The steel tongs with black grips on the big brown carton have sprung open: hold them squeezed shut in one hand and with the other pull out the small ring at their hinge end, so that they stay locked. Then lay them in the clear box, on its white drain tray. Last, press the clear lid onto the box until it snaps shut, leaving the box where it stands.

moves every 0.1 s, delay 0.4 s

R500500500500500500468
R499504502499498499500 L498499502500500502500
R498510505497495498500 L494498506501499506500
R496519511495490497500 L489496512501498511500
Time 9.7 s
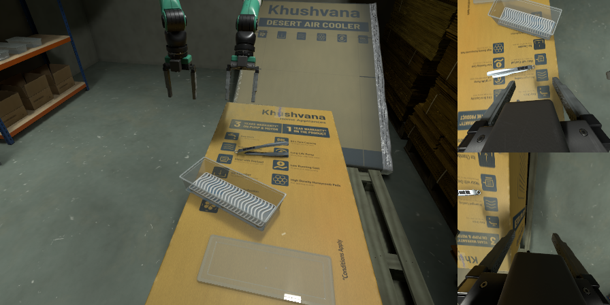C537 R457605475500600500402500517080e442501516 L509604466492588453402500517080e523522549

R494525517492486495500 L484494517502497516500
R492527522490483495500 L481493519502496519500
R490525525489482495500 L479492520502496521500
R490520528488482496500 L479491520502496521500
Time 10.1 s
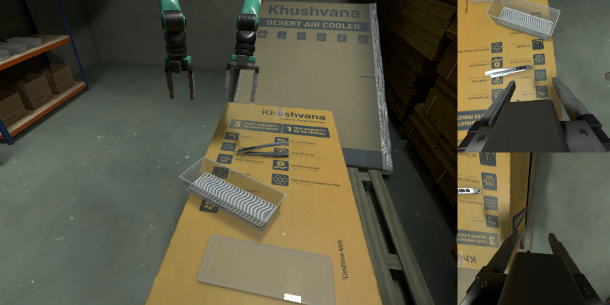C537 R456607476501600498401502514057e442503518 L507604467488588453401496517080e523522549

R489515530487483497500 L479491520502496522500
R489509533487483497500 L479490521502496522500
R489502534487483498500 L479490520502496522500
R489496534486483499500 L479490520502496521500
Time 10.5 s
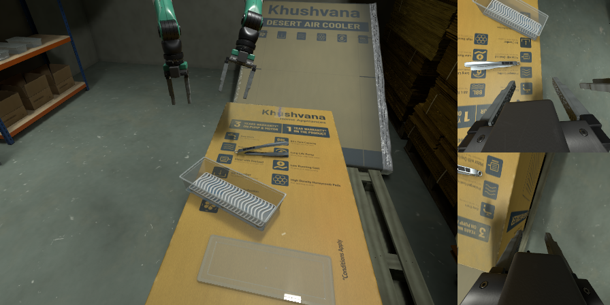C537 R453616484509599486401508490048e434516537 L500601475469583454405471511080e524522557

R488490535485483500500 L480490520502496521500
R490487532487485501500 L482491518502496519500
R492486526489488501500 L486492515501497516500
R495489516493493501500 L491495509501498510500
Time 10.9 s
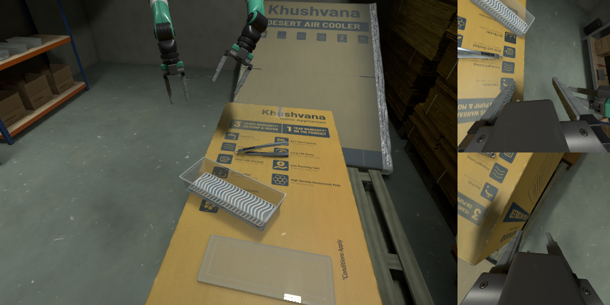C537 R450618495515596475405508471048e428521553 L494598481452575454414449506080e523521561

R497494508496496501500 L495497504
L498499501
hold
hold
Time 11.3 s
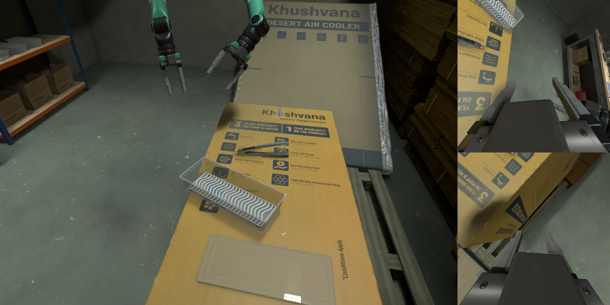C537 R447614505520591464411501454048e423522574 L488595487439564453427432501080e521520565

hold
B502500505
B506499514
B511498524
R500500500 B515497534
B518497542
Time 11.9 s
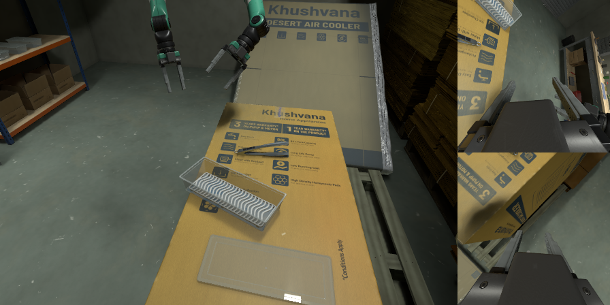C537 R446613507520591463412500452048e422521578 L487594488438563454428430501080e521520566

B522496551
B525496558
B528496565
B531496571
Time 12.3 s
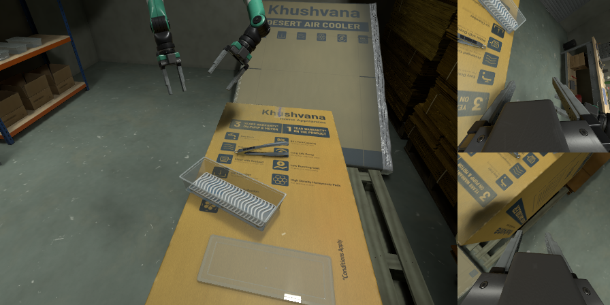C537 R448613501522591464415500447048e419521571 L490594485441563450428430496080e519520565

B533496576
B535496580
B536495583
B537495585
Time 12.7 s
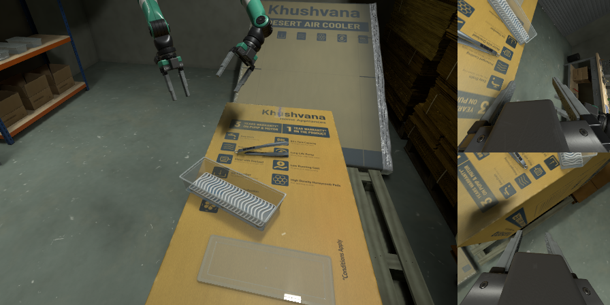C537 R454613488528591468425500434048e415521552 L498594479450563441430430485080e514520562

B537495585
B536496585
B536496583
B535496580
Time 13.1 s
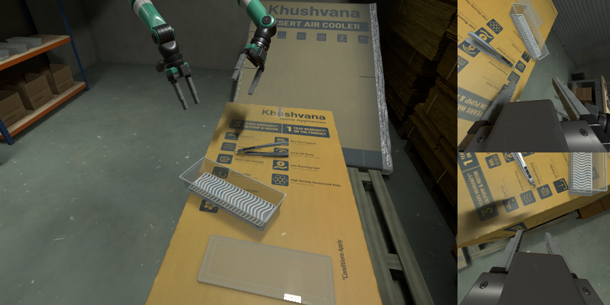C537 R467613472534591475442500419048e414521525 L512594472464563431435430469080e508520558

B533495576
B531496572
B528496566
B525496559
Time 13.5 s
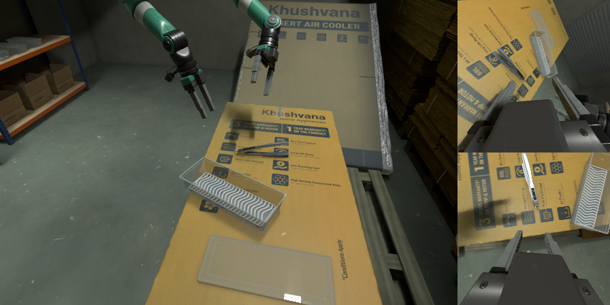C537 R484613458539591484463500407048e420521496 L528594470482563424445430455080e503520551

B522496551
B519497543
B515498534
B511498525
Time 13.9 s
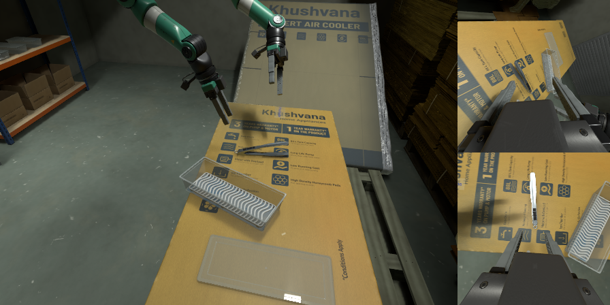C537 R501613449542591493484500401048e430521474 L541594470499563422455430444080e501520545

B506499516
hold
hold
hold
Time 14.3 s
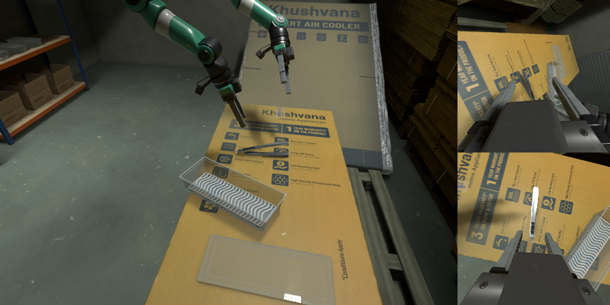C537 R513613446542591498497500400048e439521461 L550594471509563423463430439080e499520540

hold
hold
R500503500 L500503500
R500509500e500509500 L500509500e500509500
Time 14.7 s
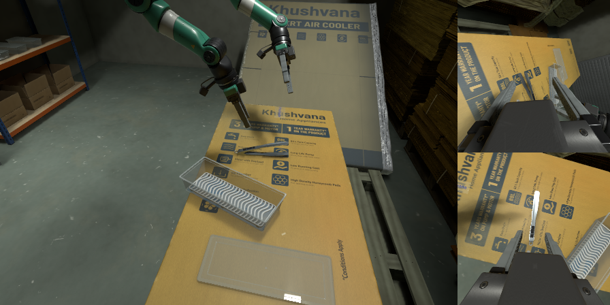C537 R515613446542591500499500400048e441521459 L551594472511563423465430438080e499520540

R500519500e501518500 L500519500e501518500
R500527500e501525500 L500527500e501525499
R500530500e503526499 L500530500e503527499
R501529500e502526499 L501529500e502526499
R500527500e501526500 L500527500e501526500
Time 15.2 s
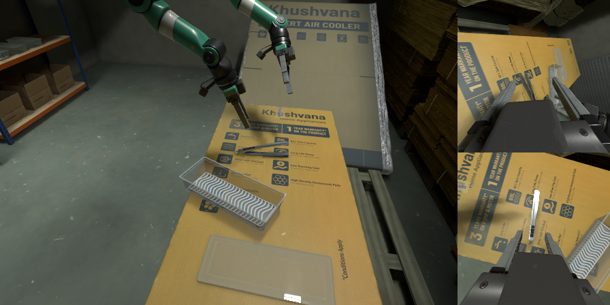C537 R515614446542591500499500400048e441522458 L551595472511563423465430438080e499521540

R500521500e497525501 L500521500e497525501
R499513500e495520501 L500513500e496519502
hold
L500501500
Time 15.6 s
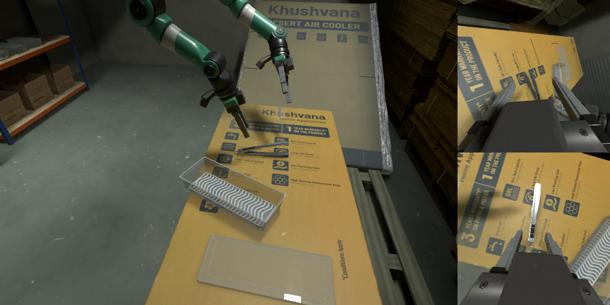C537 R515624446542591499499500400048e442531458 L551605472511563423465430438080e500530539

hold
hold
hold
R501507500
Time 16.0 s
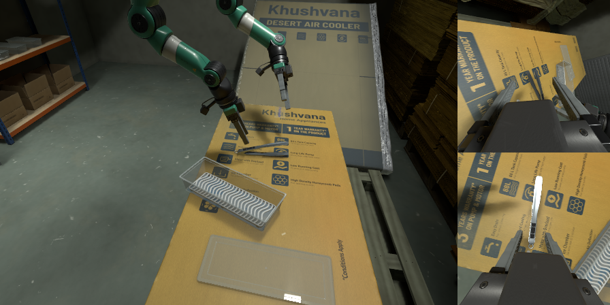C537 R515630446542591499499500400048e441538459 L551611472511563423465430438080e499537540

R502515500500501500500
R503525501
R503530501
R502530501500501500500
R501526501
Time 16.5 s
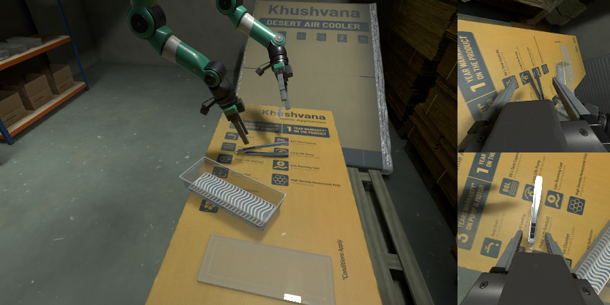C537 R515630446542591499499500400048e441538458 L551611472511563423465430438080e499537540

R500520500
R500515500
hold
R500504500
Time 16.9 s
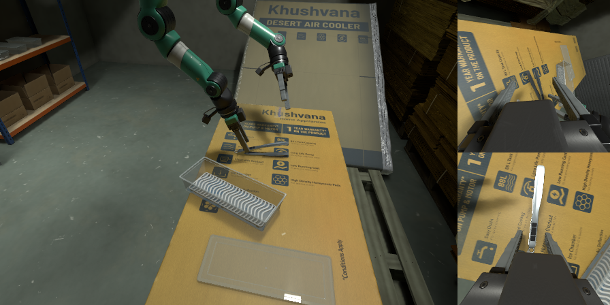C537 R516640446542591499498500400048e449539456 L551611472511563423465430438080e499537540

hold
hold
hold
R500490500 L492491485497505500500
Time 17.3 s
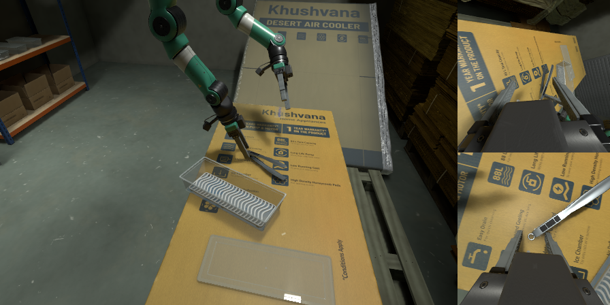C537 R516646446542591499498500400048e457539454 L551611472511563423465430438080e499537540

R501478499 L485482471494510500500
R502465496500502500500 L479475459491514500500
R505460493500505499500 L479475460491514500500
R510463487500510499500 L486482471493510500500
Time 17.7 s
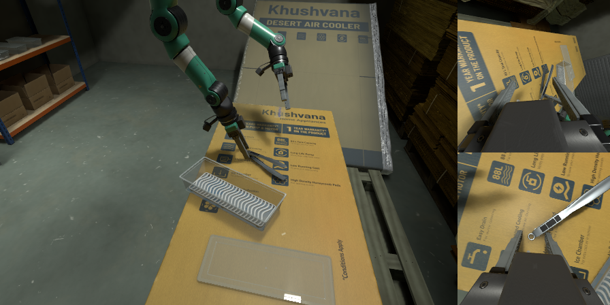C537 R516646446542591499498500400048e457539454 L551611472511563423465430438080e499537540

R515470481500515499500 L492491486
R519478476500518499500
R521483474500520499500
R522486473500521499500 L500500500
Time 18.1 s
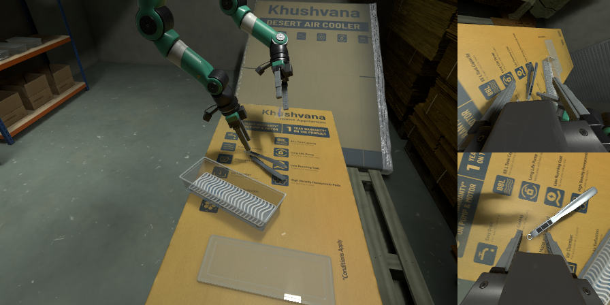C537 R517634445542591497495500400048e447539457 L545603459499556417456425450080e503537541

R522486472500522499500
R522486472499522499500
R521487472499521499500
R518489477499517499500
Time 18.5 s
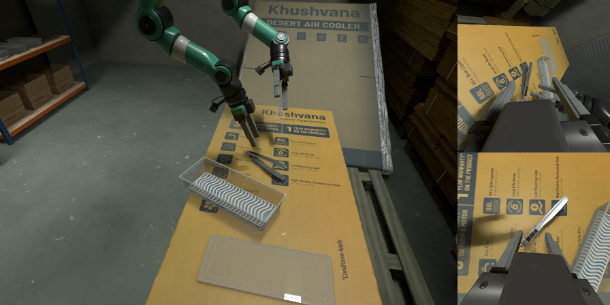C537 R523627436542590489473500404048e447538457 L543602457497554416455424453080e504538541

R513492482500513499500
R507495490500508500500
R503498496500504500500
hold
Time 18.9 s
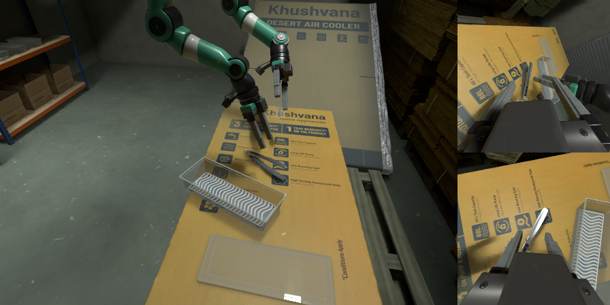C537 R531622427538590478449500414048e454539455 L543602457497554416455424453080e504538541

R500500500
hold
B499501499
B495507489
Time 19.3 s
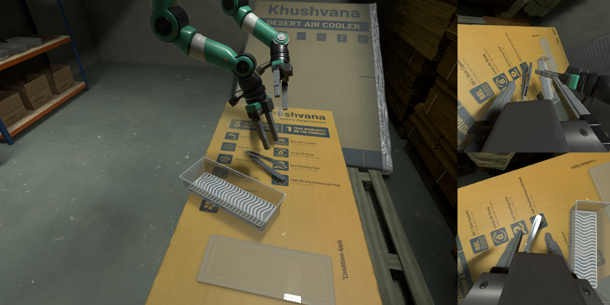C537 R533620423536589474441501419048e458539454 L543602457497554416455424453080e504538541

B488518472
B481530454
B477539442
B476541439
B478537445
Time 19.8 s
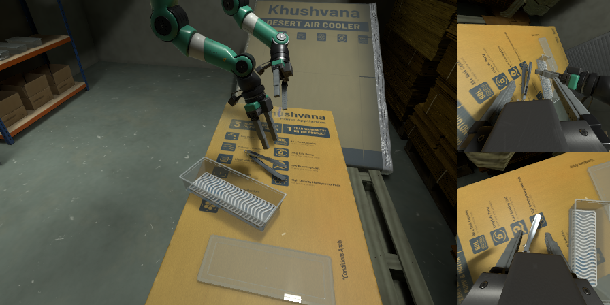C537 R532620424536589473440500420048e457539455 L543602458495554416454424454080e505538542

B483527458
B491514478
hold
hold
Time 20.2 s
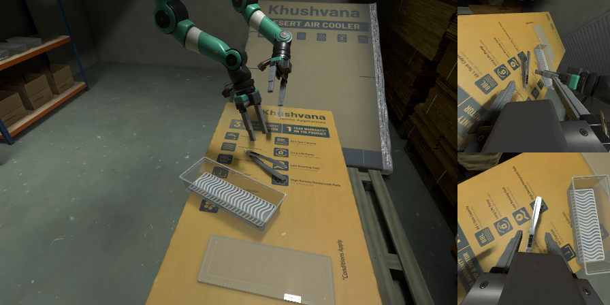C537 R523620435532589468428501431048e454539476 L539602467482554418447424462080e514538555

hold
hold
hold
hold
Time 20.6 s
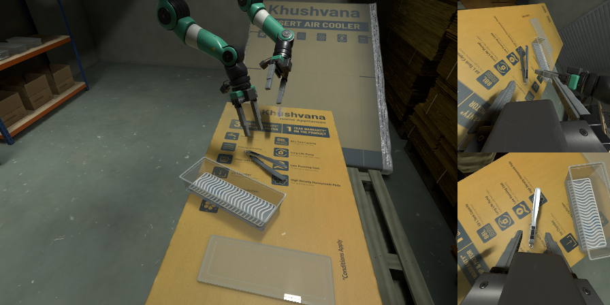C537 R520620439530589466424500435048e454539488 L538602470477554419445424465080e520538561

R500503500e500503500 L500503500e500503500
R500511500e500511500 L500511500e500511500
R500519500e500519500 L500519500e500519500
R500524500e500524500 L500524500e500524500
R500523500e499524500 L500523500e500524501
R500516500e499517500 L500516500e500517501
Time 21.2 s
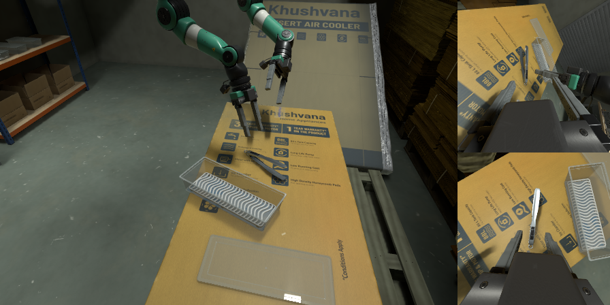C537 R520620439530589466424501435048e454539487 L538602470477554419445424465080e520538561

hold
hold
hold
R500508500
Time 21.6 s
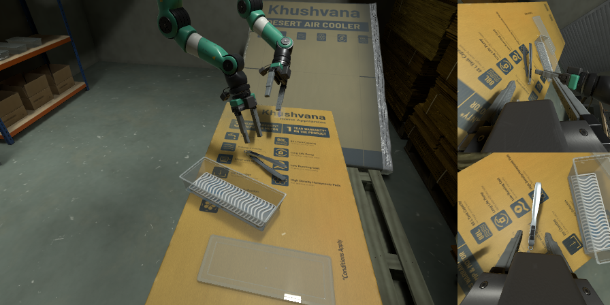C537 R520628439530589466424501435048e454546487 L538609470477554419445424465080e520545561

R501516500500501500500
R501525500500502500500
R501530501
R501531501
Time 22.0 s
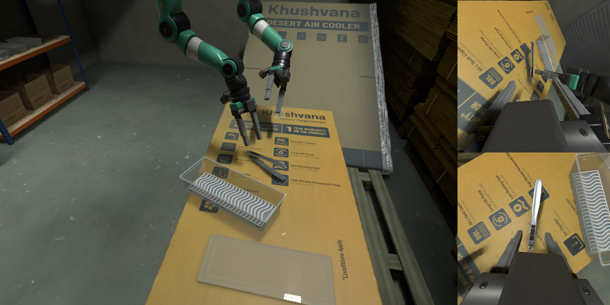C537 R520630439530589466424501435048e454548487 L538611470477554419445424465080e520547561

R500528501500501500500
R500522500
R500515500
R500508500
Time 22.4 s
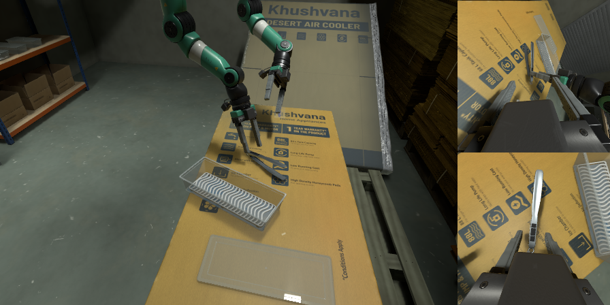C537 R521638439529589466423500436048e458548485 L538611470477554419445424465080e520547561

hold
R500501500
hold
hold
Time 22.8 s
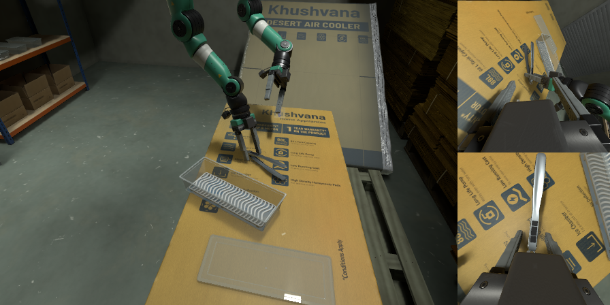C537 R521646439529589465422500437048e466546481 L538611470477554419445424465080e520547561

hold
R500500500500500500460
R500500500500500500460
R500500500500500500460
R500500500500500500470
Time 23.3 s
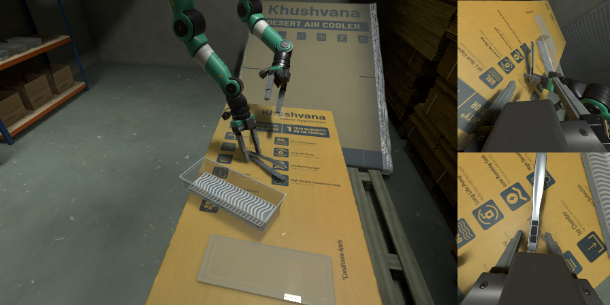C537 R521646439529589465422500437048e467546480 L538611470477554419445424465080e520547561

hold
hold
R500496500
R500488500
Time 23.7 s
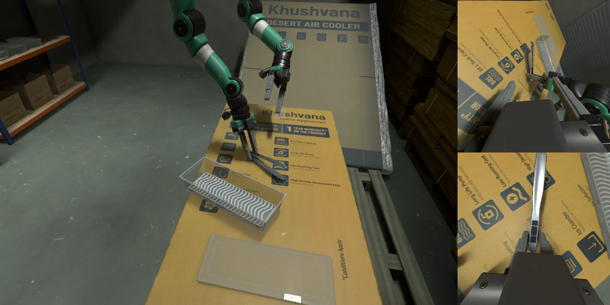C537 R521646439529589465422500437018e467546480 L538611470477554419445424465080e520547561

R500477501
R500466502
R501463506502500497500
R502467513504500493500
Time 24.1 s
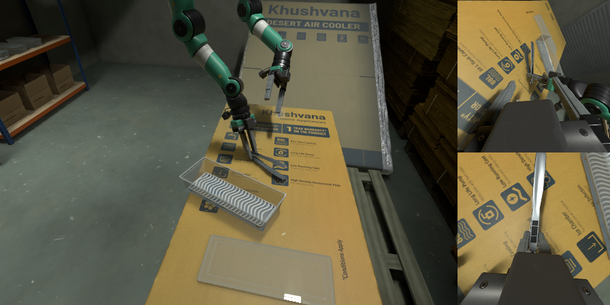C537 R521646439529589465422500437018e467546481 L538611470477554419445424465080e520547561

R503476521507501489500
R505483527510501485500
R506487531512501483500
R506489533512501482500
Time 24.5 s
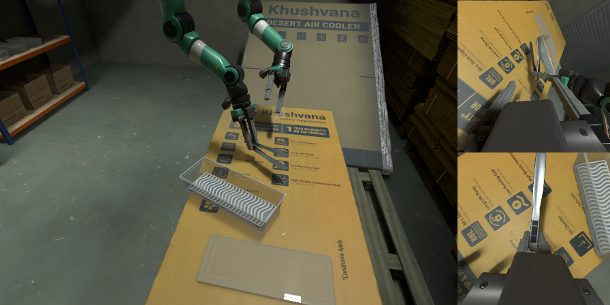C537 R521634441530589467422502437018e458548485 L538611470477554419445424465080e520547561

R505489534512501481500
R505489534513501481500
R505488533513501481500
R505488533513501482500
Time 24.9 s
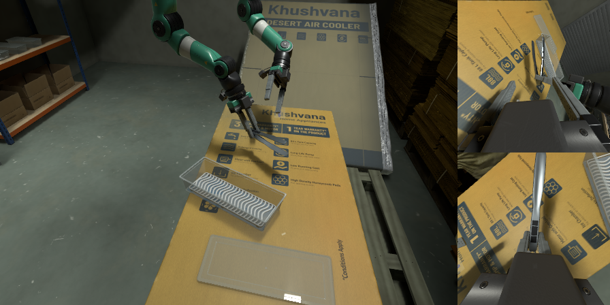C537 R523628450545586476424523440018e448548490 L538611470477554419445424465080e520547561

R505489531511501483500 L499501497
R504491525509501486500 L496502492
R503494516507501490500 L495503489
R501497508
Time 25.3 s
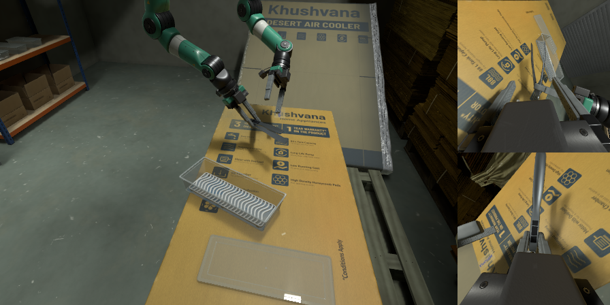C537 R524624462563577488431548446018e440547495 L538611470477554419445424465080e520547561

hold
hold
hold
hold
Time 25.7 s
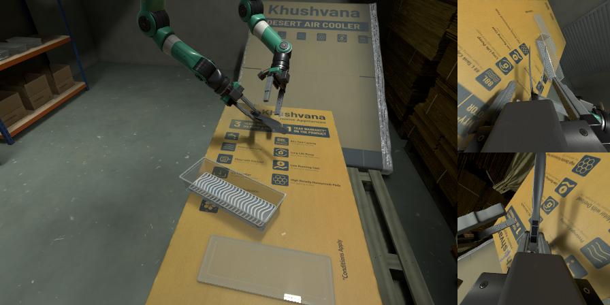C537 R526622470574567495439564453018e435546498 L537612467477554419445424465080e521547560

L498505493501500501500
L496510486
L493515477
L492518473
L493517475
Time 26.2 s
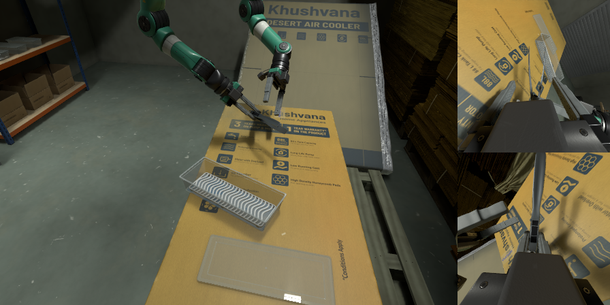C537 R526622470575566495439565453018e435546498 L537612467477554419445424465080e522547560

L495513481500500500460
L498509490500500500460
L500505497500500500460
L502504500500500500460
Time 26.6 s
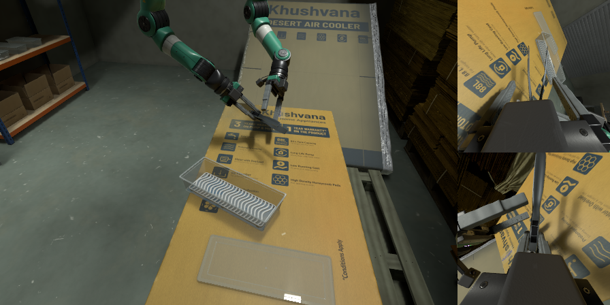C537 R526622470575566495439565454018e435546498 L535617459476554419446424465080e526548555

L502503502500500500460
L501502501500500500490
L500501501500500500491
L500501500500500500491
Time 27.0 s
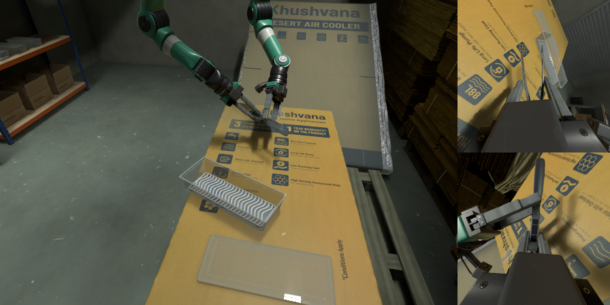C537 R526622470575566495439565453018e435546498 L534620456476554419446424465039e529548549

L500500500500500500490
R501499500 L500500500500500500491
L500500500500500500491
L500500501500500500491
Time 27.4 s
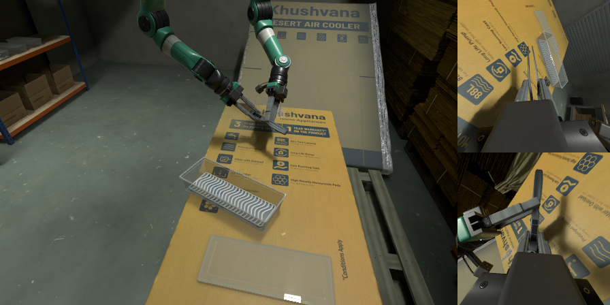C537 R526622470575567495439565453018e435546498 L534621456477554419446424465019e530548548

hold
hold
hold
hold
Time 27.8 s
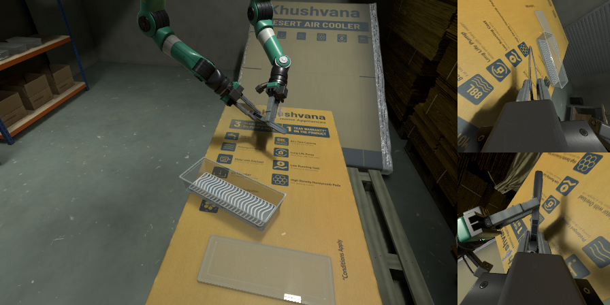C537 R526622470574567495439564454018e435546498 L534621456476554419446424464018e530548548

R500500500500500500519
hold
hold
L500500499
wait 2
R497501505502498502500
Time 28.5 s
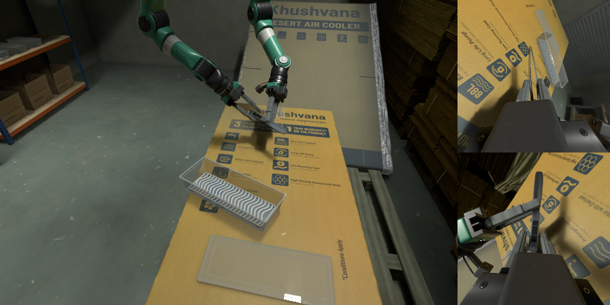C537 R526621470575567495439565453036e435546498 L534621456476554419446424464018e530548548

R492502513506494505500
R487503520509490508500
R485503524511487509500
R487502520510489508500
R492501512
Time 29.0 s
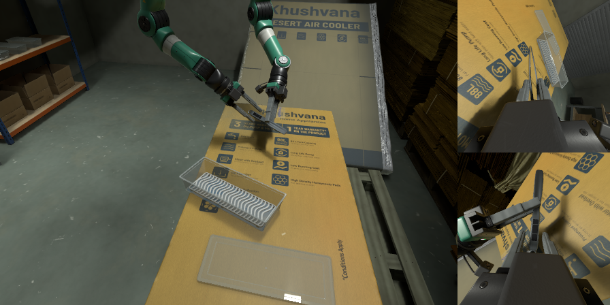C537 R525622471574567497439564453037e435546498 L534621456476554419446424464018e530548548

R497500505503497502500
hold
R500500500
hold
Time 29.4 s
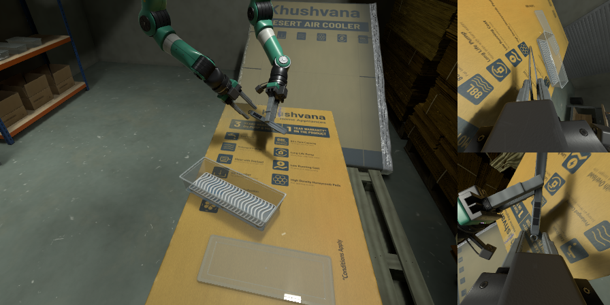C537 R521622478566574515439564453037e436546499 L534621456477554419446424464018e530548548

hold
R500500500500500500464
hold
hold
hold
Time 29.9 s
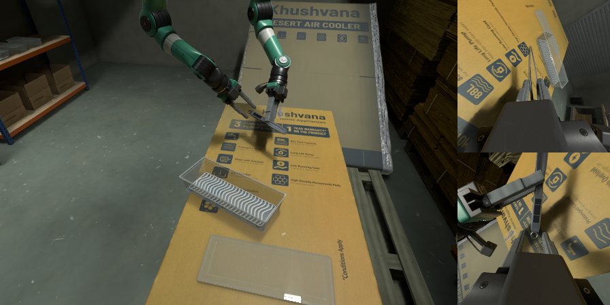C537 R520623479565574517439564453037e437546499 L534621456477554419446424464018e530548548

hold
hold
hold
R499500502
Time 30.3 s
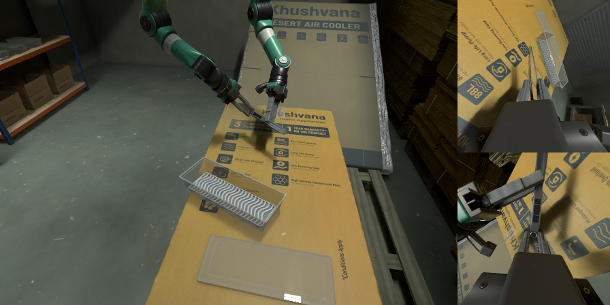C537 R520623479565574517439564453015e437546499 L534621456476554419446424464018e530548548

R498500503
R497500505
R496500505
R497500504
R497500503
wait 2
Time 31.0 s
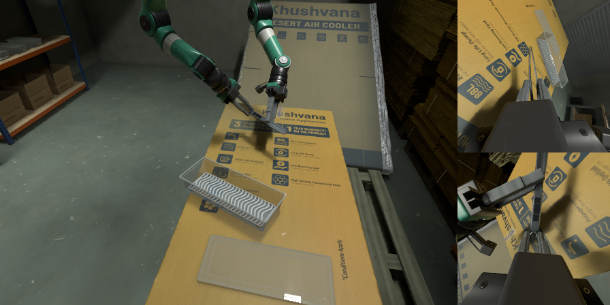C537 R520623480565574517439564453015e436546499 L534621456476554419446424464018e530548548

hold
R500500500500500500500
hold
hold
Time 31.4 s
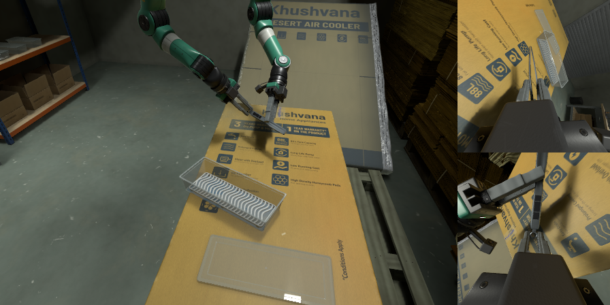C537 R519623481565574516439564453015e435546500 L534621456476554419446424464018e530548548

hold
hold
R500500500
hold
hold
hold
R500500500500500500521
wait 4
R500500500
R498499500
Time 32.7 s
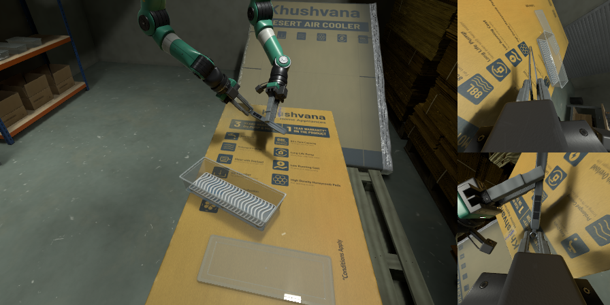C537 R519623480565574516439564453018e435546500 L534621456476554419446424464018e530548548

R491493502
R481485502499500500500 L501500501
R472476496495503499500 L507500505502496500500
R467472487489507498500 L515501511504492499500
R470479474483507500500 L526502520508487499500
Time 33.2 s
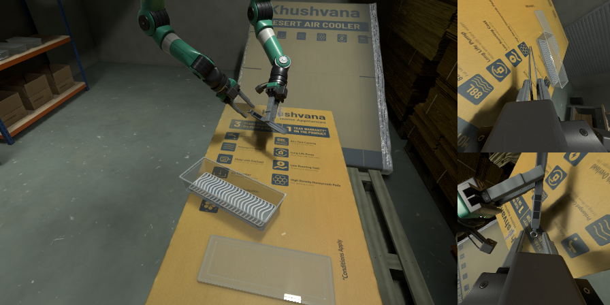C537 R519623481565574516439564453036e435546500 L534621456477554419446424464018e530548548

R474490462480504503500 L535503526510483498500
R480500453479501507500 L541503530511480498500
R481505449479500509500 L543503531511479497500
R482507448480499511500 L543504532512479497500
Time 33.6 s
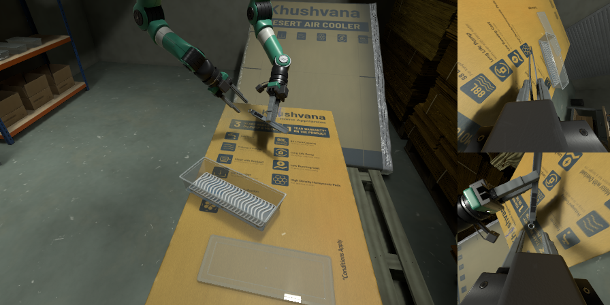C537 R511616479566574510438562452036e428543508 L536621457479556419447424461018e529548550

R482507447481498511500 L543503532512479497500
R482507447482497512500 L543503532512479497500
R481507448483496512500 L542503533512479497500
R481507449485496512500 L542503534512479497500
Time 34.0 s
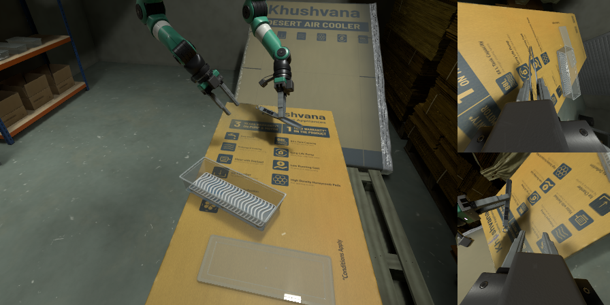C537 R502614463561578488433543439036e432541516 L551622468500567426458433439018e523548558

R482507450486496512500 L542503534512479498500
R485506457487498510500 L542503535512479498500
R488504466488499507500 L542503535512479498500
R493502480492500504500 L541502535513479497500
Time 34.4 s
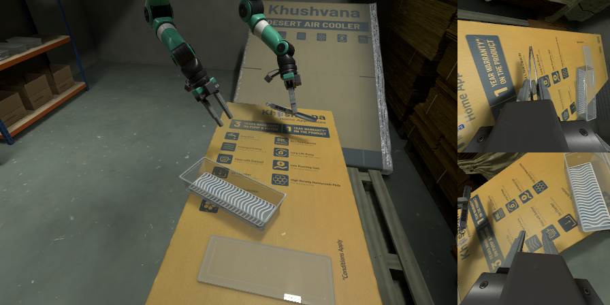C537 R496616448552582475431523431036e438543513 L564623478517575436471442424018e521547560

L541502535513479497500
L541502535513480497500
L540502535512480497500
L540501535511480497500
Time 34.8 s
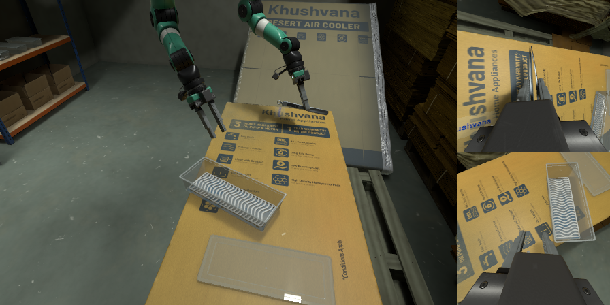C537 R491618432544582464432504426036e443546508 L578624490532582454490454412018e521547559

L540501535511480496500
L540501535510480495500
L538501534509481495500
L532500528507485495500
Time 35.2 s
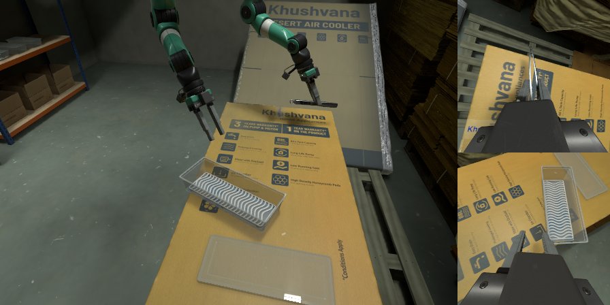C537 R490618430542582461432500426036e443546507 L592625502544586475511467406018e524548555

L525500522505489496500
L515500513503493498500
hold
hold
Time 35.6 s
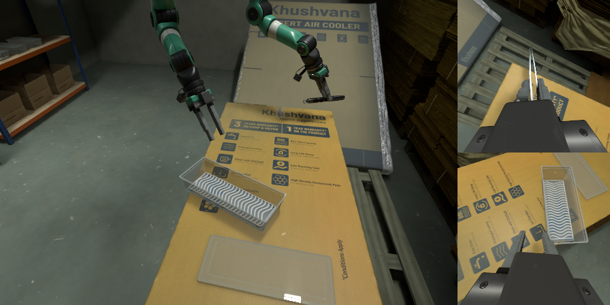C537 R490618430542582461432500426036e443546507 L608625516552585499534478409018e531548549

hold
hold
B500499496
B501497488
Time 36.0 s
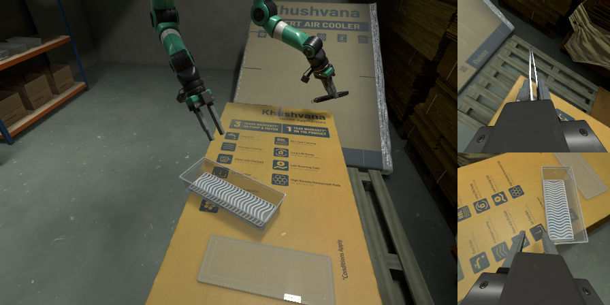C537 R490618430542582461432500426036e443546507 L613625520554584506541480411018e534548547

B502494478
B503491468
B504489460
B505487452
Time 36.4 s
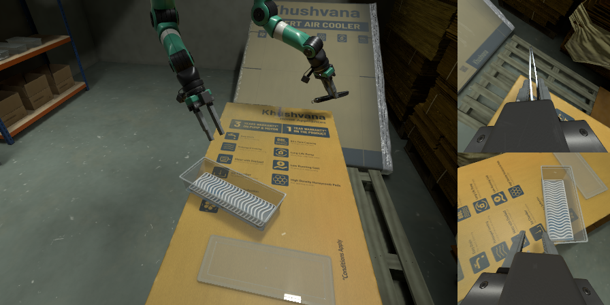C537 R489618430542582461432500427036e443546507 L613625519554584506541480411018e534548547

B505485444
B505483437
R499500500 B506481431
B507479426
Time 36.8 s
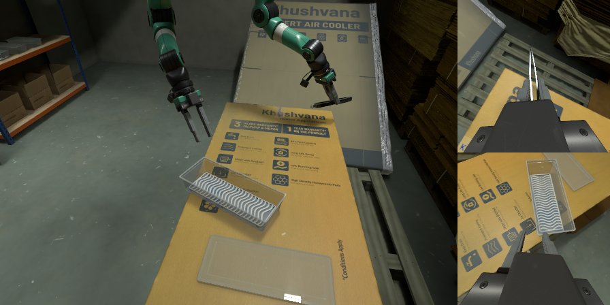C537 R478618427538582457425500434036e440546508 L610625504555584501532480407018e534548540

B507478422
B506478419
B506477416
B507477414
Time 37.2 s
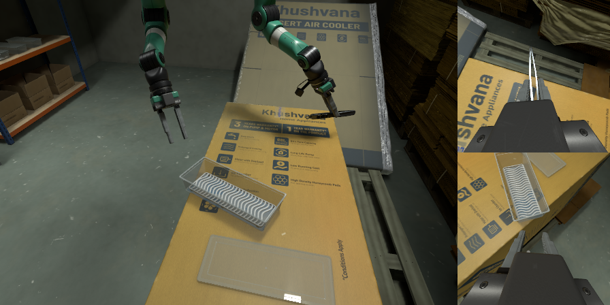C537 R457618425529582451414500449036e434546511 L600625475554584491514480403018e532548526

B507476414
B507477415
B507477417
B507478420
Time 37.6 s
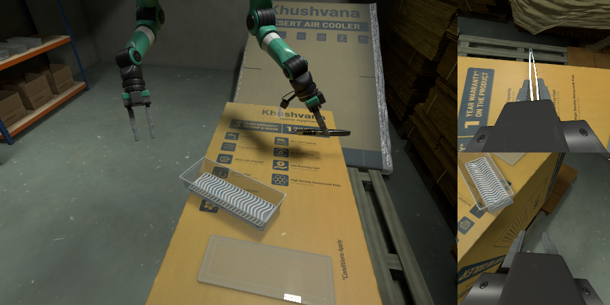C537 R429618427517582445404500471036e428546517 L580625443550584478491480402018e527548508

B506479424
B506480429
B506482434
B505484441
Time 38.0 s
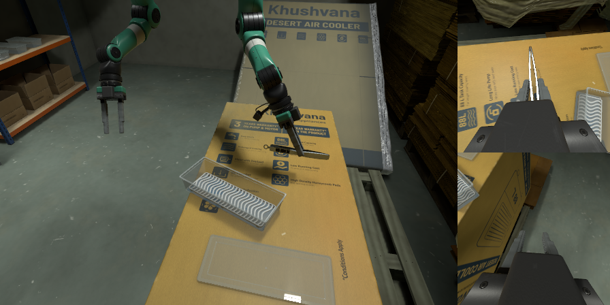C537 R402618437503582443400500495036e423546524 L553625415543584467467480408018e516548491

B504486448
B504488456
B504490464
B503493473
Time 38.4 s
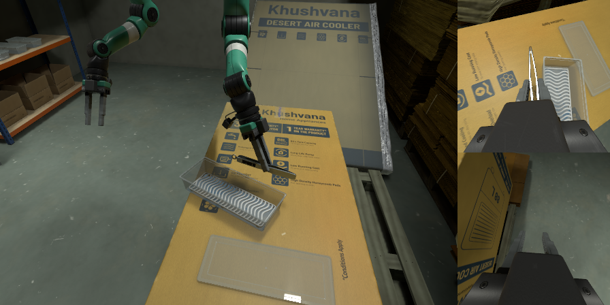C537 R380618451490582443401500517036e419546532 L522625396535584458448480417018e502548477

B501496483
B500498492
hold
hold
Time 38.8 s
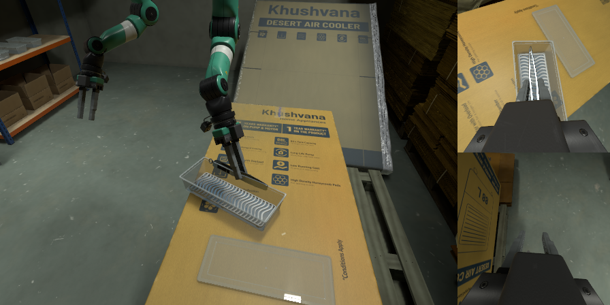C537 R371618459485582445404500527036e418546535 L507625390530584455440480423018e496548473

hold
hold
hold
L499509500501499500500
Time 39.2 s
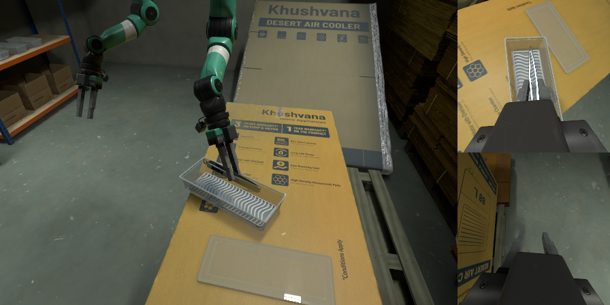C537 R369618461483582445404500529036e418546537 L504625389529584454438480424018e494548472

L498518500503498499500
L497529500505498498500
L497534499505497498500
L498533500504498499500
L499527501
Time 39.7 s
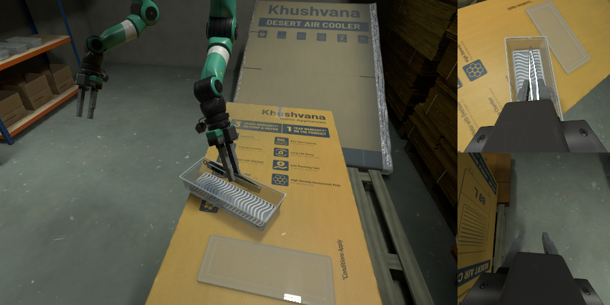C537 R369618461483582445404500529036e418546537 L504627389530584455438480424018e494548472

L499519501
L499513501500500500512
L499507500
L500504500
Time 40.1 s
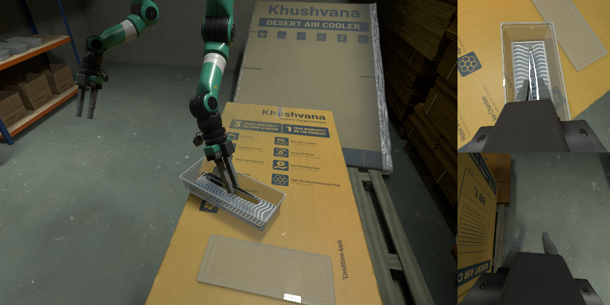C537 R369618461483582445404500529036e418546537 L503638389533585460440486421018e491546461

hold
hold
hold
hold
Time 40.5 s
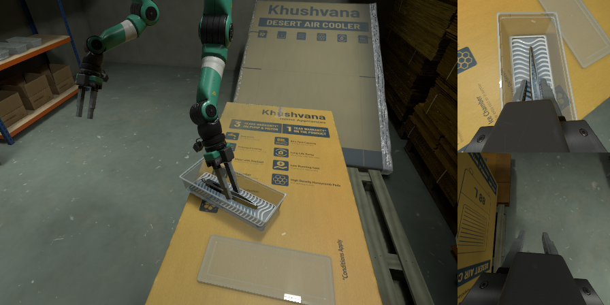C537 R369618461483582445404500529036e418546537 L503642389533585460440486421030e490544454

hold
R503494491500497502464 L501489500
R505487481500494505500 L500476499
R509478466501490509500 L498459496498503501500
R511472456501487512500 L495449491495507501470
R513467448499485514500 L492448480493513499500
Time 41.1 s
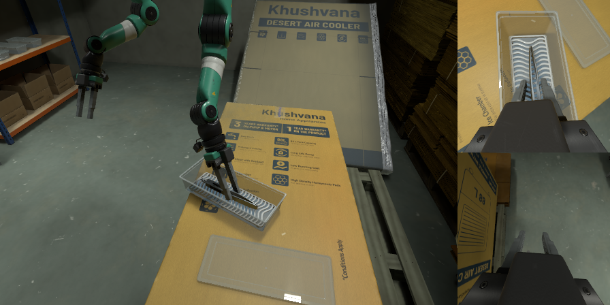C537 R369618461483582445404500529036e418546537 L503642389533586460440486421030e490544454

R514465446497485515500 L488452469493517497500
R514465445495484516500 L485457461494520495500
R514465445494484516500 L484459458494521494500
R514465445494484516500 L483460458494522494500
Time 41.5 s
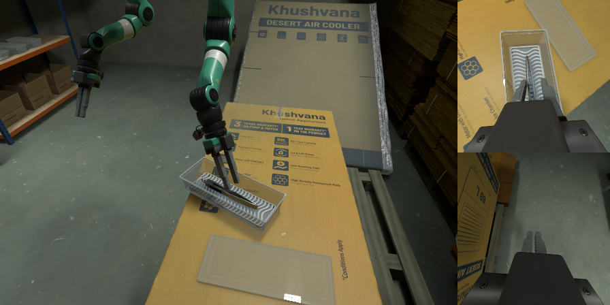C537 R372611449481581444402489517000e413547536 L502629387530585456437483424030e492547465

R514464445494484516500 L483460459494522494500
R515464445494484516500 L483459458494522494500
R514465446494484516500 L483460459494521494500
R515465446495484516500 L483460459493521494500
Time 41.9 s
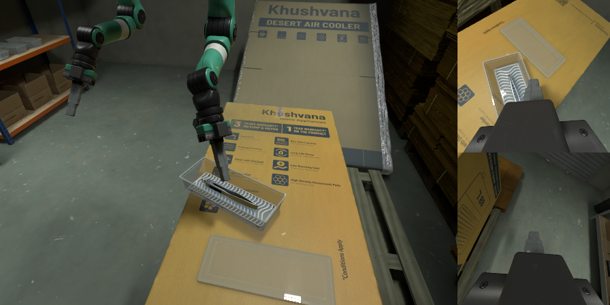C537 R377598430477573436405470499000e407548529 L497613374523579444420482443000e493547467

R515465446496485517500 L483460460493521494500
R515465446497485517500 L482460460493521494500
R515466447498486517500 L482460460493520494500
R514465447499486516500 L482461460493520494500
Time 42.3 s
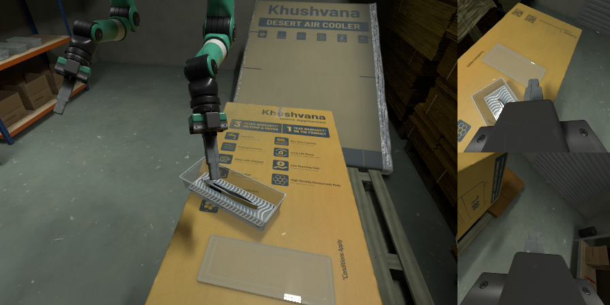C537 R382586411477564427414452485000e405548518 L491599360512574434407486467000e492546462

R515465447500486516500 L483460460493520493500
R515465447500487516500 L483460461493520493500
R515466447501487516500 L482460461492520493500
R515467448503487516500 L482460461492519494500
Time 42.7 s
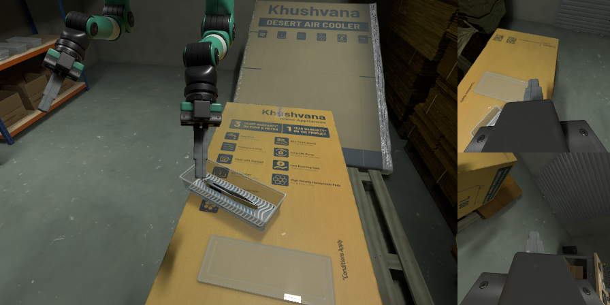C537 R387574392478557421430435472000e404545503 L484585346500568426401491492000e492544453

R514468449504488515500 L482460461493519494500
R512472457505490513500 L482460461494519493500
R510478467504492510500 L483462463494518493500
R505488482503495506500 L486467469495515494500
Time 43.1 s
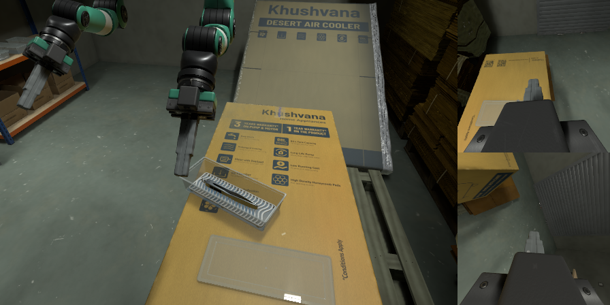C537 R392562373480554418449423462000e405539486 L478571332487561422401500516000e491539442

R502495492 L489475477497512495500
L494485487498507497500
R500500500
hold
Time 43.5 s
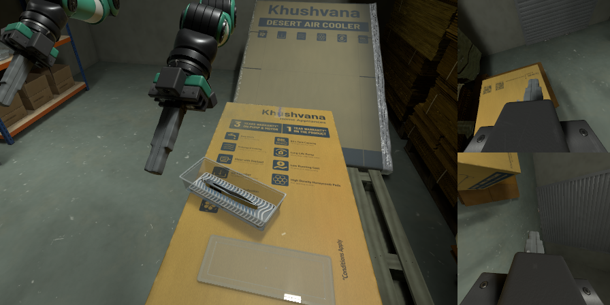C537 R396552358481555419467419452000e407527470 L472558318474557422408510538000e492530429

hold
hold
B500503504
B498513517
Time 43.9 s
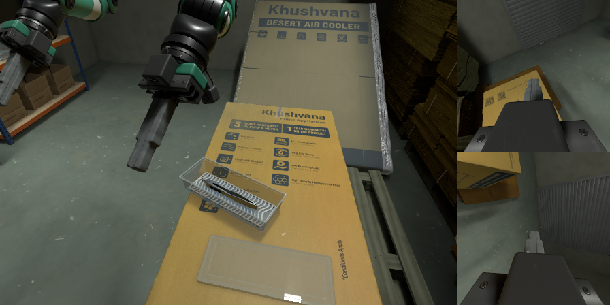C537 R397552357482556419468419451000e407524468 L470552314470556423412514545000e492523422

B495527535
B491539551
B489548562
B489552567
B491551566
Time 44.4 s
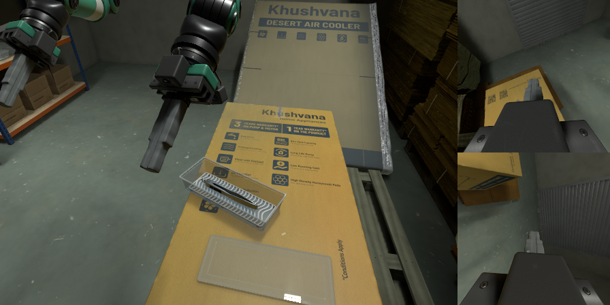C537 R403552355484556418470419450000e409524466 L478553314472556422410514542000e495523422

B493545559
B495535546
B497522529
hold
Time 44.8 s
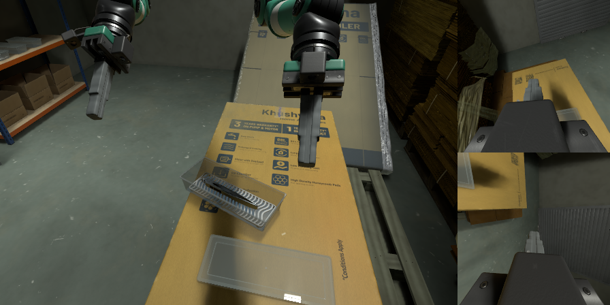C537 R451552344499556417479419446000e434524456 L531552317486556418404514525000e526523427

hold
hold
hold
hold
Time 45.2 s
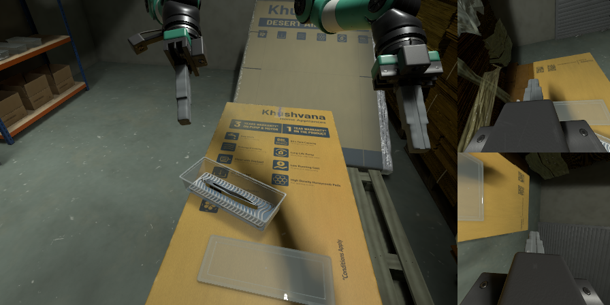C537 R482552342509556417485419444000e455524450 L566552324496556417402514514000e551523433

hold
hold
R500503500 L500503500
R500507500e500507500 L500507500e500507500
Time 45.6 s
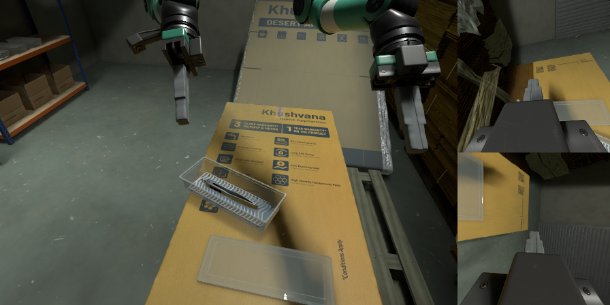C537 R481552342508556417485419444000e455524450 L564553324496556417402514514000e550523433

R500512500e500513500 L500512500e500513500
R500517500e500519500 L500517500e500519500
R500521500e500522500 L500521500e500522500
R500526500e500524500 L500526500e500524500
R500530500e500526501 L500530500e500526500
R500531500e500526501 L500531500e500526500
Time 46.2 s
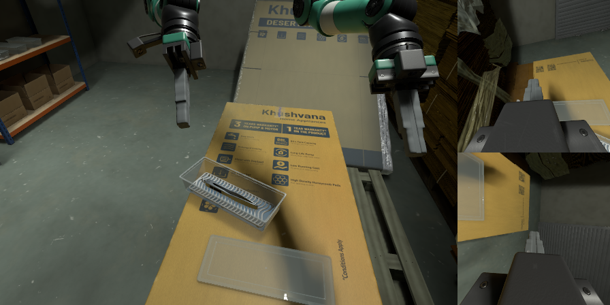C537 R481554342509556417485419444000e455526450 L564555324496556417402514514000e550525433

R500528500e500526500 L500528500e500526500
R500526500e500526500 L500526500e500526500
R500525500e500526500 L500525500e500526500
R500526500e500526500 L500526500e500526500
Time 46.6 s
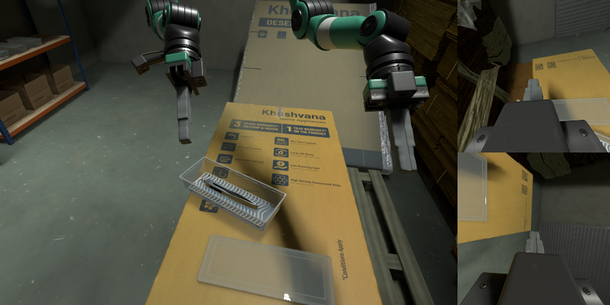C537 R481563342509556417485419444000e455534450 L564563324496556417402514514000e550533433

R500526500e500526500 L500526500e500526500
R500525500e500526500 L500525500e500526500
R500526500e500526500 L500526500e500526500
R500525500e500526500 L500525500e500526500
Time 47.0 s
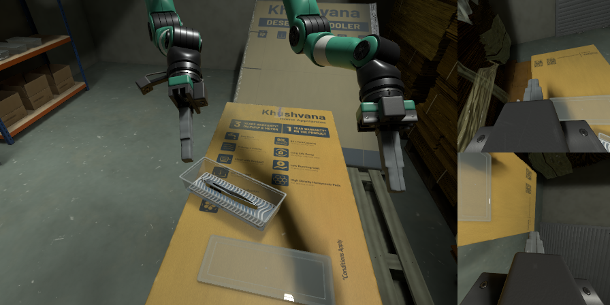C537 R481572342509556417485419444000e455544450 L564573324496556417402514514000e550542434

R500526500e500526500 L500526500e500526500
R500525500e500526500 L500525500e500526500
R500527500e500526500 L500526500e500526500
R500526500e500526500 L500525500e500526500
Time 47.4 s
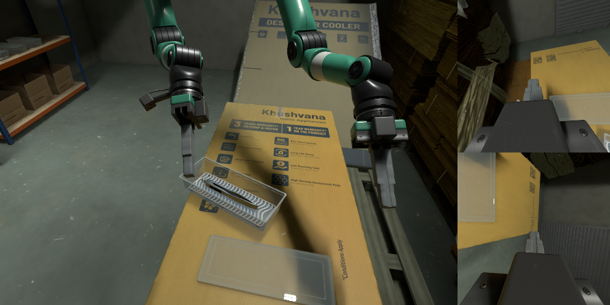C537 R481582342509556417485419444000e455553450 L564582324496556417402514514000e550552434

R500526500e500526500 L500526500e500526500
R500525500e500526500 L500525500e500526500
R500526500e500526500 L500526500e500526500
R500526500e500526500 L500526500e500526500
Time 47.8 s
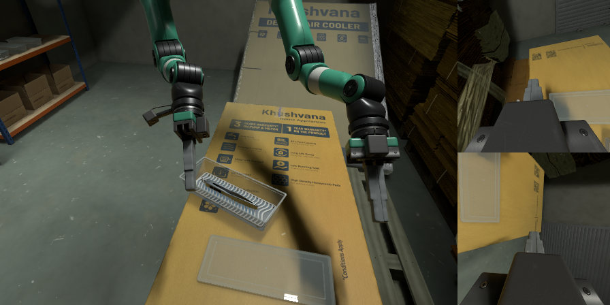C537 R481591342509556417485419444000e455562450 L564591324496556417402514514000e550561434

R500526500e500526500 L500526500e500526500
R500526500e500526500 L500526500e500526500
R500526500e500526500 L500526500e500526500
R500526500e500526500 L500527500e500526500
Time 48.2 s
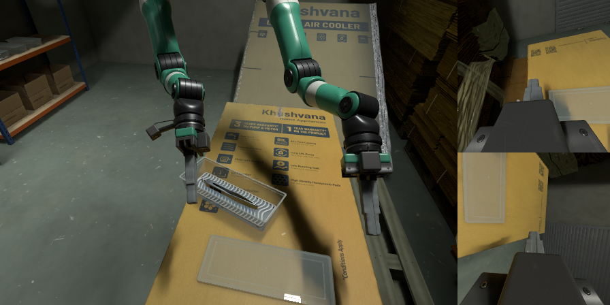C537 R481600342509556417485419444000e455571450 L564600324496556417402514514000e550570434

R500526500e500526500 L500526500e500526500
R500526500e500526500 L500526500e500526500
R500526500e500526500 L500525500e500526500
R500525500e500526500 L500525500e500526500
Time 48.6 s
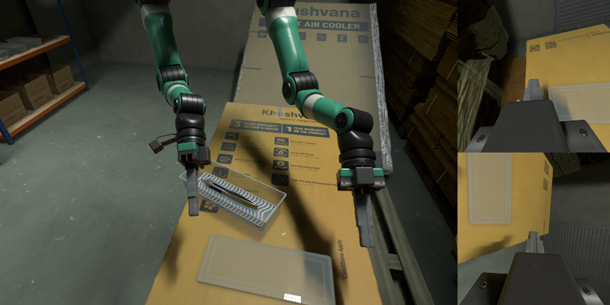C537 R481609342509556417485419444000e455580450 L564610324496556417402514514000e550579434

R500523500e500526500 L500523500e500525500
R500519500e500525499 L500520500e500525499
R500514500e500519499 L500514500e500519499
R500509500e500512500 L500509500e500512499
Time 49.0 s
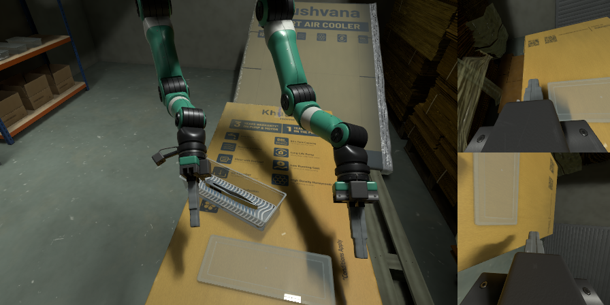C537 R481618342509556417485419444000e455589450 L564619324496556417402514514000e550588434

hold
hold
hold
R500509500502500500500 L499509500502501500500
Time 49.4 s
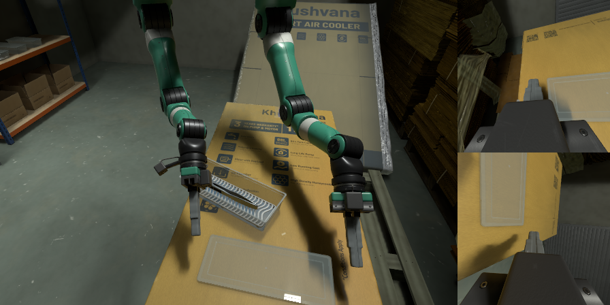C537 R481625342509556417485419444000e455598450 L564626324496556417402514514000e550597433

R499517500505500501500 L498518501505502500500
R499529499508501501500 L496529501509503500500
R499536499510501501500 L495536501511503500500
R499538499508501501500 L495536501510502500500
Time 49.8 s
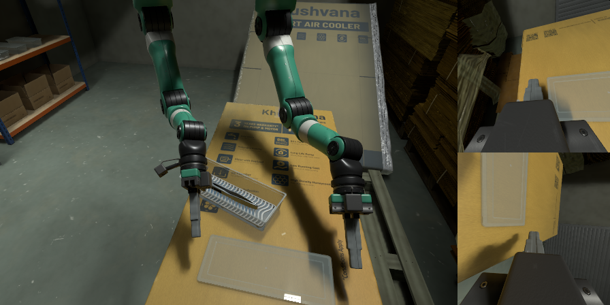C537 R481626342509556417485419444000e455599450 L564627324496556417402514514000e550598433

R500533500506500501500 L496532502507502500500
R500524500 L498524502504501500500
R501517500 L499518501
R503509499 L497509500
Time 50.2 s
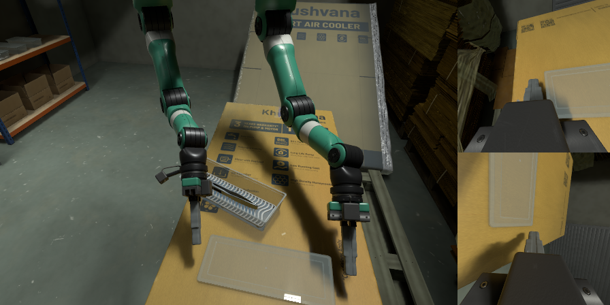C537 R481635341507562422486423438000e456596447 L563635324494563422402512518000e551595431

R505504499 L495504501
R507501499 L494501502
R508501499 L495501502
L496501501
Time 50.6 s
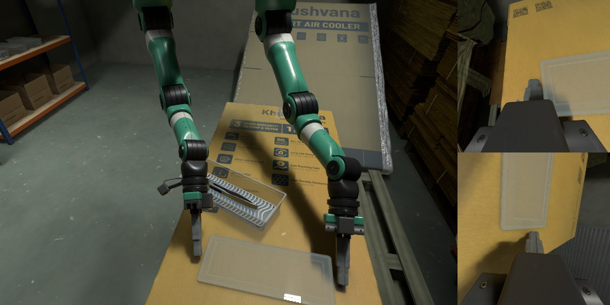C537 R481645341507566425486426434000e457592444 L562645324492568427403511520000e551590427

hold
hold
hold
R503498501 L496498501
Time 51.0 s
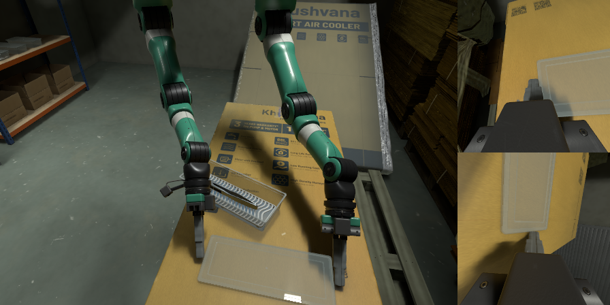C537 R482645341506566425486426434000e458590443 L561646325493568427403511520000e550592428

R503493501e501491499 L496493501e499493500
R503486500e501483499 L496486501e499485500
R504477499e501475499 L496479500e499477499
R504471499e501475500 L496473500e499476500
R504466500e500476502 L496468500e499475501
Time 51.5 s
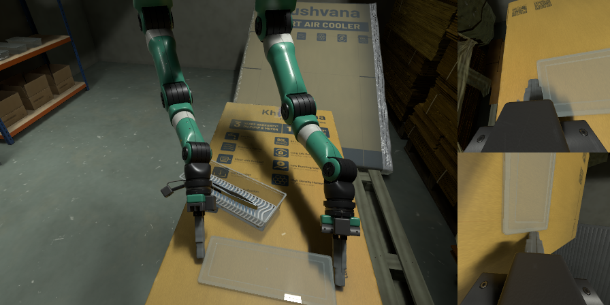C537 R482645341506566425486426434000e458590443 L561646325493567427403512520000e550592428

R504468500e500475501 L496470501e499475501
R504469499e500474501 L497471500e499475501
R504473500e501474500 L496476501e500475500
R504473500e501474500 L496476501e500474500
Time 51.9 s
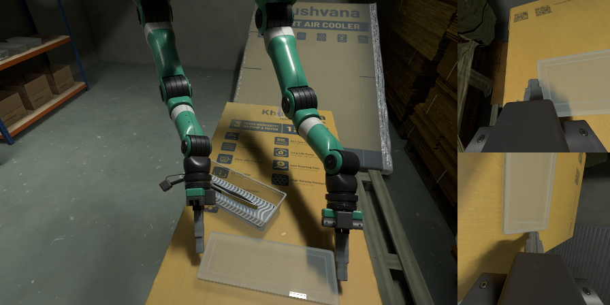C537 R482639341506566425486427434000e458583443 L560639325493567427403512520000e550586428

R504473500e501473500 L496475501e499474500
R504472500e501473500 L496474500e500473500
R504472499e501473500 L496474500e499473500
R504472499e501474500 L496474500e500474500
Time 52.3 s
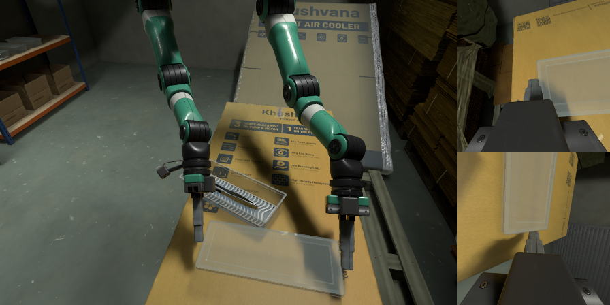C537 R482628341506566426486427433000e458575443 L560628325493568427403512520000e550577429

R504473499e501474500 L496474500e499475500
R504473500e501475500 L496475501e499475500
R504472500e501474500 L496475501e499474500
R504472500e501473500 L496475501e500473500
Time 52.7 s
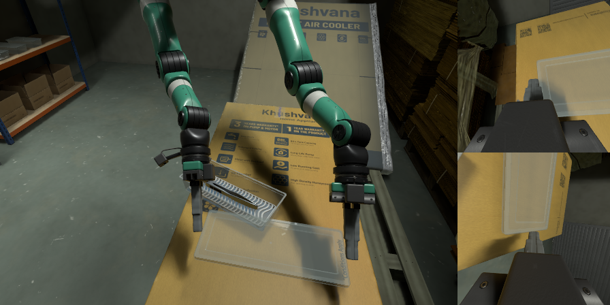C537 R482618341506566426486427433000e458563443 L560618325493568427403512520000e550565429

R504471499e501473500 L496474500e500473500
R504473499e501474500 L496475500e500474500
R504474499e501474500 L496476500e500475500
R504478500e501473499 L496480501e500474499
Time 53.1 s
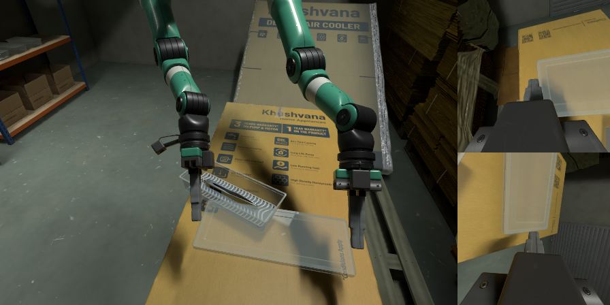C537 R482609341506567426486427433000e458554443 L560609325493568427403512520000e550556429

R504483500e501475498 L496485501e500477499
R504490500
hold
hold
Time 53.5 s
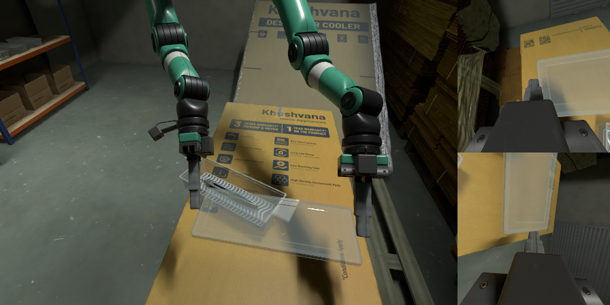C537 R482601341506566426486427433000e458547443 L560601325493568427403512520000e550549429

L497500500
hold
hold
R502502508499500498500 L493504506500502501500
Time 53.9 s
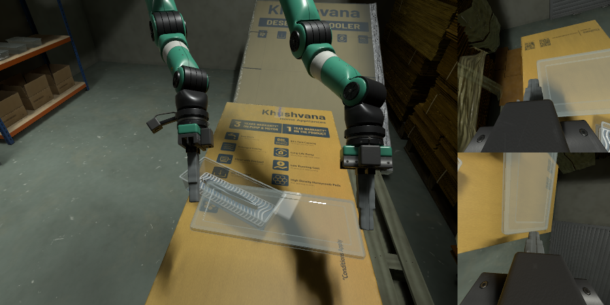C537 R482597341506566426486427433000e458541443 L560597325493568427403512520000e550543428

R499506518 L490508511500504501500
R495513533499502497500 L484515521501506501500
R493517543499503497500 L481519526501507501500
R491520549499505496500 L478522530501508501500
R491521552499505497500 L477524532500509501500
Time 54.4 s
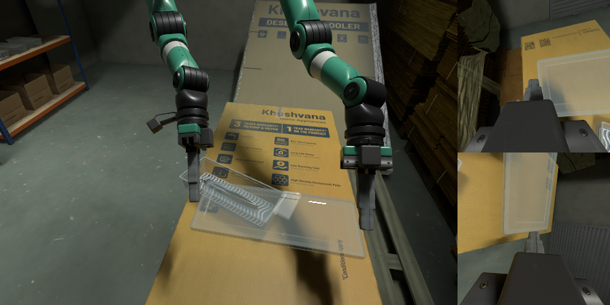C537 R482597341506566425486427434000e458542443 L560597325493567426403512520000e550544429

R491521551498505497500 L477524532500509501500
R492521551498505497500 L477523532500509501500
R491521551498505497500 L477523532501509502500
R492520551499504497500 L476523532501509502500
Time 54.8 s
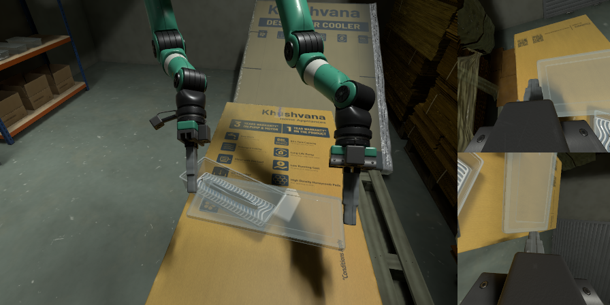C537 R479603355504566425482427434000e454557457 L556603333488568427404512527000e548552436

R492520550499504497500 L476524533501509501500
R492521550498505497500 L476524533500509501500
R492521550498505497500 L476524533500509501500
R492521550498505496500 L476523533500509501500
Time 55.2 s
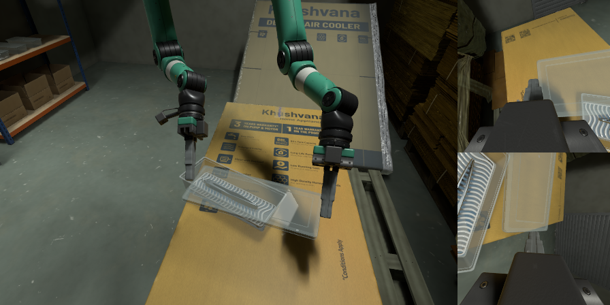C537 R475611373500565424475426437000e449568475 L549611343481568429407512536000e546561446

R492520549498505496500 L475523533501509501500
R493520547498505497500 L476522533501509501500
R495517540498503497500 L479519528501508501500
R496513530497502497500 L483515523500507501500
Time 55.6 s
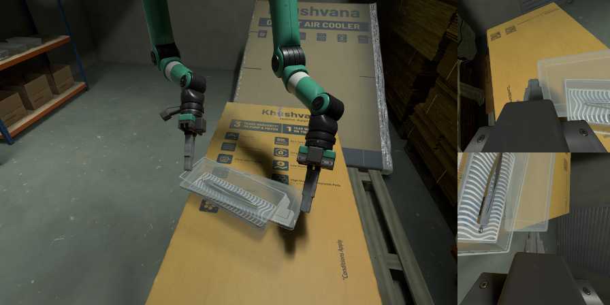C537 R471619391497564423470426440000e443573491 L542619354474568431411512545000e544566455

R498509517495501498500 L488509514497504502500
R501507508493500500500 L493504508495502503500
R503506502 L497503504495501502500
R504504499 L498504502
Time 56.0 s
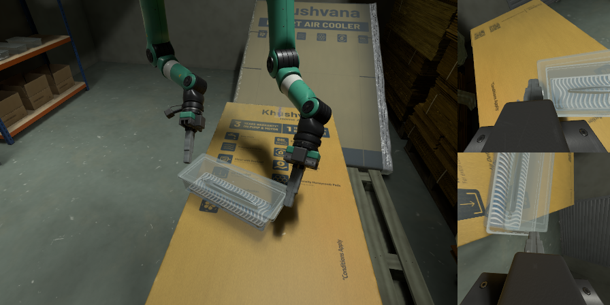C537 R468626408494563423464426443000e435574503 L535626365468568434416512553000e541570463

R505502497498499499500 L499504501
R507500495 L501502499
R508498494 L503501498
R508497494 L503501498
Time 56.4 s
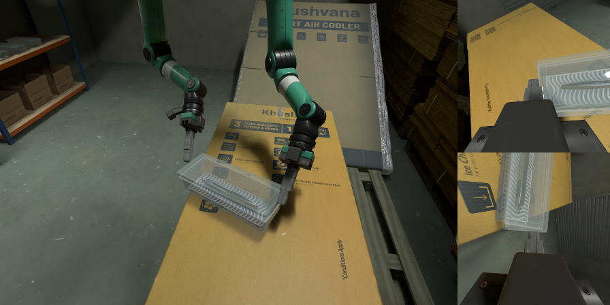C537 R467630413493559419463423447000e433574506 L532628368465564432417513555000e541571467

R507498495500499500500 L501504499502501502500
R505498496501500501500 L499507500502501503500
R503498496 L497507499
R501498494 L496504498
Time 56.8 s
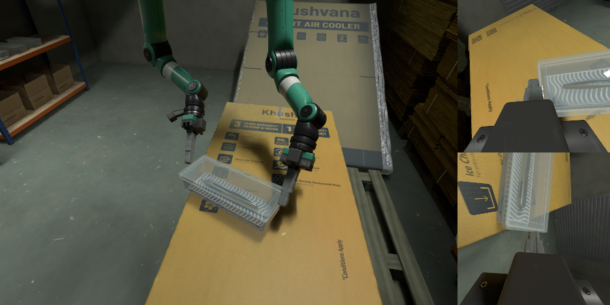C537 R468631412493558419463423448000e433574505 L533629367465563431418514555000e541571466

R500498493 L494502497
R499498492500499499500 L494501497502500501500
R500499493502499498500 L494502498504501499500
R502501495504499496500 L495504500505501498500
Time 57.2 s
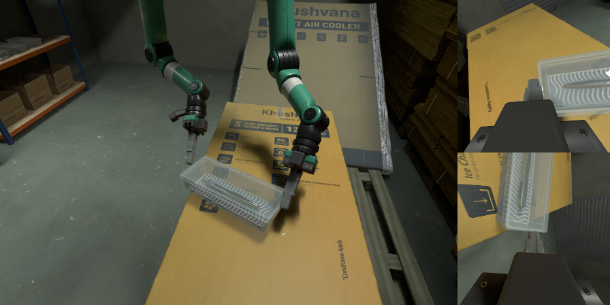C537 R469631411492559419464423447000e435574503 L534631366463563432417512555000e542570463

R503503496 L495506501505501498500
R504503496 L496507502
R505503496 L495506503
R505504497 L495507504
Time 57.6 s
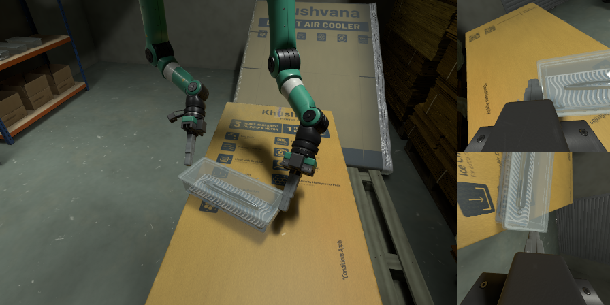C537 R467631410492560420464424446000e435574503 L533631365464564433417511555000e542569462

R505504497 L495508504
R505505497 L495508505
hold
hold
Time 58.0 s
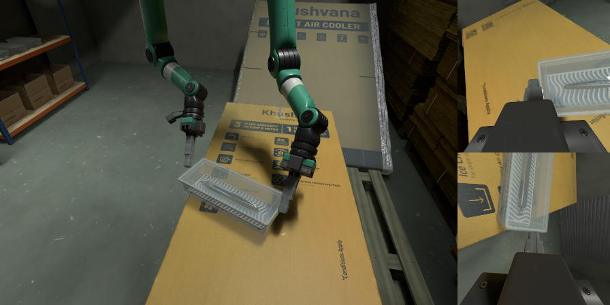C537 R467632409493562422463426444000e436574502 L533632364465567434418511555000e542568460

hold
hold
R503503499 L496504504
R501501501 L498501503
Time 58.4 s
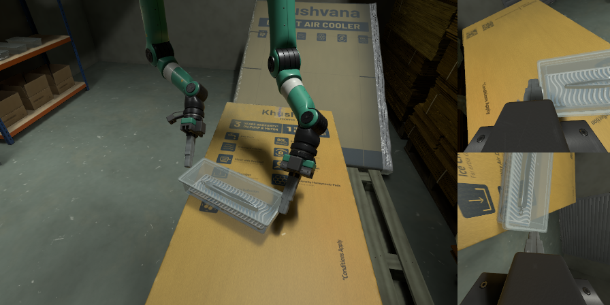C537 R467632409493561421462425445000e436574502 L533633364465567434417512555000e542568460

R498499502 L502500500
R495497504 L505498496
R493490505 L508490494
R493482507500499499540 L510481494499499499540
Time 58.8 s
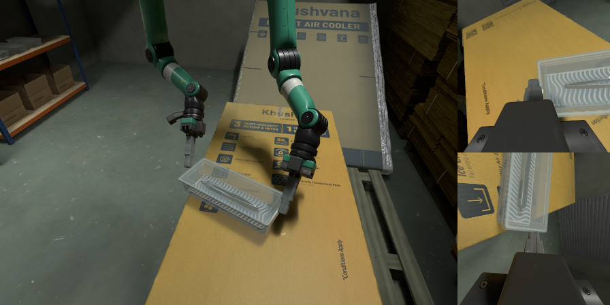C537 R467632409494561421462425445000e436574502 L533633364465567434418511555000e542568460

R497476516499498498540 L519475500496496498540
R501473528497496497540 L528474508492493497540
R505475539495493495540 L537474516490490496540
R508477543495491493540 L541477519490490495540
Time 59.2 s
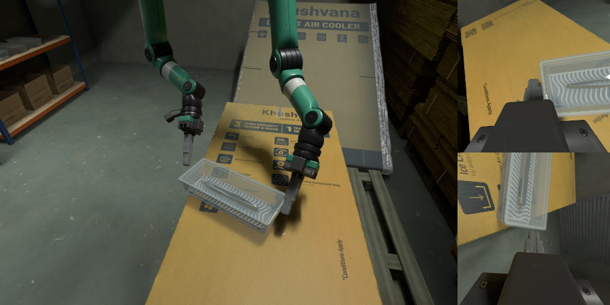C537 R466630410495562422462426444000e434574504 L535631363464568436418510556000e543568458

R508482538496491493540 L537481518492491495540
R507486530497492494535 L529486513493493496526
R504492517 L517492507
L508497503
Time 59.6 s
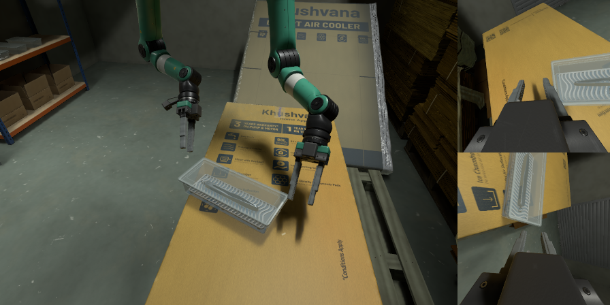C537 R466621420502559420462426444038e427573512 L545622366473563427414518548046e543570465

R501499501
hold
hold
hold
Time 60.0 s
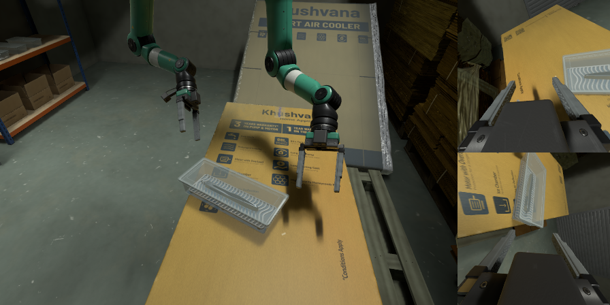C537 R468617430512556418462427444080e416569518 L554617370481558421412525540080e542572474

hold
L499500500
hold
hold
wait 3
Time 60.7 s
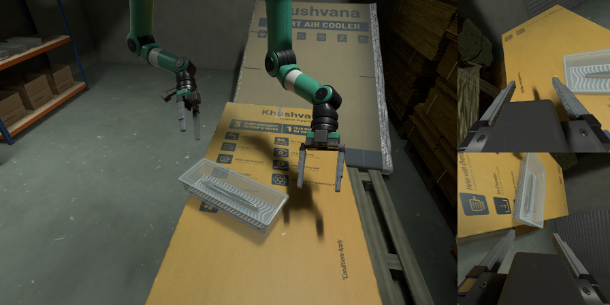C537 R469616430513556418462427444080e415569518 L554617370481558421412525540080e542572474

hold
hold
hold
hold
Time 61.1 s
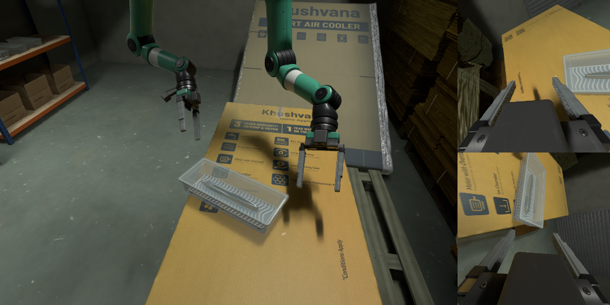C537 R469616430513556418462427444080e415569518 L554617370481558421412525540080e541572474

hold
hold
hold
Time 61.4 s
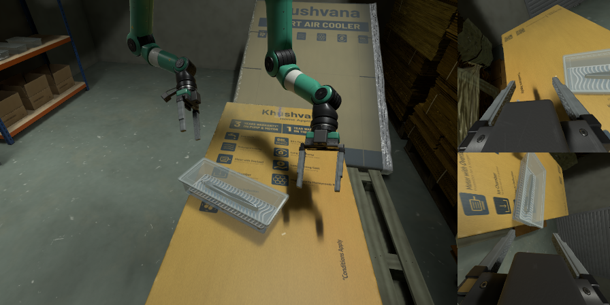C537 R469616430513556418462427444080e415569518 L554617370481558421412525540080e541572474

hold
hold
hold
hold
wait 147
done
